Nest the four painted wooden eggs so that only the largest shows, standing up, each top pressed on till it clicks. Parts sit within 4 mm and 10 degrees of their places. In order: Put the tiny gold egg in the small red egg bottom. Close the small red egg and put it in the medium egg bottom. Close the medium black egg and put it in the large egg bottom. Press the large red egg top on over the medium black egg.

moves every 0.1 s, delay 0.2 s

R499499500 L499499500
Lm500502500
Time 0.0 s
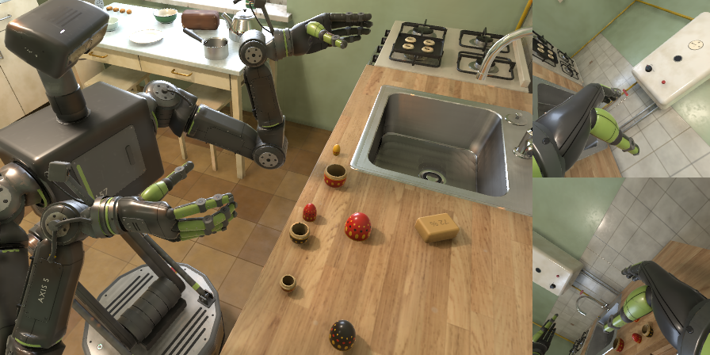C542 R474598359577491564563492423096t515488623i521606624m504606625r487607622l472604602e395663306 L546571445581489442444513418096t515512623i521394624m504394625r487393622l472396602e502655453

Li498500500m500519499r500511501l500502501
Li496500500m500544485r500542494l502524507
Li495500500m502554462r502563467l506554496
Lm502539457r503549448l507560467
Li498500500m502516471l505536455
Ll501509467
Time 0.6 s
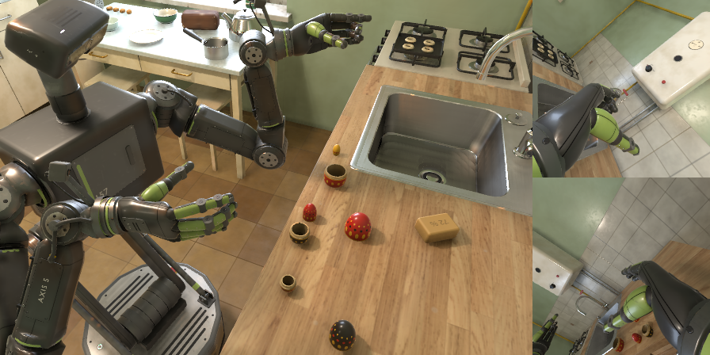C542 R474598359577491564563492423096t515488623i521606624m504606625r487607622l472604602e395663306 L546571445581489442444513418079t515512623i517394624m504441607r488440612l475426609e502655453

Lm500501494r500500496l500499486
Lt500499500i500501500m500500495r500499495l500499495
R497499499 L498502502501500502500t500488501i500511501l500499497
R496499496 L497507503504500505500t500485501i500513501
R493499491 L496515505507501509500t500486501i500515501
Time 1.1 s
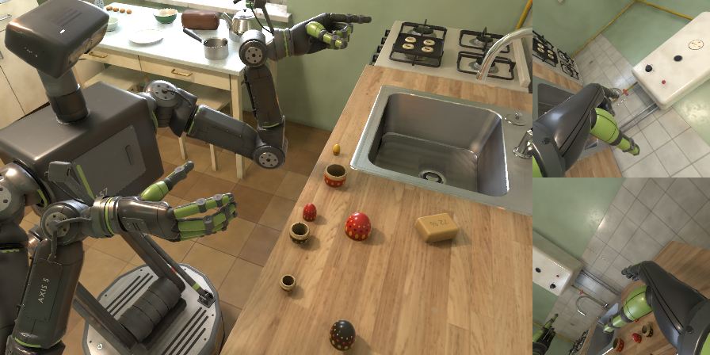C542 R474598359577491564563492423096t515488623i521606624m504606625r487607622l472604602e395663306 L546571445581489442444513418071t515512623i515395624m506457575r490461569l479461561e502655453

R490499485 L496524508509501514500t500487500i500514500
R487499481 L495533510510501516500t500487500i500513500
R485499477 L494540512510501516500t500487500i500512500
R485499479 L495538512509501515500t500489500i500505500e496511517
R487499484 L496530510508501512500i500505500e496509514
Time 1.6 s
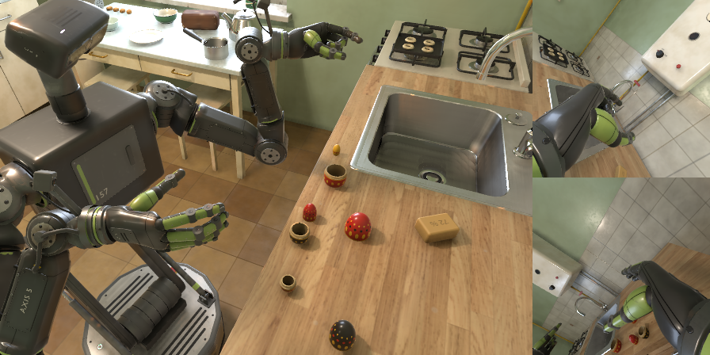C542 R470598353577491564563492423096t515488623i521606624m504606625r487607622l472604602e386663303 L545583448580512442441512420037t515489624i515419625m506457574r490460566l478461560e502655457

R489499487 L496524508507501509500t500498500i500504500e495507480
R490499487 L497523508506501509500i500503500e492502434
R490499485 L497532508507501512500t501486497i501514497m500500498r500500498l501500498e486494416
R488499483e471493497 L496541509510501515500t500495499i500505499m500499500r500500499l501500500e482492430
R490499487e474494498 L495546512511501516500t499502501i499497501m500500501r500500501e483496455
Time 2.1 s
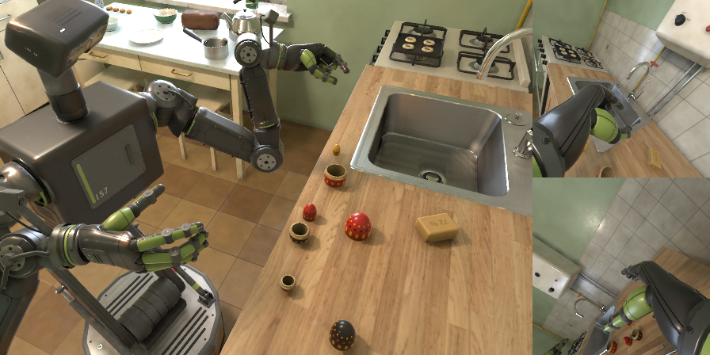C542 R464598344577491564563492423096t515488623i521606624m504606625r487607622l472604602e371661300 L543601454574537444437509423022t515480625i516427625m506457574r490460566l478461560e499660450

R493499493e483496500 L495546514511501516500e487502474
R497499498e493499500 L497547514511500517500t500504501m500500501e489509487
Re498500500 L498546513511500517500i500499500e490514496
L498541511510500515500e490516500
L498534509508501513500e492516504
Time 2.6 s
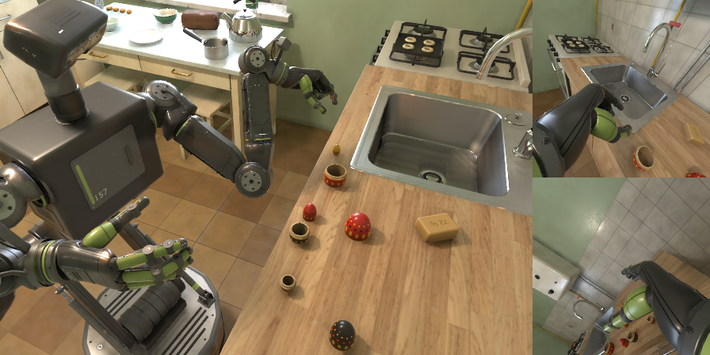C542 R460598337576491564563492423096t515488623i521606624m504606625r487607622l472604602e361659299 L540626460558566452433505426020t515478625i515428626m506457574r490460566l479461560e491659427

L498524507506500509500e494513505
L498515505504500506500
L499508503
hold
L499500501
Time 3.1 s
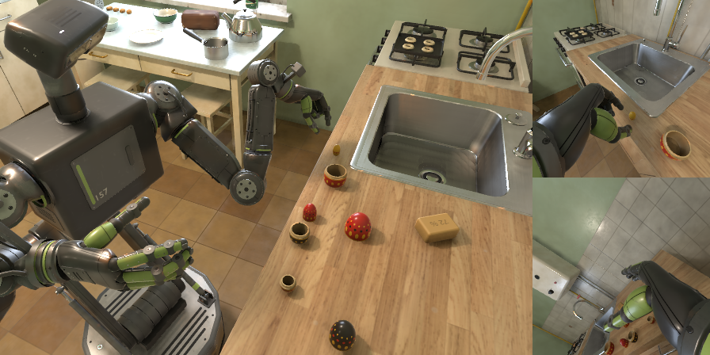C542 R460598337577491564563492423096t515488623i521606624m504606625r487607622l472604602e361659299 L538644465541583462432500427020t515478625i515428626m506456574r490460566l479461560e487667428

hold
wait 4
R499498502 L499498502
hold
L499499501
R499499501
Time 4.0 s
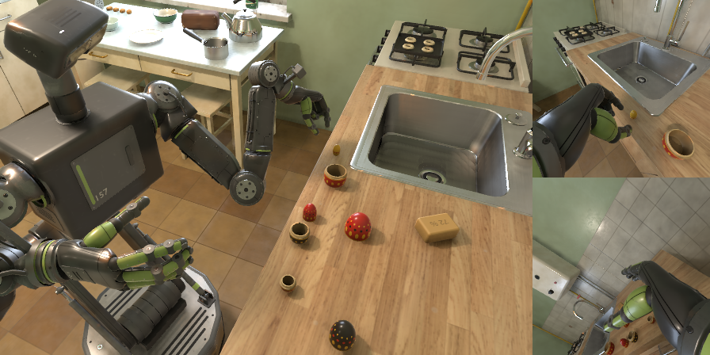C542 R460598338577491564563492423096t515488623i521606624m504606625r487607622l472604602e361659299 L538645465541583462432500427020t515478625i515428626m506456574r490460566l479461560e487667429

hold
L502501501
L506506502
R499499501 L512513502
L519521502e490516505
L521524501e488521511
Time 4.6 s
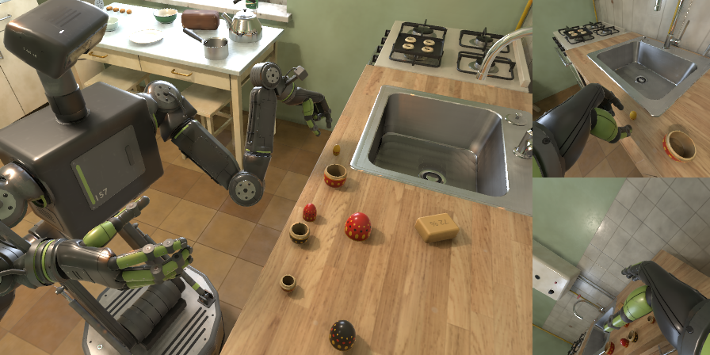C542 R460598338577491564563492423096t515488623i521606624m504606625r487607622l472604602e361659299 L540647465541583462432500427020t515478625i515428626m506456574r490460566l479461560e487668429

L518523499e488518507
L513519497t500497499i500502499e489512501
L508514496t500492499i500507499m500500498r500500498l500500499e491510502
L505508497500499500500t500498500i500501500m500500499r500500499l500501500e493508504
L502503499t500496499i500503499m500500499r500500499l500500499
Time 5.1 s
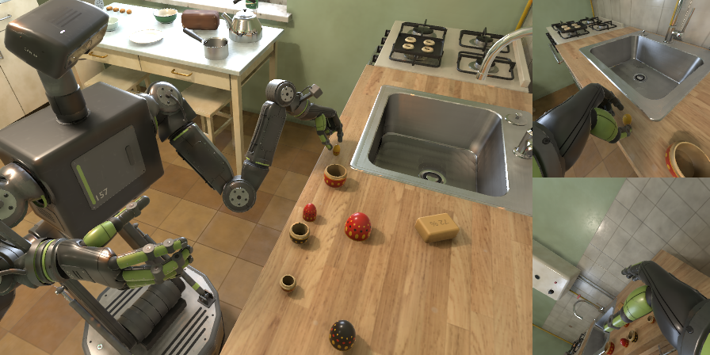C542 R460598338577491564563492423096t515488623i521606624m504606625r487607622l472604602e361659299 L549659464541583462432500427018t515476624i515430625m506456574r490460566l479461560e481676431

Lt500501500i500499500m500500501r500500501l500500501
Lt500496499i500504499m500500499r500500499l500500499
Lt500494499i500507499m500500497r500500497l500500497
Lt500498501i500502501m500500501r500500501l500500501
Lt500499501i500500501l500500502
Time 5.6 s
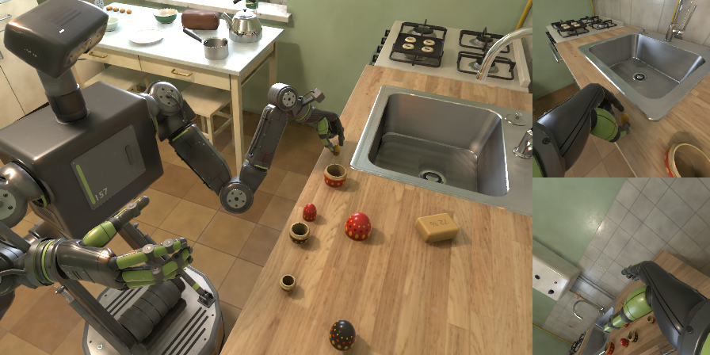C542 R460598338577491564563492423096t515488623i521606624m504606625r487607622l472604602e361658299 L550660464541583462432500427011t515471623i516434624m506457573r490460565l479461559e479678432

Lt500499501i500501501
Lt500496500i500504500
Lt500496500i500504500
Lt500499500i500501500
Lt500495498i500505498m500500499r500500499l501500499
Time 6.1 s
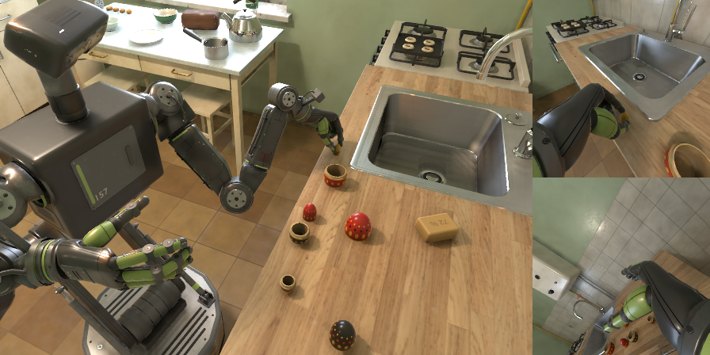C542 R460598338577491564563492423096t515488623i521606624m504606625r487607622l472604602e361658299 L550660464541583462432500427006t515468625i516437626m506457574r490460566l478461560e479678432

Lt501491497i501509497m500500497r500500497l501500497
Li501508498e500505508
Lm500500497r500500497l501500497e500513525
Lm500500497r500500497l501500497e500517539
Lm500500497r500500497e499516544
Lm500500497r500500497l500500498e499512546
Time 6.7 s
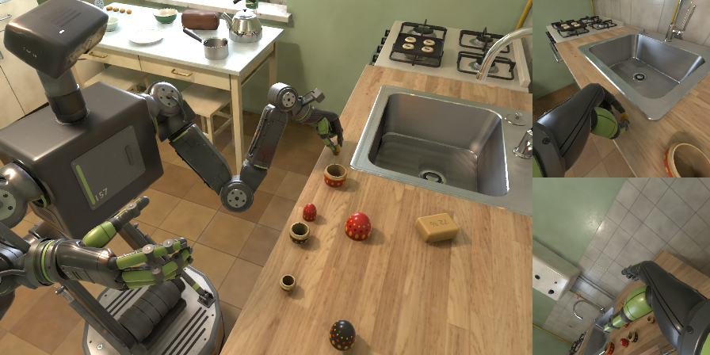C542 R460598338577491564563492423096t515488623i521606624m504606625r487607622l472604602e361659299 L550660464541583463432500426004t515466624i515438625m506456571r490460563l479461557e479681437

L499499501e499508546
Lm500500497r500499497l500500498e499505546
Le499501546
L499500501m500500497l500499498e498498546
L499500501500500501500t500493498r499499499e498494545
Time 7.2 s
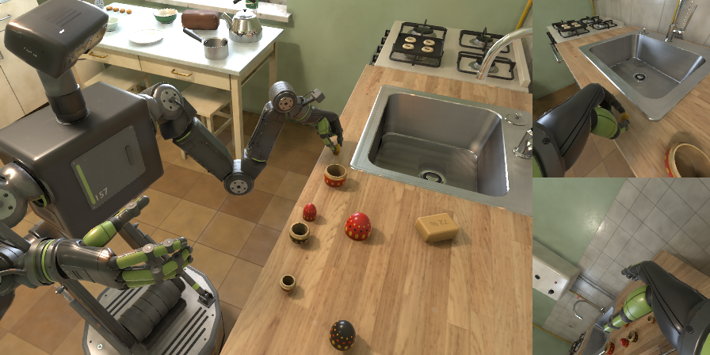C542 R460598338577491564563492423096t515488623i521606624m504606625r487607622l472604602e361659299 L551660464541583462432500426004t515466624i515438625m507456567r491460559l479461553e478687461

L499499501e498490545
Lm500499499r499499499l500499499e498487545
L499500501e497485544
Le497482542
Lr500498499l500499500e497478541
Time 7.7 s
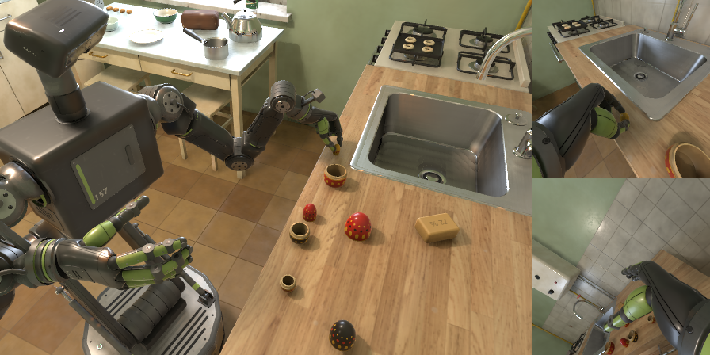C542 R460598338577491564563492423096t515488623i521606624m504606625r487607622l472604602e361658299 L550660464541583462432500426004t515466624i515438625m507456564r490459557l479460551e478683486

L500499501500500500500e497474539
Le497470537
Le497467535
Le496464534
Le496462530
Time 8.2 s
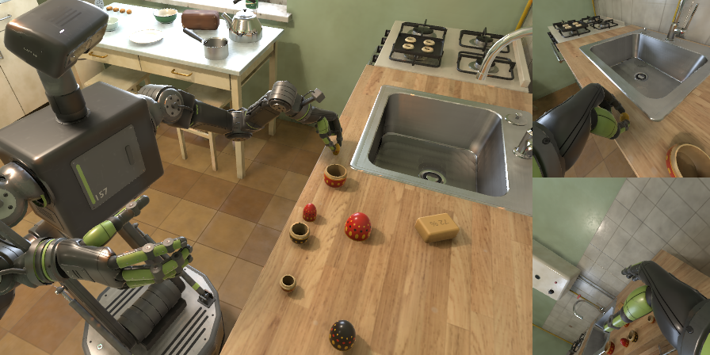C542 R460598338577491564563492423096t515488623i521606624m504606625r487607622l472604602e361658299 L550660464541583462432500427005t515467624i515438625m507455563r490457556l478458551e476670508

L499495500500502500500e498470520
L499488499500505500500e500484509
L497478494500508500500e504489503
L495471486500511500500e508484501
L490469473500513500500
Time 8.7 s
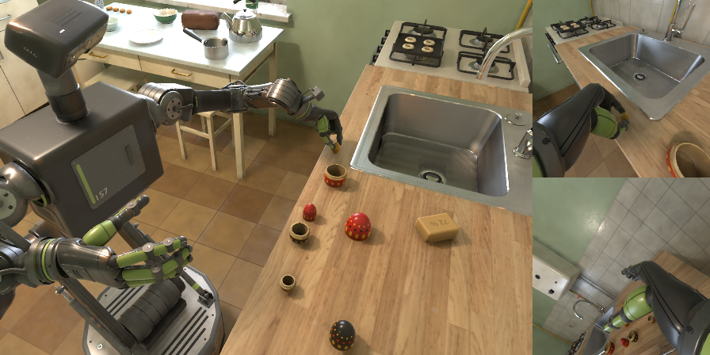C542 R460598338577491564563492423096t515488623i521606624m504606625r487607622l472604602e361659299 L550658464539583461430500429005t515466624i515438625m507455563r490457556l478458551e475654520

L486473462500514500500
L483478456500514500500
L482483453500513500500
L482488450500513500500
L482492449500514500500
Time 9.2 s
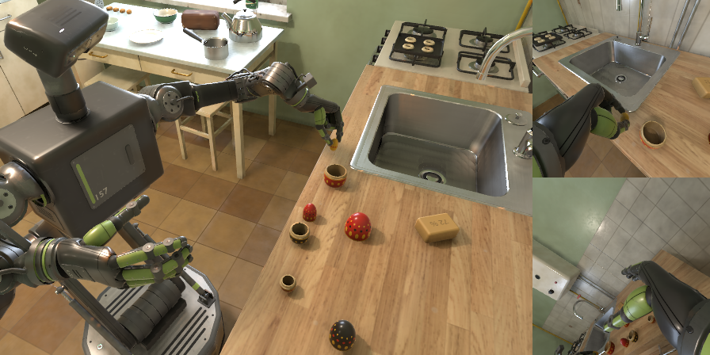C542 R460598338577491564563492423096t515488623i521606624m504606625r487607622l472604602e361658299 L544644448529583453415500447005t515466624i515438625m507455563r490457556l478458551e483643518

L481494449500514499500e523506465
L481496449499514499500e520501466
L481497450499514500500e518504464
L482499450499513500500e516506460
L482501450500513500500e513506460
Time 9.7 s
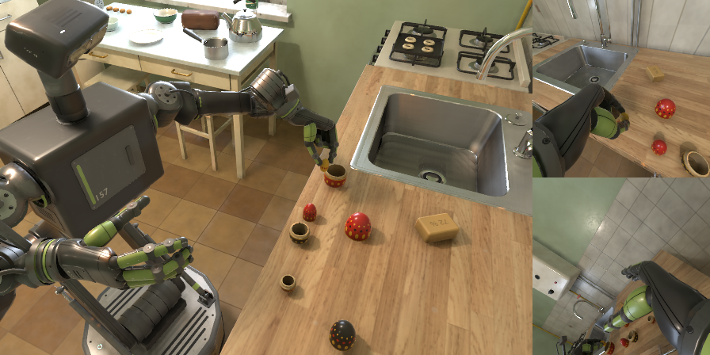C542 R460598338577491564563492423096t515488623i521606624m504606625r487607622l472604602e361659299 L534641420517583447405500470005t515466624i515438625m507455563r490457556l478458551e496646499

L481503450500514500500
L481504450499514500500
L481506450499513500500
L482507451500513500500
L482509452500513500500
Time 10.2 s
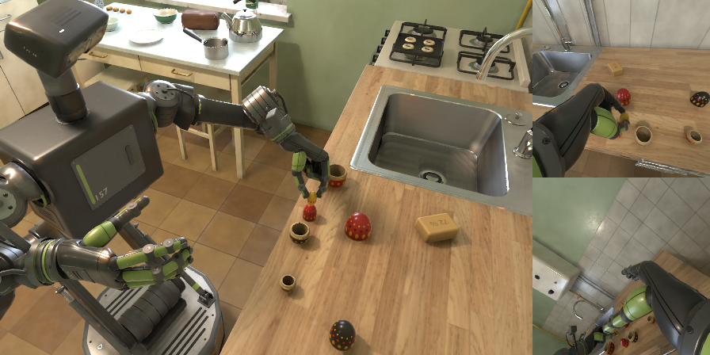C542 R460598338577491564563492423096t515488623i521606624m504606625r487607622l472604602e361658299 L524642392503583445400500495005t515466624i515438625m507455563r490457556l478458551e503650477

L484510456499512500500
L486510462499511500500
L489509473499508500500e498504484
L493506483499505499500e499501491
L496503492
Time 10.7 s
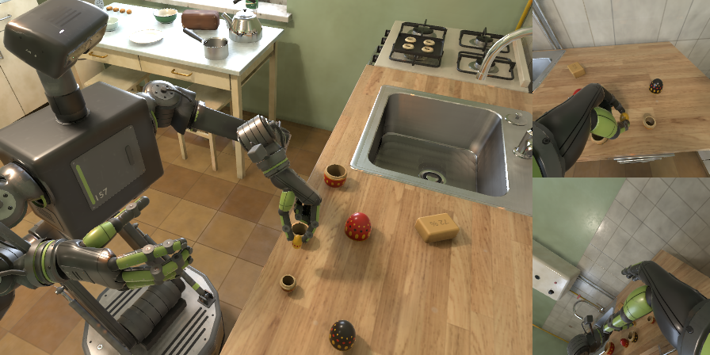C542 R460598337577491564563492423096t515488623i521606624m504606625r487607622l472604602e361658299 L514648367490583446402499518005t515466624i515438625m507455563r490457556l478458551e503653459

L498501497500501500500
hold
hold
hold
hold
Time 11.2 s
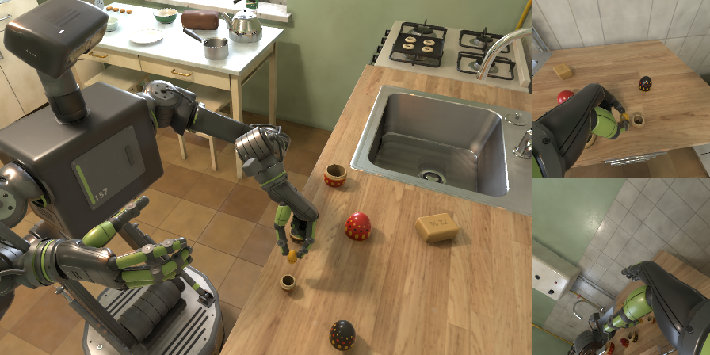C542 R460598338577491564563492423096t515488623i521606624m504606625r487607622l472604602e361658299 L512650362488583446403500523005t515466624i515438625m507455563r490457556l478458551e503653456

L497499494
L495500486
L494503481
L493507482
L495512489
L498516497
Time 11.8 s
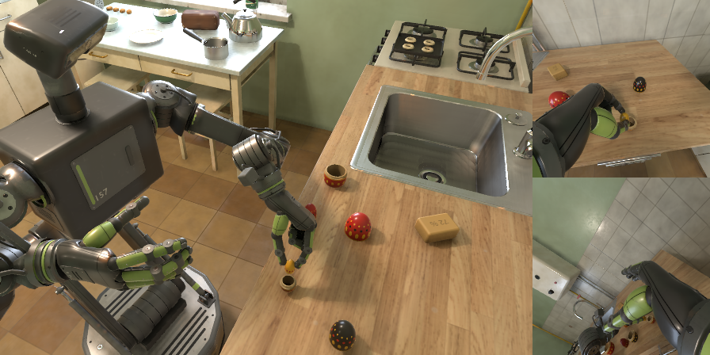C542 R460598337577491564563492423096t515488623i521606624m504606625r487607622l472604602e361658299 L510651355487583446403500523005t515466624i515438625m507455563r490457556l478458551e502654451

L500514501
L500510502t501495499i501506498
L500505501t500498500i500502500
L500501501t500501500i500499500
Lt500503500i500497500
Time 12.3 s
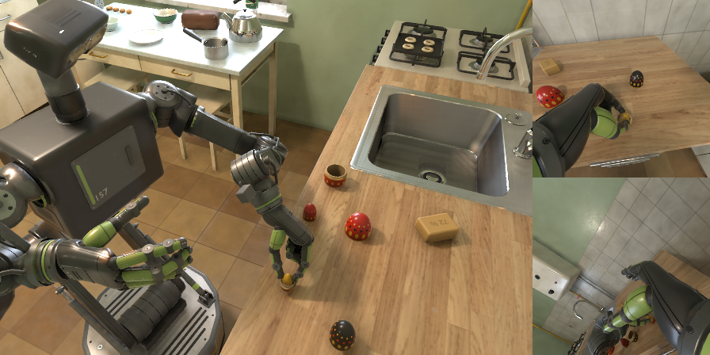C542 R460598338577491564563492423096t515488623i521606624m504606625r487607622l472604602e361658299 L509658353487583446403500523005t515467624i515438625m507455563r490457556l478458551e500657450

Lt500505500i500495500
Lt500506500i500495500m500500502r500502504l501502502
Lm500501507r500501503l500501503
Lm500501509r500502506l501502506
Lm500501507r500500504l500501503
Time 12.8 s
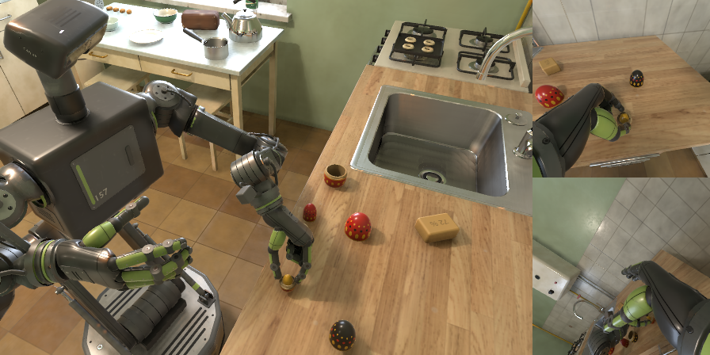C542 R460598338577491564563492423096t515488623i521606624m504606625r487607622l472604602e361658299 L509658353488583446403500523014t515473624i515432626m507455564r490458558l478459552e500658450

Lm500500502r500500504
Lm499500502r500500502l500500502
Lr500500502
Lm500500502r500500502
L499498502t500506500i499495500l501500502
L500495506500498500500t500509500i499492500r500501501
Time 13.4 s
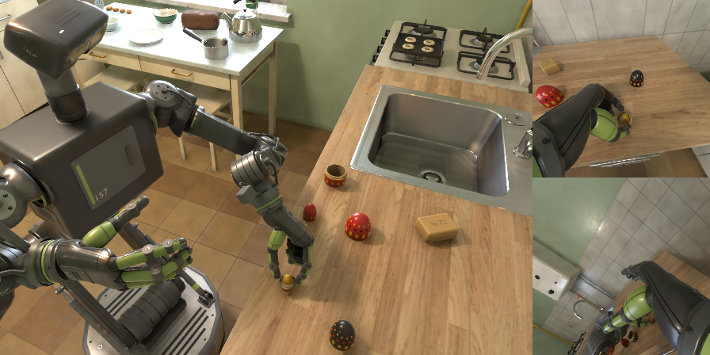C542 R460598337577491564563492423096t515488623i521606624m504606625r487607622l472604602e361658299 L509658353488583446403500523015t515474624i516431626m506457574r490459564l478461558e500658450

L501491512500496500500i500493500r500501501
L502489522500494500500
L503488532500492500500
L505487542500492500500e505494527
L505487548500492500500e505493534
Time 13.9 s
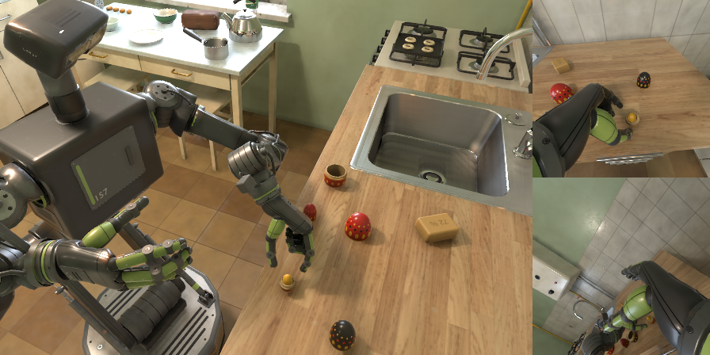C542 R460598337577491564563492423096t515488623i521606624m504606625r487607622l472604602e361658299 L510655360491583445401500516028t514483624i515423626m506457574r490460566l479461560e501657452

L505488552500492500500
L505489553501492500500
L506491552501491500500e499488543
L506492550501491500500e498482548
L505494545500493501500e494485544
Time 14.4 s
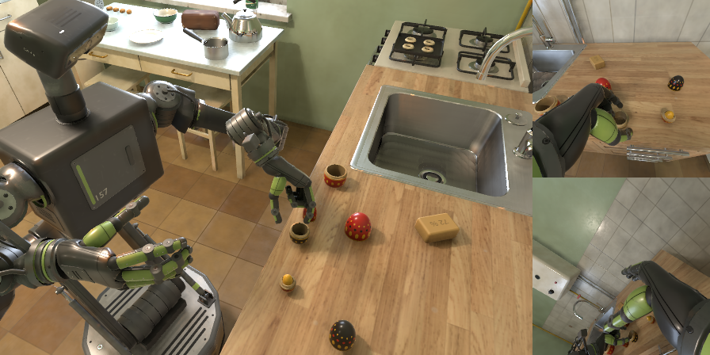C542 R460598338577491564563492423096t515488623i521606624m504606625r487607622l472604602e361658299 L514648386500583445400500500028t514483624i515423626m506457574r490460566l479461560e502654470

L503495538500494501500
L502497527501496500500
L501498517501497500500
L500499509
L500500504
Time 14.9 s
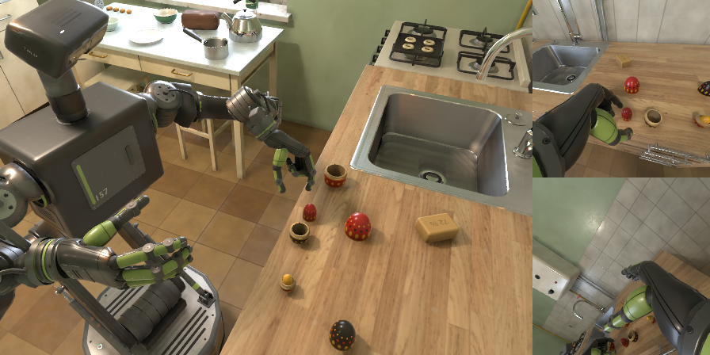C542 R460598338577491564563492423096t515488623i521606624m504606625r487607622l472604602e361659299 L516646406507583445401500488028t514483624i515423626m506457574r490460566l479461560e500648491

hold
hold
hold
L504503499
L509509497
L515516495
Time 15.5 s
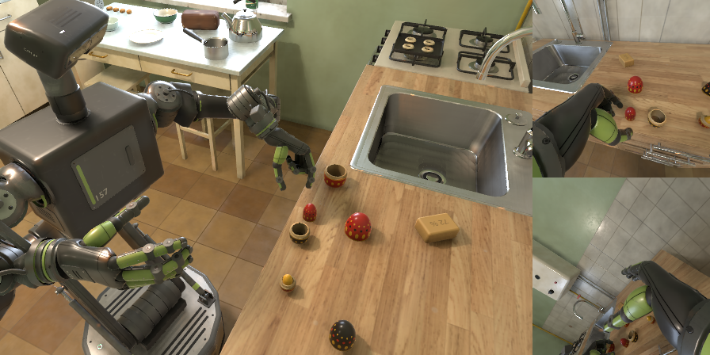C542 R460598338577491564563492423096t515488623i521606624m504606625r487607622l472604602e361659299 L517646407507584446401500487028t514483624i515423626m506457574r490460566l479461560e499648493

L518521493
L515522492
L510520491t501496500i500504500
L505515492t501494499i500505499m500500499
L501511493t501497500i500503500m499500500
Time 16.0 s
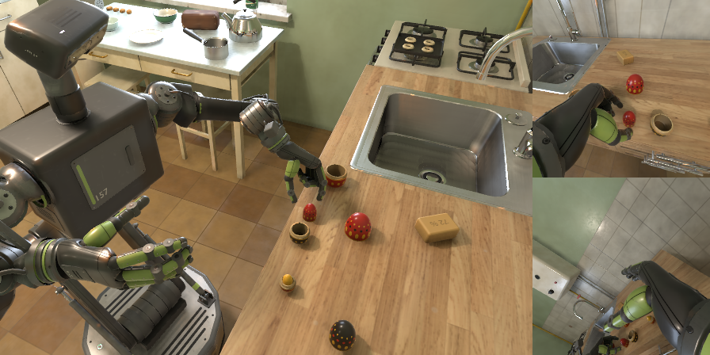C542 R460598338577491564563492423096t515488623i521606624m504606625r487607622l472604602e361659299 L524656404506584446401500488028t514483624i515423626m506457574r490460566l479461560e497652494

L500505496t500496500i500504500
Lt500502500i500499500
Lt500501500i499500500
Li500499500m501500500
Lt500496500i500504500
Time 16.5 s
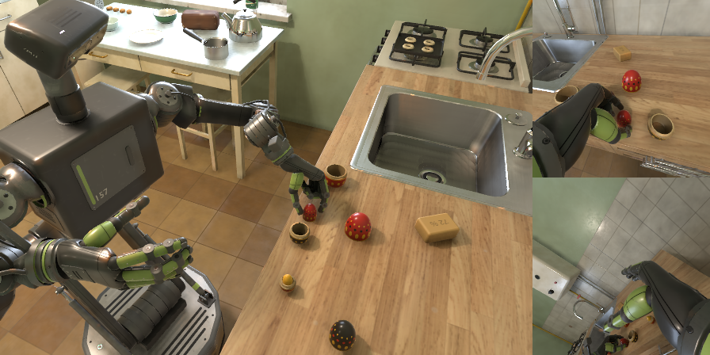C542 R460598338577491564563492423096t515488623i521606624m504606625r487607622l472604602e361659299 L526661401507584446401500488022t515479624i515427625m506457574r490460566l479461560e496655493

Li500505500
Lt500496500i500505500
Lt500497500i500505500
Lt500501500i500501500
Lt500496499i500505498m500500499r500500499l500500499
Lt500491498i501510497m500500497r500500497l500500497
Lt501487497i502511497
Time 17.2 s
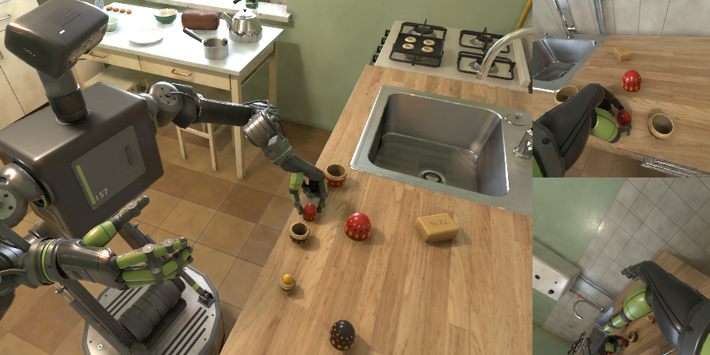C542 R460598338577491564563492423096t515488623i521606624m504606625r487607622l472604602e361659299 L526661401507584446401500488017t515476624i515432626m507457574r490460566l479461560e496655493

L499498500m500500497r500500497l501499497
L499492500i501511497m500500497r500500497
L499485500m500500497r500500497l501499498
L498474498t501488497m500500497r500500497l500500498
L496466493t501487497i502512497m500500497l500500498
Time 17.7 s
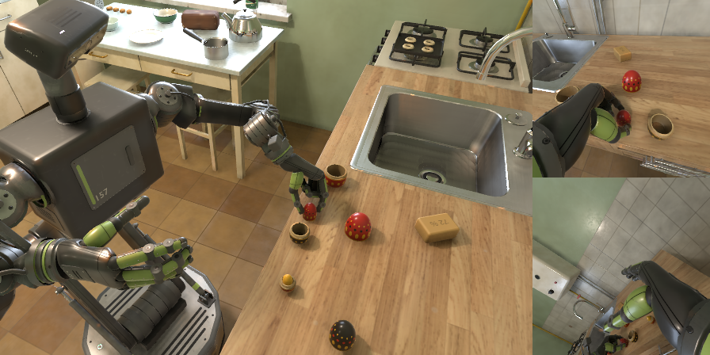C542 R460598338577491564563492423096t515488623i521606624m504606625r487607622l472604602e361659299 L526660401507584446401500487014t515474624i516433625m507457570r490460562l479460556e497655492

L494463485m500500497r500499497l500500498e516484470
L491468476m500500497l500499498e516482463
L487479465e515479461
L484490456m500499498r500499499l500499499e513476461
L483500453e508484457
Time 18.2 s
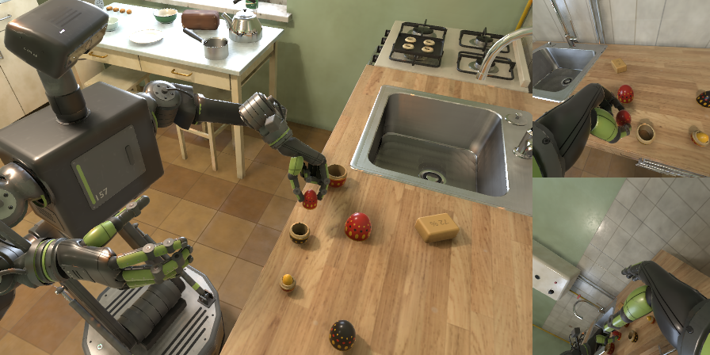C542 R460598338577491564563492423096t515488623i521606624m504606625r487607622l472604602e361658299 L524644395507584446401500487014t515474624i516433625m507457565r490459558l479459552e503648479

L483507453e502497454
L485510457m500499500r499499499l500500499e498504457
L487509464e497503466
L490506476
L494502486
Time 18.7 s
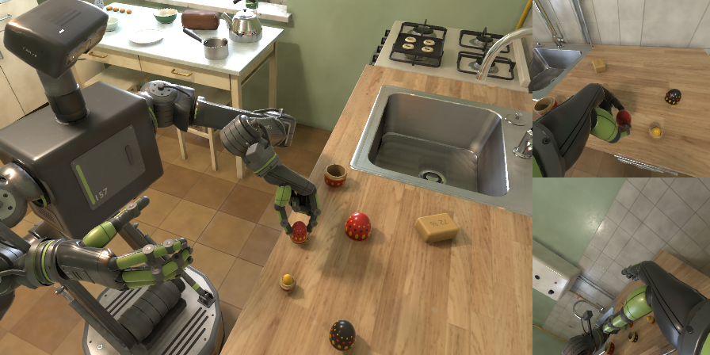C542 R460598337577491564563492423096t515488623i521606624m504606625r487607622l472604602e361658299 L515645370507584446401500487015t515474624i516433625m507455563r490458557l478458551e506642456

L497500493
L499499497
hold
hold
hold
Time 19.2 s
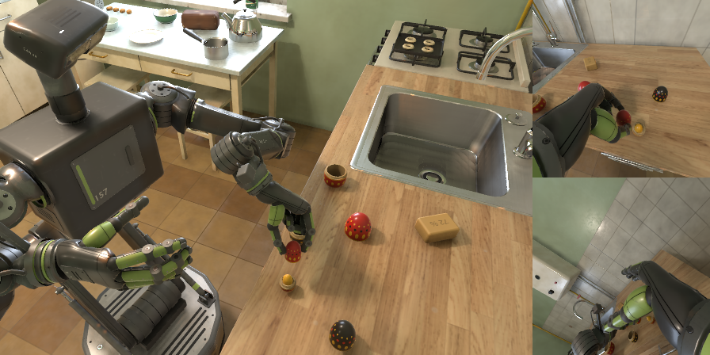C542 R460598338577491564563492423096t515488623i521606624m504606625r487607622l472604602e361658299 L512647361507584446401500488015t515474624i516433625m507455563r490458556l478458551e505642448

hold
hold
L500499502
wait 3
L497499495
L495500488
L494504483
L494510482
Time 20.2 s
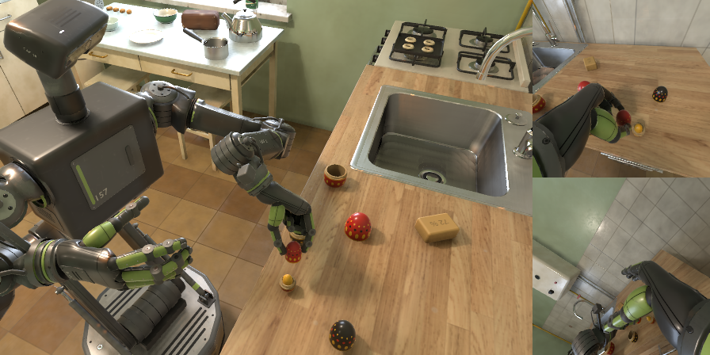C542 R460598338577491564563492423096t515488623i521606624m504606625r487607622l472604602e361658299 L512647361507584446401500488015t515474624i516433625m507455563r490458556l478458551e505642447

L495515487
L497518494
L499516499
L500511502
L500505502
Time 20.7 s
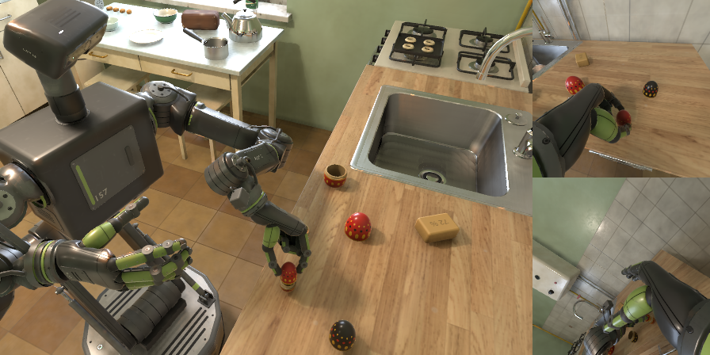C542 R460598337577491564563492423096t515488623i521606624m504606625r487607622l472604602e361658299 L509653353507584446401500488015t515474624i516433625m507455563r490458556l478458551e503645441

hold
hold
hold
L500502501t502481495i502518495
L500504501t502479494i502520494e501499502
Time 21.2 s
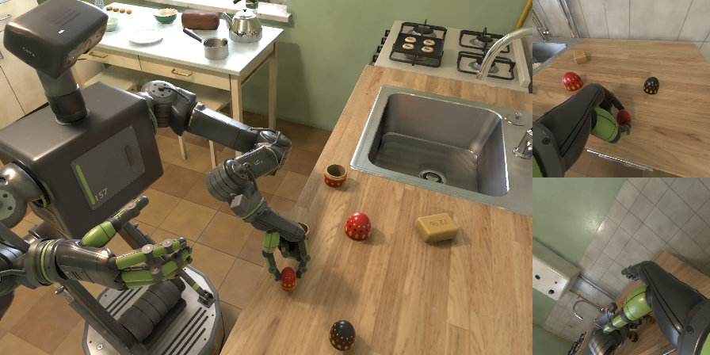C542 R459598338577491564563492423096t515488623i521606624m504606625r487607622l472604602e361658299 L509656353507584445401500488015t516474624i516433625m507455563r490458556l478458551e503647442

L500505502t502478494r500499500
L499506502i503521494
L499507501
L500506501i504521493
Lt499480494
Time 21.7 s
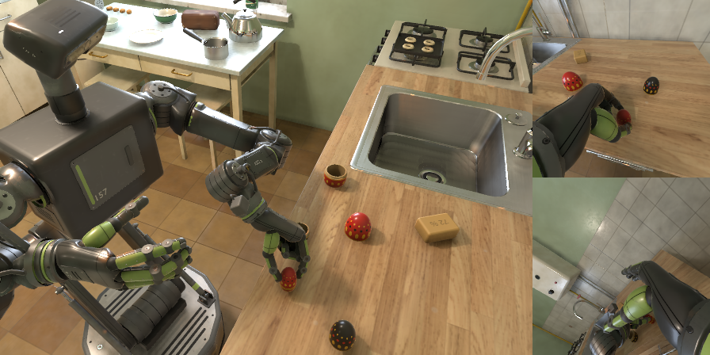C542 R459598338577491564563492423096t515488623i521606624m504606625r487607622l472604602e361658299 L509657353507583445401500488014t517473624i515433625m507455563r490457556l478458551e503647443

hold
L500503502t498481494i502520494
L500498502t497483495i501518495
L501492503t497484495i501517495
L505487510t498485496i502516496
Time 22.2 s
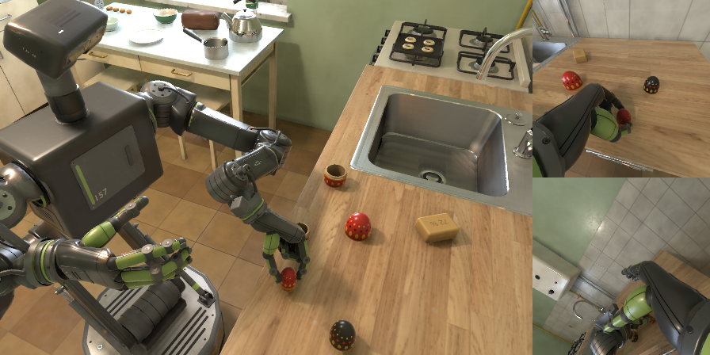C542 R459598338577491564563492423096t515488623i521606624m504606625r487607622l472604602e361658299 L509657353507583445401500488014t519473624i516433625m507455563r490457556l478458551e503647443

L511482519t500486496
L518481529i503515496
L522481536t500487497
L525483540t501487497e506493539
L526486540e504493541
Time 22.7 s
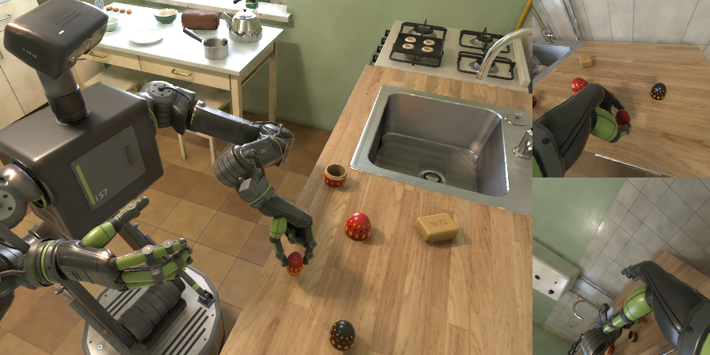C542 R460598337577491564563492423096t515488623i521606624m504606625r487607622l472604602e361658299 L514651360507584446401500488014t515473624i515433626m507455563r490457556l478458551e505645449

L523489537e502493539
L519492531i501513496
L514495522
L508497514
L504498507
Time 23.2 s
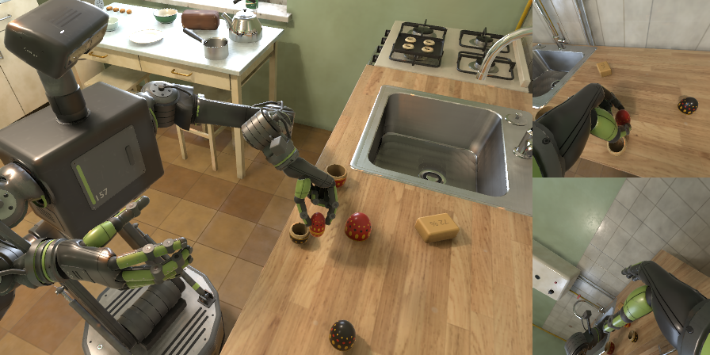C542 R460598338577491564563492423096t515488623i521606624m504606625r487607622l472604602e361658299 L527644379507584446401500488015t515474624i516433625m507455563r490457556l478458551e507641469

L501499503
hold
hold
hold
hold
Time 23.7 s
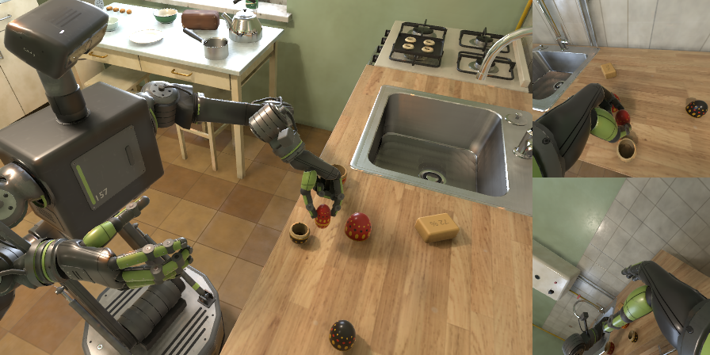C542 R460598338577491564563492423096t515488623i521606624m504606625r487607622l472604602e361658299 L530644383507584446401500488015t515474624i515433625m507455563r490457556l478458551e506641473

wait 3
L492499501
L484499501
L476501501
L472505502
L479511501
L489515501
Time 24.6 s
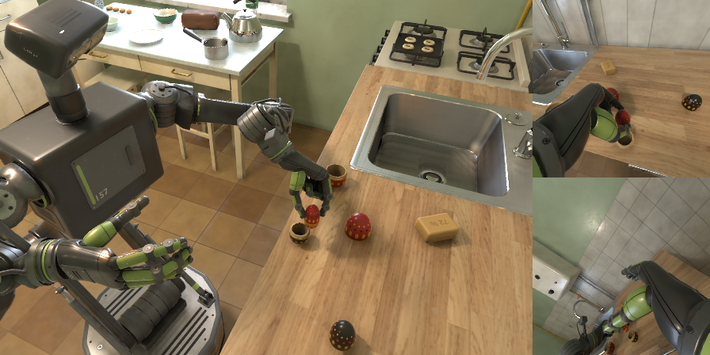C542 R460598338577491564563492423096t515488623i521606624m504606625r487607622l472604602e361658299 L522645383507584445401500487015t515474624i515433625m507455563r490457556l478458551e506642472

L496518501
L499518501
L499514501
L499509501t501490498i501510498
L499504501t500497499i500503499
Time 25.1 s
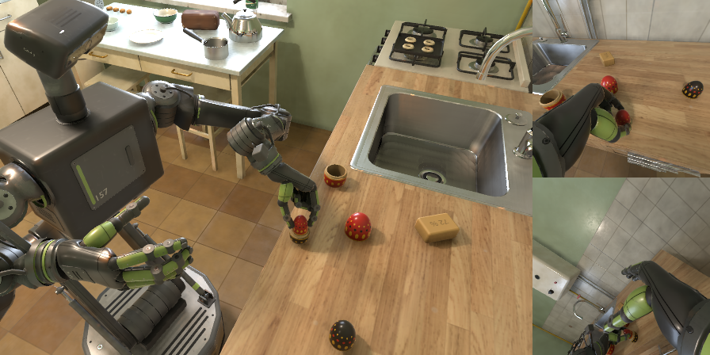C542 R460598338577491564563492423096t515488623i521606624m504606625r487607622l472604602e361658299 L518654383507584446401500488015t515474624i515433625m507455563r490457556l478458551e505647473

Lt500501500i500499500
Lt500503500i500497500
Lt500505500i500496500
hold
Li500497500m500501503r500502502l500501502
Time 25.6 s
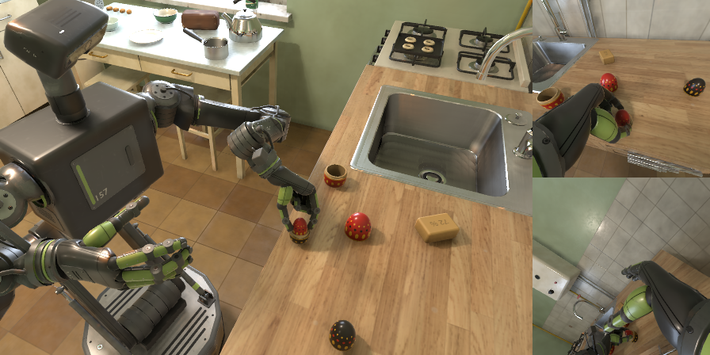C542 R460598338577491564563492423096t515488623i521606624m504606625r487607622l472604602e361658299 L518655383507584446401500488019t515476624i515430625m507455563r490457556l478458551e504648474

Lm500501506r500501503l500501503
Lm500500506r500502507l501502506
Lm499500506l501500504
Lm499501505r500500504l500500502
Lm500501504r500500502l500500502
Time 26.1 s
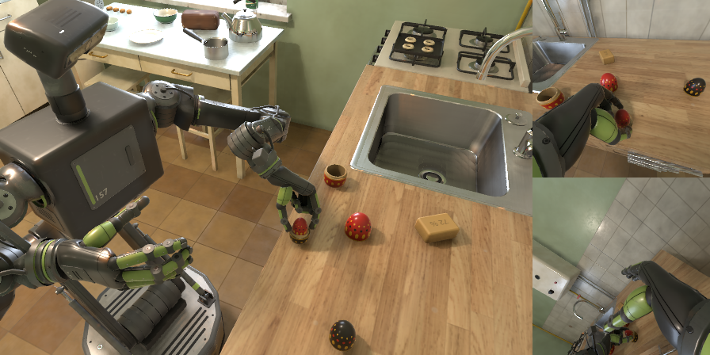C542 R460598338577491564563492423096t515488623i521606624m504606625r487607622l472604602e361658299 L518655383507584446401500488023t515480624i515427625m507456569r490459562l478460555e504648474

Lm500500502r500500502
L500499500t500507500i500494500
L501495496t500510500i500490500l501500501
L502490491r500501501
L503487479t500505500l500500501e505491478
L506488467499500500500
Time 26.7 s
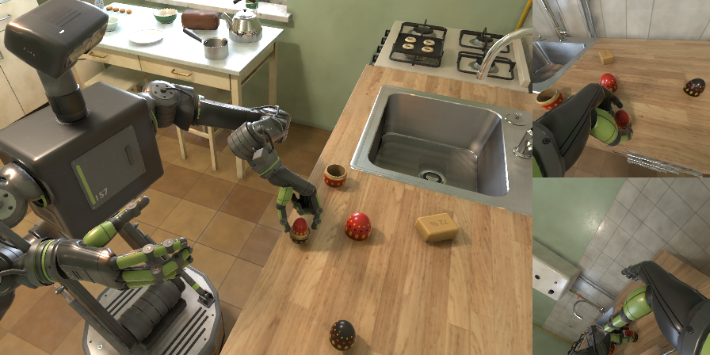C542 R460598338577491564563492423096t515488623i521606624m504606625r487607622l472604602e361658299 L518655383507584446401500488032t515485624i515421625m506456574r490459565l478460558e504648473

L509488456l500501501
L510490450
L510490447499500499500
L510492448
L510493453e493487460
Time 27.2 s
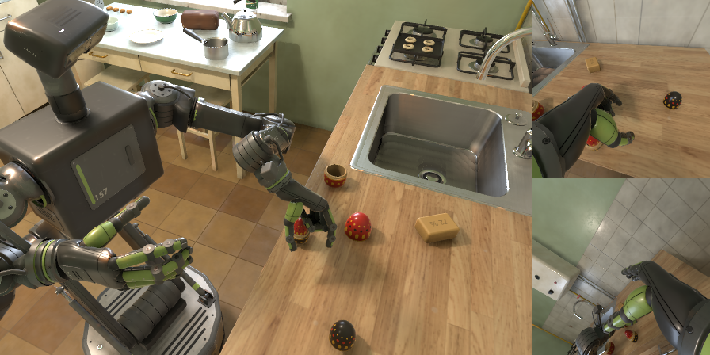C542 R460598338577491564563492423096t515488623i521606624m504606625r487607622l472604602e361658299 L522649363506583445401499488039t515490624i515416625m506456574r490460566l478461560e506644454

L508495461
L506496473
L504498483498500500500
L502499492
L501499498
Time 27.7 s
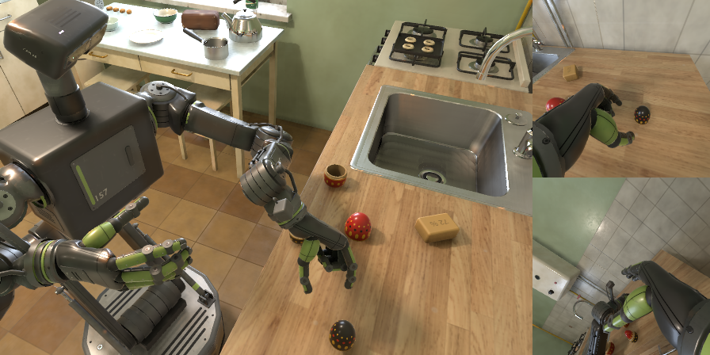C542 R460598337577491564563492423096t515488623i521606624m504606625r487607622l472604602e361658299 L527647340507583445401500488039t515490624i515416625m506456574r490460566l478461560e502638434

hold
hold
hold
L502503498
L506509493
L509516487
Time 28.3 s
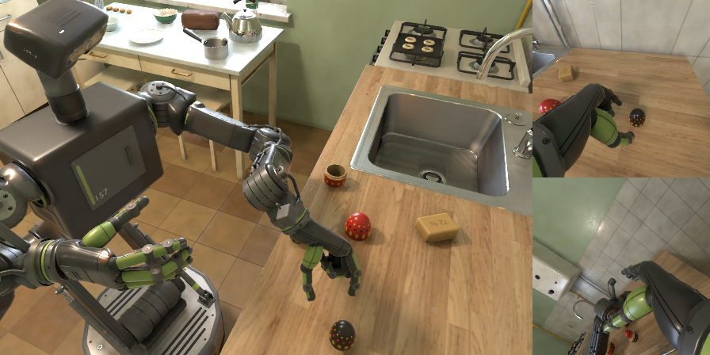C542 R460598338577491564563492423096t515488623i521606624m504606625r487607622l472604602e361658299 L528647337507582444401500488039t515490624i515416625m506456574r490460566l478461560e501638432

L511521483
L508521484
L506518487t500495500i500504500
L503514491i500505500
L501510494i500503500
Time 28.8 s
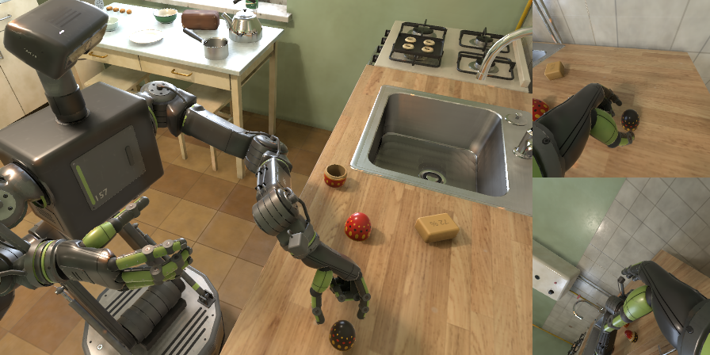C542 R460598337577491564563492423096t515488623i521606624m504606625r487607622l472604602e361658299 L532656330506583444401500488039t515490624i515416625m506456574r490460566l478461560e498640427

L500505497t500496500i500504500
Lt500501500i500501500
Lt500501500i500499500
L500498502t500501500i500499500
Li500499500
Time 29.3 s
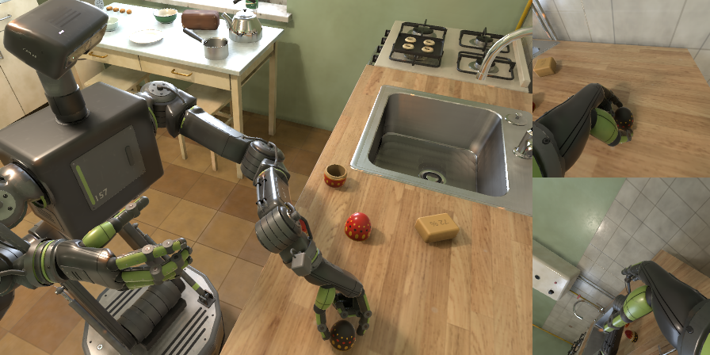C542 R460598337577491564563492423096t515488623i521606624m504606625r487607622l472604602e361658299 L533661326507583444401500488031t515485624i515422625m506456574r490460566l478461560e497642424

hold
L500498502
hold
L500498502
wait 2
Lt500495500i500505500
hold
Lt500495500i500505500
Lt500496500i500505500
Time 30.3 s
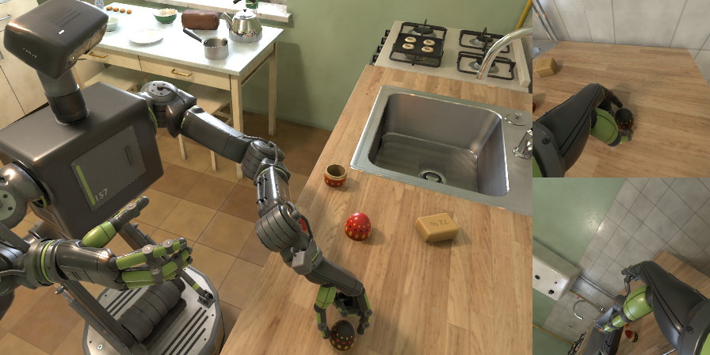C542 R460598337577491564563492423096t515488623i521606624m504606625r487607622l472604602e361658299 L533661326507582444401500488029t515484624i515423625m506456574r490460566l478461560e497642424

Lt500501500i500502500
Lt501496499i501505499r500500499
Lt501490498i501510498m500500497r500500497l501499498
Lt501485497i501513497
L500498502t501486498m500500497r500500497l501499497
L499492504t501486498i502514498m500500497r500500497e502495501
L499486508m500500497r500500497l500500498e505491505
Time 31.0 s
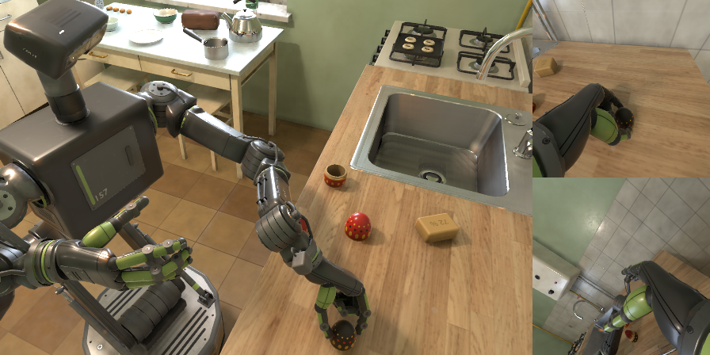C542 R460598337577491564563492423096t515488623i521606624m504606625r487607622l472604602e361658299 L533661326507583444401500488024t515480624i515427625m506456571r490460564l479460558e497642424

L498480520i502514497m500500497r500500497l500500498
L496477532
L496474542i501514497m500500497r500499497l500499498
L495474549
L494475553t501485497i501513497m500500497r500499498l500499498
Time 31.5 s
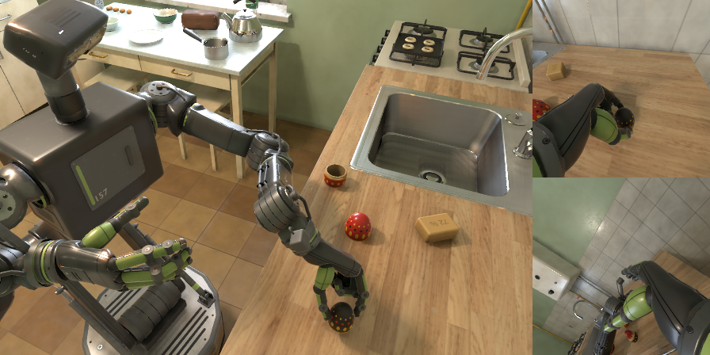C542 R460598337577491564563492423096t515488623i521606624m504606625r487607622l472604602e361658299 L533653334507582444401500488023t515480624i516428625m506456567r490460560l479460555e501640431

L494478553
L494483549501500500500e508496538
L495488542m500499499r500499499l500499499
L497492531
L498496520
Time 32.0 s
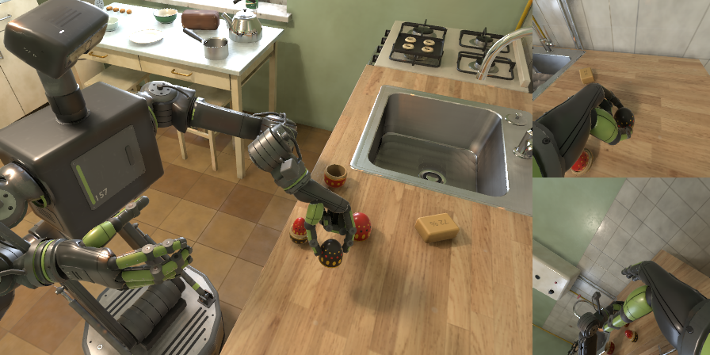C542 R460598338576491564563492423096t515488623i521606624m504606625r487607622l472604602e361658299 L530641360507582444401500487023t515480624i515428625m506456564r490459557l478459552e507639451

L498498511r499499499
L499499505
hold
hold
hold
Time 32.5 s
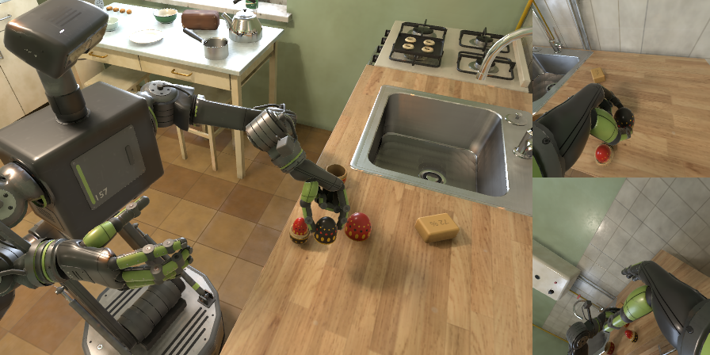C542 R460598338577491564563492423096t515488623i521606624m504606625r487607622l472604602e361658299 L529640370507583444401500488024t515480624i515428625m506455563r490458556l478458551e507639459

hold
L499499501
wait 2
L495499505
L491499511
L486500519
L482501525
L481506527
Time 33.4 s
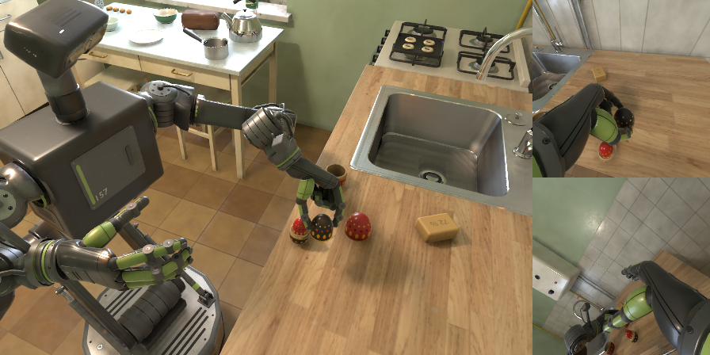C542 R460598337577491564563492423096t515488623i521606624m504606625r487607622l472604602e361658299 L527640373507583444401500487024t515480624i515428625m506455563r489458556l478458551e507639461

L482510525e497505522
L487518517e496509519
L493523509e495512514
L497523504e496510512
L499518502e497507509
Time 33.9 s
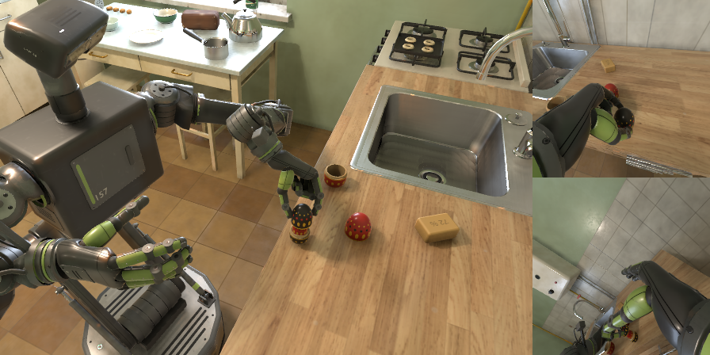C542 R460598338577491564563492423096t515488623i521606624m504606625r487607622l472604602e361658299 L518646384507582444401500487024t515480624i515428625m506455563r489458556l478458551e506643472

L500514501e497508504
L499510500e498505503
Le499503501
L499503501
hold
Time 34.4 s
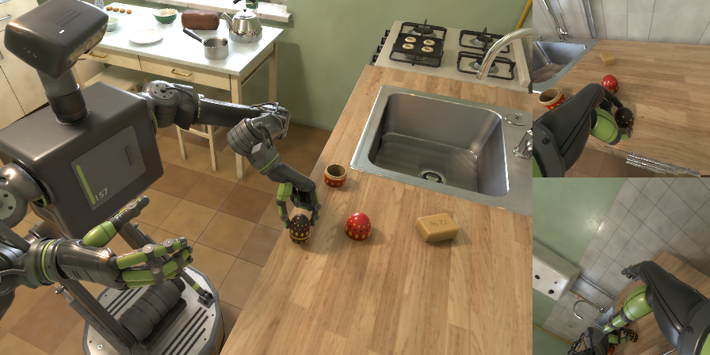C542 R460598338577491564563492423096t515488623i521606624m504606625r487607622l472604602e361658299 L518654384507582443401500488024t516480624i515427625m506455563r489458556l478458551e504647476

Lt499486497i501514497r500499500
Lt499484497i502517497
L499504501t500479495i503522494
L500505500t500478495
L500507500i502522494
L499508500
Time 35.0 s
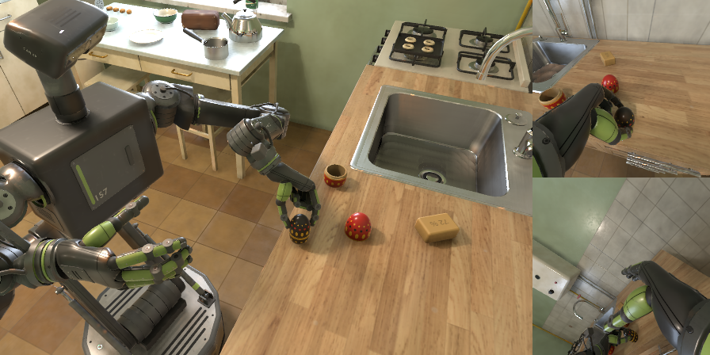C542 R459598338577491564563492423096t515488623i521606624m504606625r487607622l472604602e361658299 L518654385507582443401500488023t516480624i516428625m506455563r490457556l478458551e504648476

hold
hold
L500500500501499501500
L501492502501497501500t498481496i501519496
L506483509501495501500t499482496i501517496
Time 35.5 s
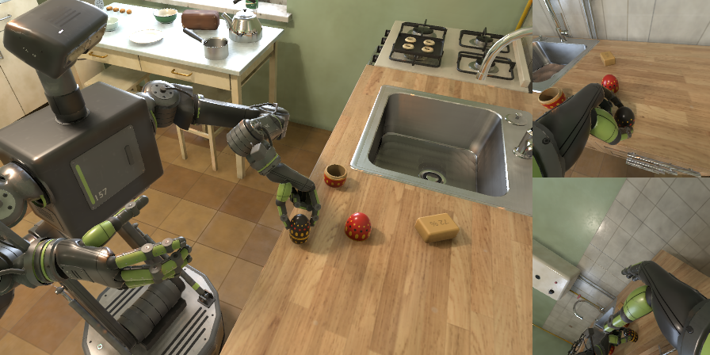C542 R459598338577491564563492423096t515488623i521606624m504606625r487607622l472604602e361658299 L518654385508582443401501487023t517480624i517428625m506455563r490457556l478458551e504648476

L512476518500493500500t500483496i501516496
L521475530500493500500t502484497
L527477538500493500500t502485497i502515496
L531481543500493500500i502515497e493486536
L532485544500493500500t501485497i502514497e490487539
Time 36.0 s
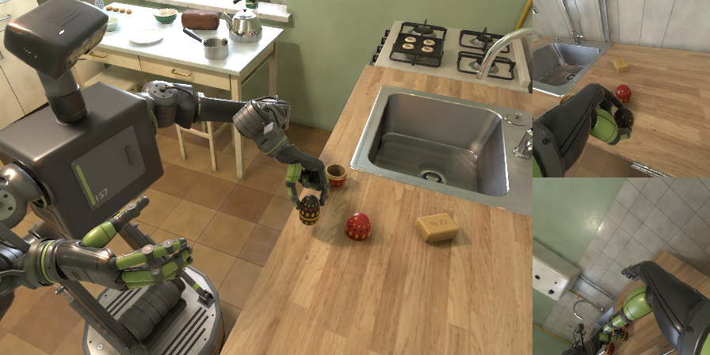C542 R460598337577491564563492423096t515488623i521606624m504606625r487607622l472604602e361658299 L525645394513583445403500477024t514480624i515428625m506455563r490457556l478458551e505643479

L533487545500493500500
L533490544500493500500
L533493544500492499500t501486497i501514497
L532496543500492499500
L529499540500493500500
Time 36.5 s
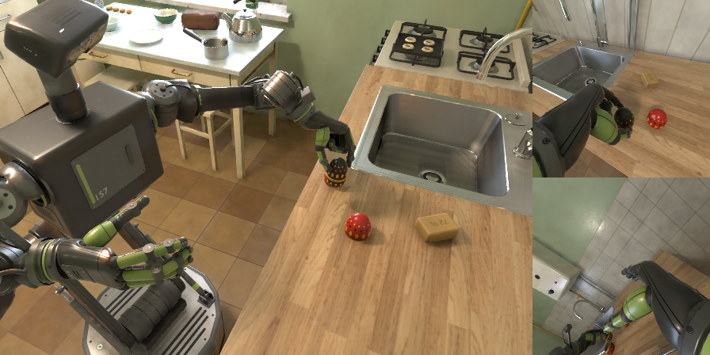C542 R460598338577491564563492423096t515488623i521606624m504606625r487607622l472604602e361658299 L544638418520583447407499464024t514480624i516427625m506455563r490457556l478458551e499637497

L525501534500495500500
L518503524500496500500
L511503515
L505501507500499499500
L501500502500499499500
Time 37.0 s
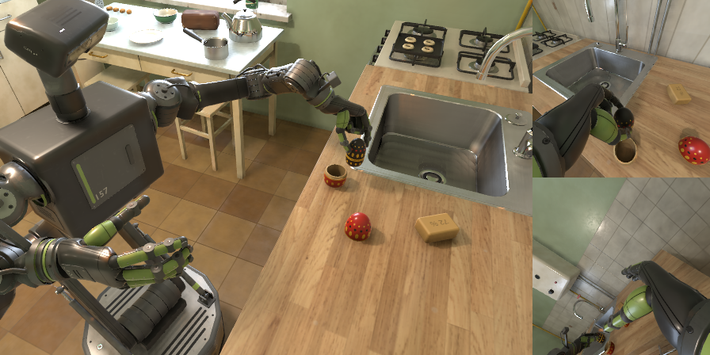C542 R460598338577491564563492423096t515488623i521606624m504606625r487607622l472604602e361658299 L558639436525583450411499455024t515480624i515427625m506455563r490457556l478458551e493635509

hold
L499499500
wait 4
L498499499
hold
hold
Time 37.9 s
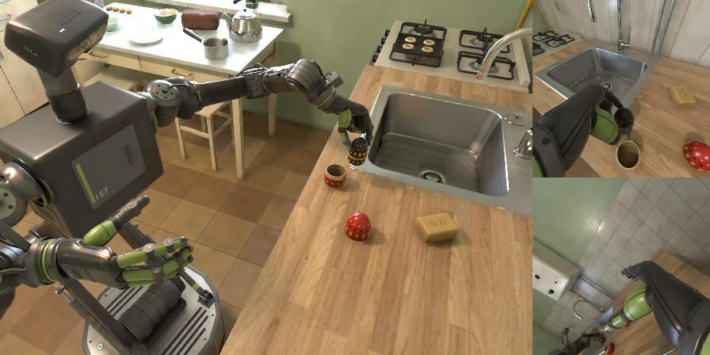C542 R460598338577491564563492423096t515488623i521606624m504606625r487607622l472604602e361658299 L559639437526583450411500454024t515480624i515427625m506455563r490457556l478458551e492635510

hold
L493499498
L485499495
L477499493
L471501492
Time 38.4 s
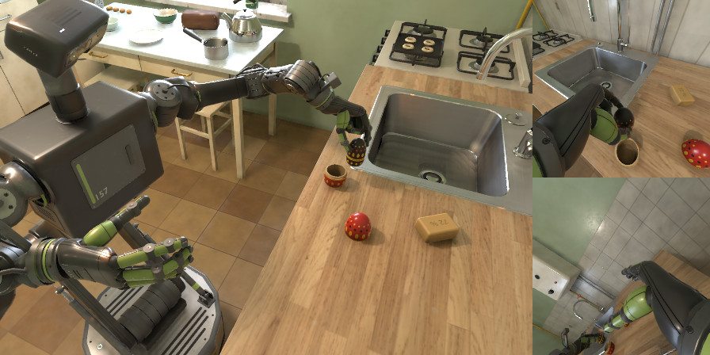C542 R460598338577491564563492423096t515488623i521606624m504606625r487607622l472604602e361658299 L557640436526582450411500454024t515480624i515427625m506455563r490457556l478458551e492635510

L474506492e497497505
L482511494
L491515497
L497517499t502486497
L499517500
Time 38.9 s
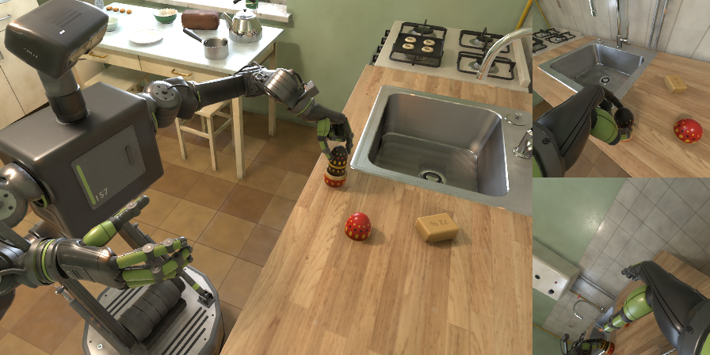C542 R460598338577491564563492423096t515488623i521606624m504606625r487607622l472604602e361659299 L545643432526582450411500454024t515480624i515427625m506455563r490457556l478458551e490634512

L500516500
L500513500
L499509500t501489498i501510498
L499504500t500496500i500503500
Lt500501500i500499500
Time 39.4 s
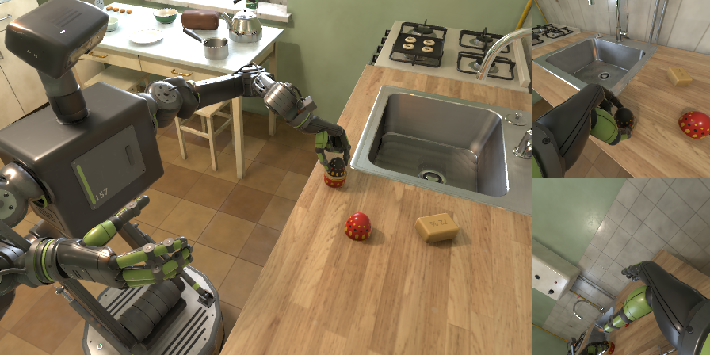C542 R460598338577491564563492423096t515488623i521606624m504606625r487607622l472604602e361659299 L545652432526582450411500454024t515480624i515427625m506455563r490457556l478458551e488635515

Lt499503500i500497500
Lt499505500i500495500
Lt499506500i500494500m500501505r500502503l501502503
Lt500503500i500496500m500502507r500503504l500501503
Lm500501507r500502506l500501504
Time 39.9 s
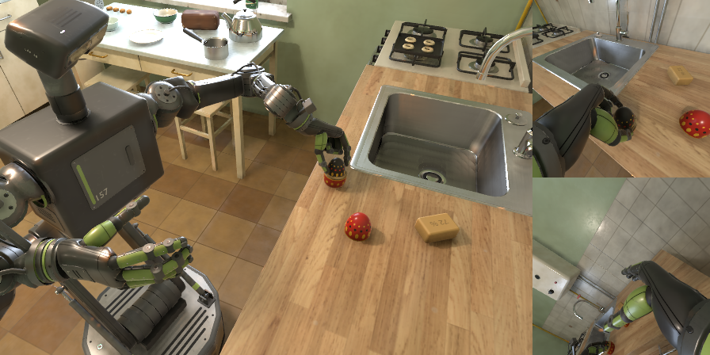C542 R460598338577491564563492423096t515488623i521606624m504606625r487607622l472604602e361659299 L545653432526582450411500454031t515485624i515422625m506455563r490457556l478458551e488635515

Lm500500506l500500503
hold
Lm500499503r500500502l500500502
Lr500500502
Lm500500501r500500502
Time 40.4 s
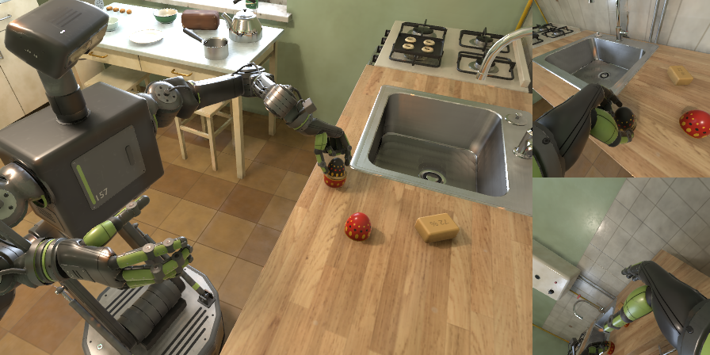C542 R460598338577491564563492423096t515488623i521606624m504606625r487607622l472604602e361659299 L545653432526582450411500454033t515487624i515420625m506457573r490460563l478459557e488635515

L499498500t500506500i500494500r500500502
L499494497t500509500i500491500l501501501
L498490492
L499488482
L500488471l501501501
L501489460501500500500
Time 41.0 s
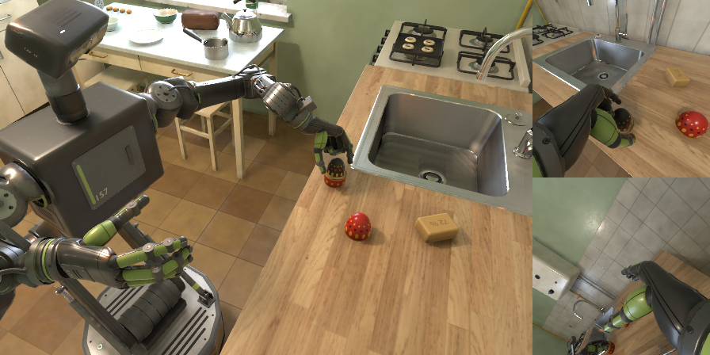C542 R460598338577491564563492423096t515488623i521606624m504606625r487607622l472604602e361659299 L545650430526582450411500454046t515495624i515411625m506457574r490460566l478460559e489636513

L501490454
L500492456
L500494464
L499496475
L499498485
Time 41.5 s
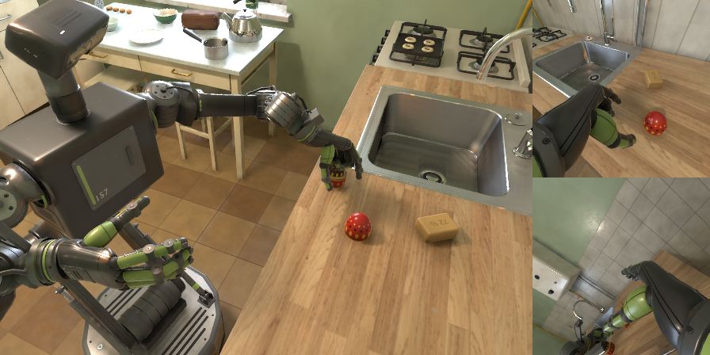C542 R460598338577491564563492423096t515488623i521606624m504606625r487607622l472604602e361659299 L546646408525583450411500454047t515496624i515411625m506457574r490460566l479461560e502642489

L499499493
L500499497
hold
hold
hold
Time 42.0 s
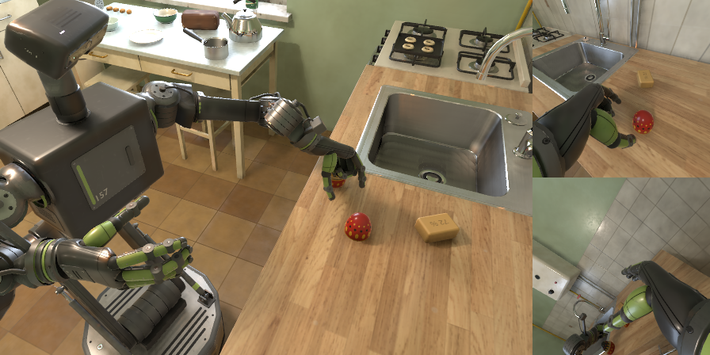C542 R460598338577491564563492423096t515488623i521606624m504606625r487607622l472604602e361659299 L546645402526583450411500454047t515496624i515411625m506457574r490460566l479461560e505642481

hold
hold
L499499502
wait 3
L502503496e501497497
L505508491
L508515484
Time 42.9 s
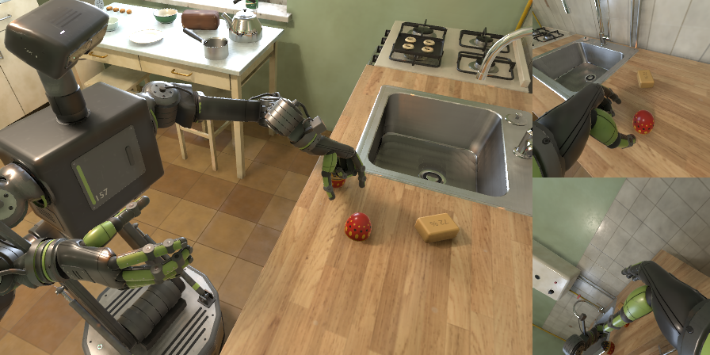C542 R460598338577491564563492423096t515488623i521606624m504606625r487607622l472604602e361659299 L546645402526583450411500454047t515496624i515411625m506457574r490460566l479461560e504643481

L511521479
L510522480
L507519485t500495500i500504500
L505515490t500494500i500505500m500500499
L503510493t500497500i500503500m500499500
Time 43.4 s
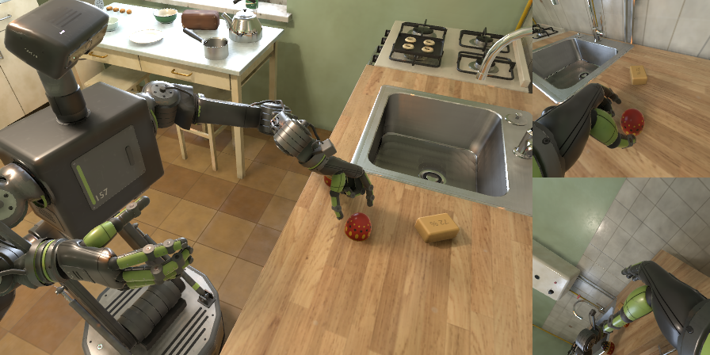C542 R460598338577491564563492423096t515488623i521606624m504606625r487607622l472604602e361659299 L551654393525583450411500454047t515496624i515411625m506457574r490460566l479461560e505646475

L501505497t500495500i500505500m500500499
Lt500500501i500501500m500500501
Lt500501500i500499500
hold
Lt500497500i500505500
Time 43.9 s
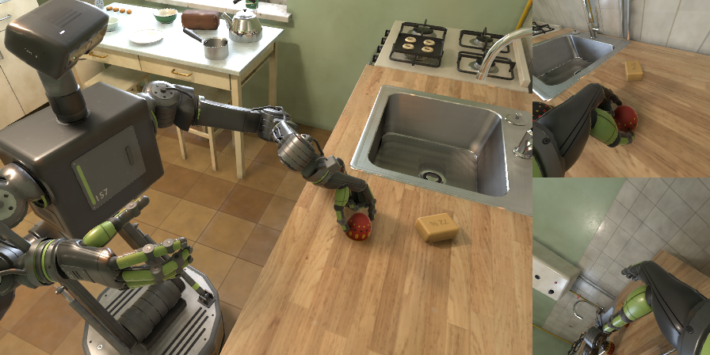C542 R460598338577491564563492423096t515488623i521606624m504606625r487607622l472604602e361658299 L552660390526583450411500454039t515491625i515416625m506456575r490460566l479461560e505648472

Lt500495500i500505500
Li500505500
Lt500496500i500505500
Lm500500499
Lt500491499i501510499m500500497r500500497l500500498
L500498501t501486498i502514498
L500493502m500500497r500500497l501500497
L500486506t501484498i501516498m500500497r500500497
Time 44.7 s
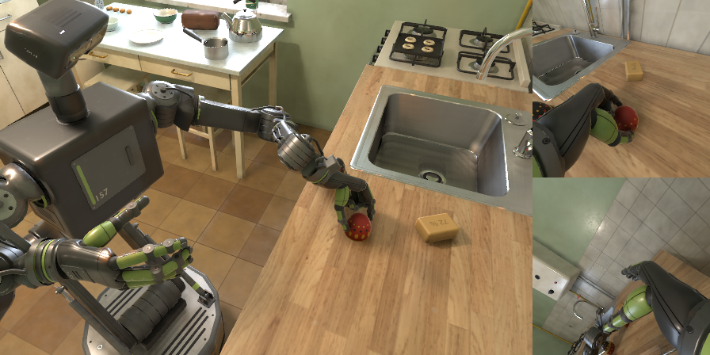C542 R460598338577491564563492423096t515488623i521606624m504606625r487607622l472604602e361658299 L552660390526583450411500454034t515487624i515421625m506456573r490460565l479461559e505648473

L502479516m500500497l501499497
L505474526m500500497r500500497
L507470536m500500497l500500498e499482526
L508470542m500500497r500499497l500500498
L509470546
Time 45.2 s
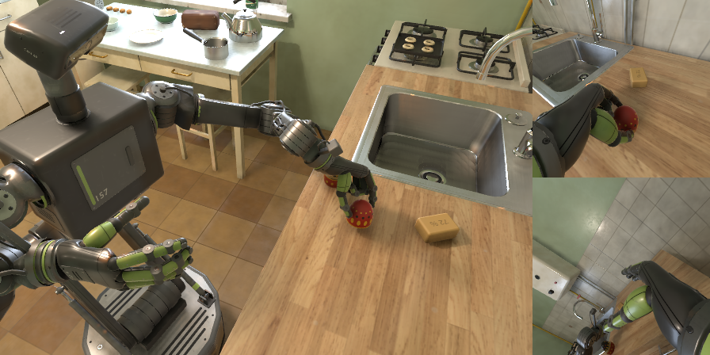C542 R460598338577491564563492423096t515488623i521606624m504606625r487607622l472604602e361658299 L554652396526583450411500454032t515487624i514422626m506456569r490460561l479460555e505645477

L509474546m500500497r500499498l500499498
L508478542
L507484537
L505490527m500499499r500499499l500499499
L503494517
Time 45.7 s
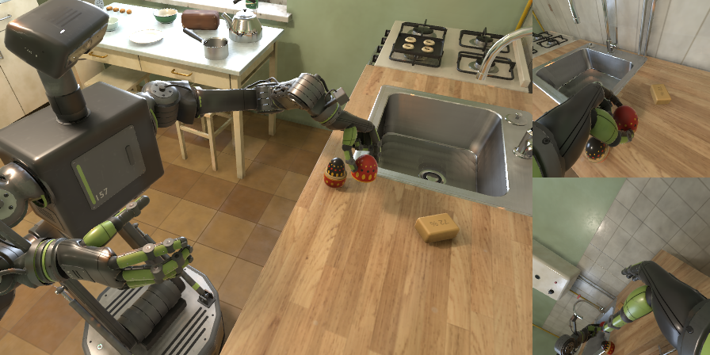C542 R460598338577491564563492423096t515488623i521606624m504606625r487607622l472604602e361658299 L559637419526583450411500454033t515487624i514422626m506456564r490459557l478459552e501637494

L501497509
L500499504r499499499
hold
hold
L499498500
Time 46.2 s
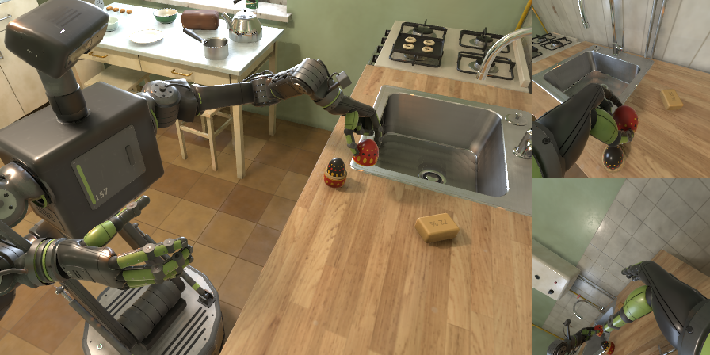C542 R460598338577491564563492423096t515488623i521606624m504606625r487607622l472604602e361658299 L561635428526583450411500454033t515487624i514422626m506455563r490458556l478458551e498635500

hold
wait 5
L493499501
L486499503
L477499507
L471501509
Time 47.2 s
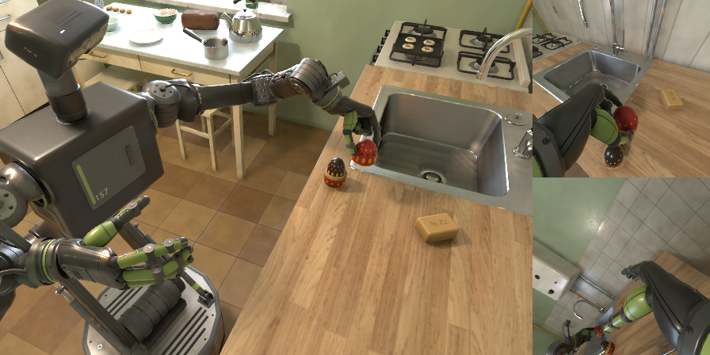C542 R460598338577491564563492423096t515488623i521606624m504606625r487607622l472604602e361658299 L559635428526583450411500454033t515487624i514422626m506455563r490458556l478458551e498635500

L470506509e486494523
L474512508e485494523
L483520505
L492525502
L498524501
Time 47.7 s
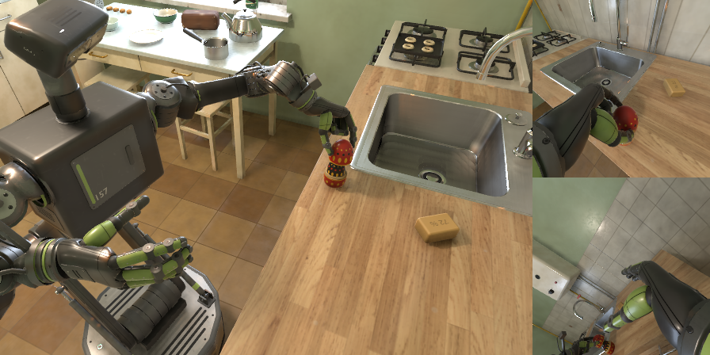C542 R460598338577491564563492423096t515488623i521606624m504606625r487607622l472604602e361658299 L546639433526583450411501454033t515487624i514422626m506455563r490458556l478458551e492633510

L499520500
L499514500
L499510500
hold
hold
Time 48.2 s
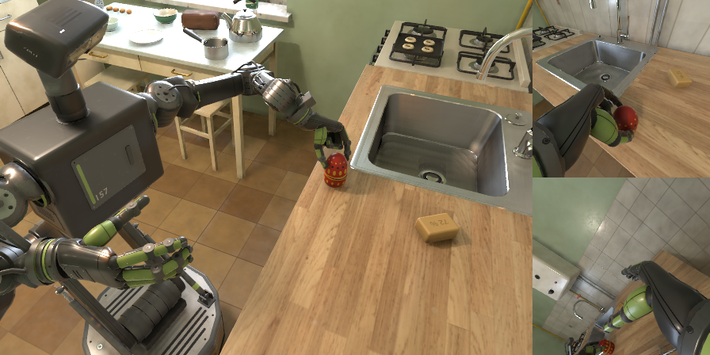C542 R460598338577491564563492423096t515488623i521606624m504606625r487607622l472604602e361658299 L545649433526582450411501454033t515487624i515422626m506455563r490458556l478458551e488634515

hold
Lt499485498r500499500
L499502500t499478496i503522495
L500504500t499476496i503524495
L500505500
L500506499
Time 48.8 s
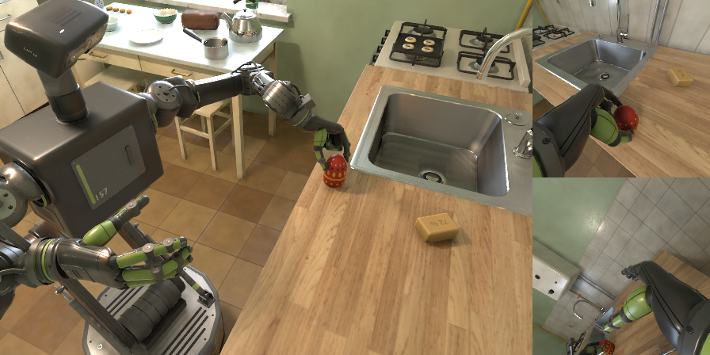C542 R460598338577491564563492423096t515488623i521606624m504606625r487607622l472604602e361658299 L545651433526583450411500454033t516487624i515422625m506455563r490457556l478458551e488634515

L500507499
hold
hold
L500501499t498478497i502521496
L500496499t498480497i502520496
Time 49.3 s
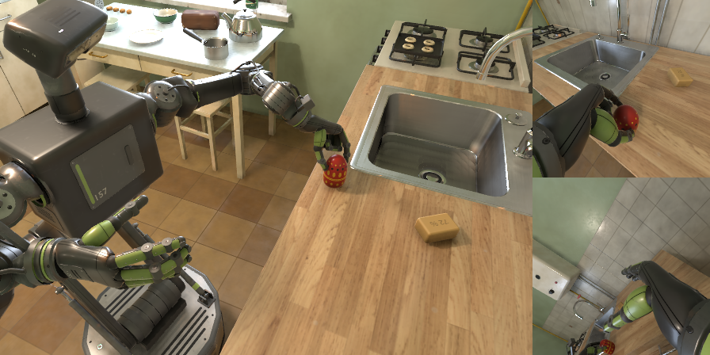C542 R459598338577491564563492423096t515488623i521606624m504606625r487607622l472604602e361658299 L545651433527582450411501454033t516487624i515422625m506455563r490457556l478458551e487634516

L500492499t498482497i502518496
L499488500i501517497
L499490500500500500500t502483498
L499495500i501516497
Lt503484498
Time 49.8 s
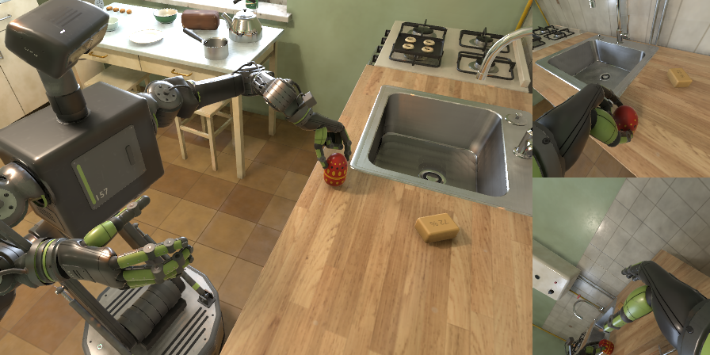C542 R460598338577491564563492423096t515488623i521606624m504606625r487607622l472604602e361658299 L545649433526583450411500454033t513487624i516422625m506455563r490457556l478458551e488634515

hold
hold
Li502515498
L499500500t501484498
L499504500
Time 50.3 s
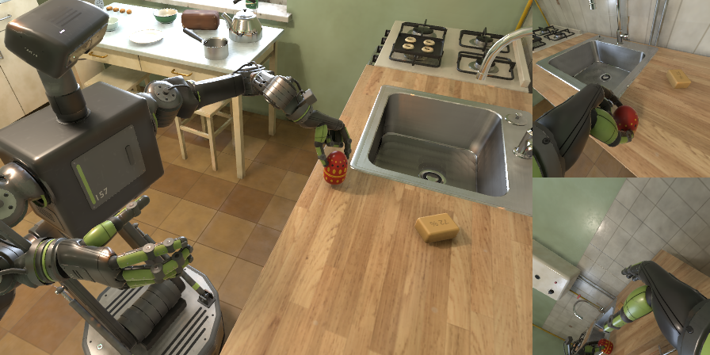C542 R460598338577491564563492423096t515488623i521606624m504606625r487607622l472604602e361658299 L545648433525583450411500454033t515487624i515423625m506455563r490457556l478458551e489634514

L499506500
L499506500
L499504500
hold
hold
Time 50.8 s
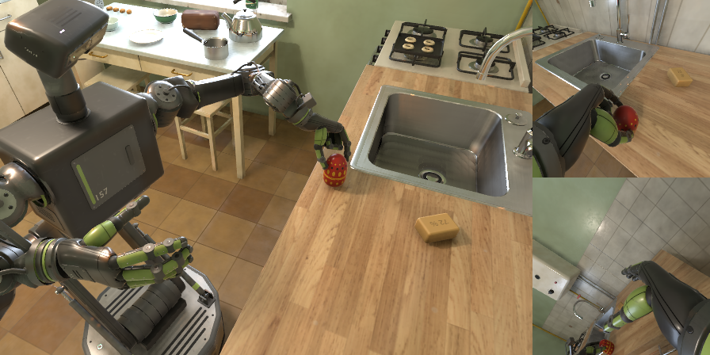C542 R460598338577491564563492423096t515488623i521606624m504606625r487607622l472604602e361658299 L545650433525583450411500454033t514487624i515422625m506455563r490457556l478458551e488634515

hold
Lt501488499i500511499
Lt500496500i500504500
Lt500501500i500499500
Lt500504500i501497500
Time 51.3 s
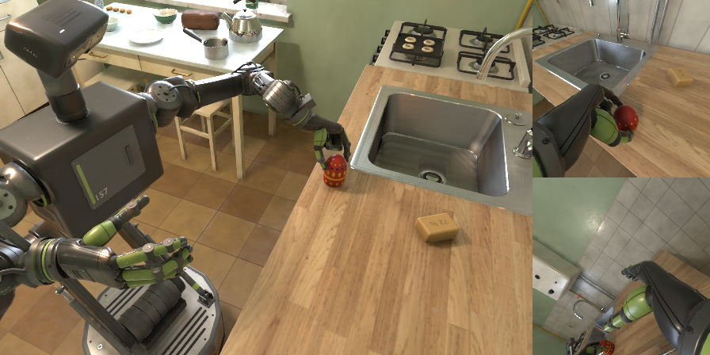C542 R460598338577491564563492423096t515488623i521606624m504606625r487607622l472604602e361658299 L545651433526583450411500454033t515487624i515422626m506455563r490457556l478458551e488634515

Lt500505500i501496500
Lt500506500i500494500m500501505r500502503l500501504
Lt500503500i499496500m500502507r500503504l500501503
Lm500501507r500502506l501502506
Lt501504500i500495500m500500506r500501505l501500503
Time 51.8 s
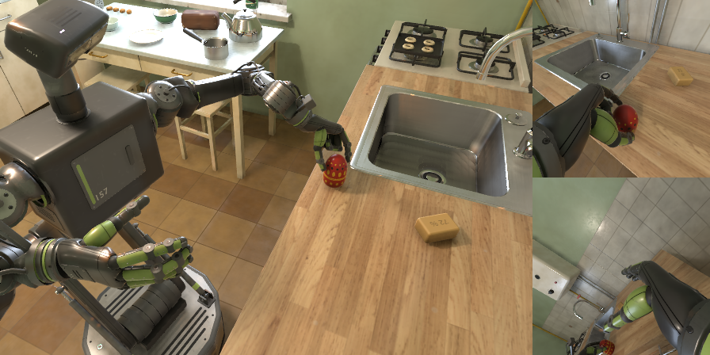C542 R460598338577491564563492423096t515488623i521606624m504606625r487607622l472604602e361658299 L545651433525583450411500454041t515492624i516416626m506456564r490458557l478459552e488634515

L498494503t500504500r500500504l500500503
L496488506l500500502
L494479510m500500501r500500502
L493471513r500500502
L491463515l501500501
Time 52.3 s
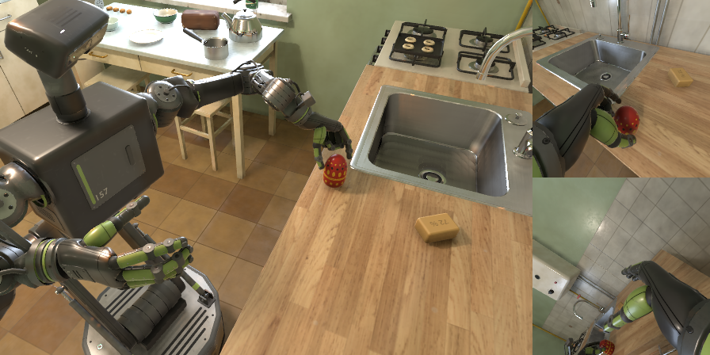C542 R460598338577491564563492423096t515488623i521606624m504606625r487607622l472604602e361658299 L544649434525583450411500454049t515497624i515410626m506457573r490460564l478460558e487633516

L490459516
L492461514l501501501
L494466510
L495475507
L497483504
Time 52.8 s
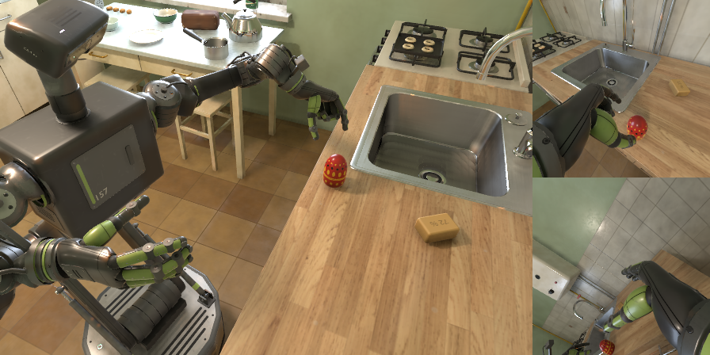C542 R460598338577491564563492423096t515488623i521606624m504606625r487607622l472604602e361658299 L540630442526583450411500454049t515497624i515409626m506457574r490460566l479461559e486628518

L498491502
hold
hold
hold
hold
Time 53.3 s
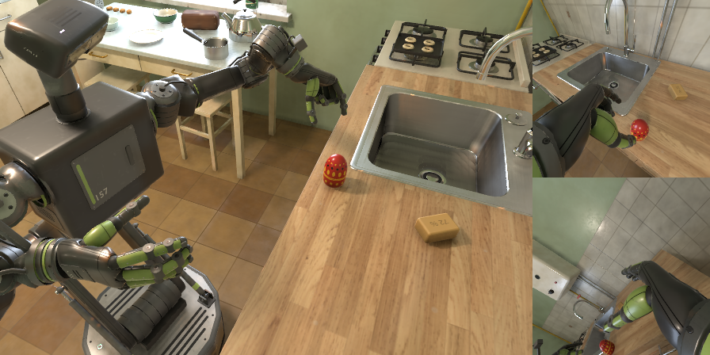C542 R460598338577491564563492423096t515488623i521606624m504606625r487607622l472604602e361658299 L539622444526583450411500454049t515497624i515409626m506457574r490460566l479461560e488628516

hold
L501500499
hold
hold
L499499500
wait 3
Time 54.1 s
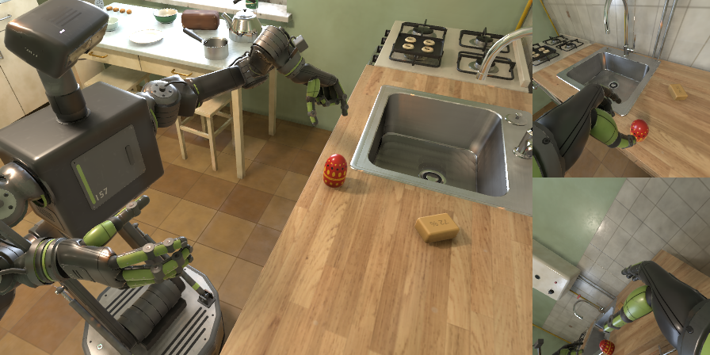C542 R460598338577491564563492423096t515488623i521606624m504606625r487607622l472604602e361658299 L539622444526583450411500454049t515497624i515409626m506457574r490460566l479461560e488628516

hold
hold
hold
hold
hold
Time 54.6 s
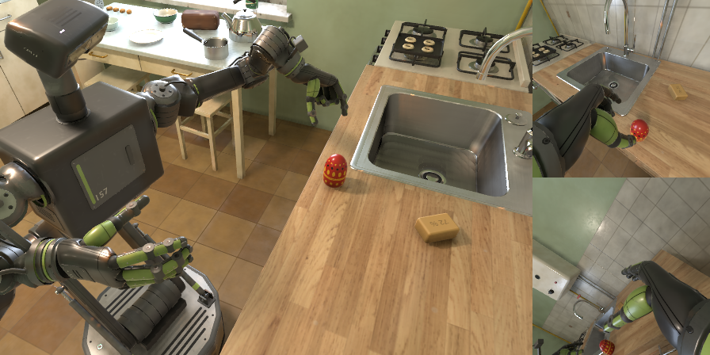C542 R460598338577491564563492423096t515488623i521606624m504606625r487607622l472604602e361658299 L539622444526583450411500454049t515497624i515409626m506457574r490460566l479461560e488628516

done
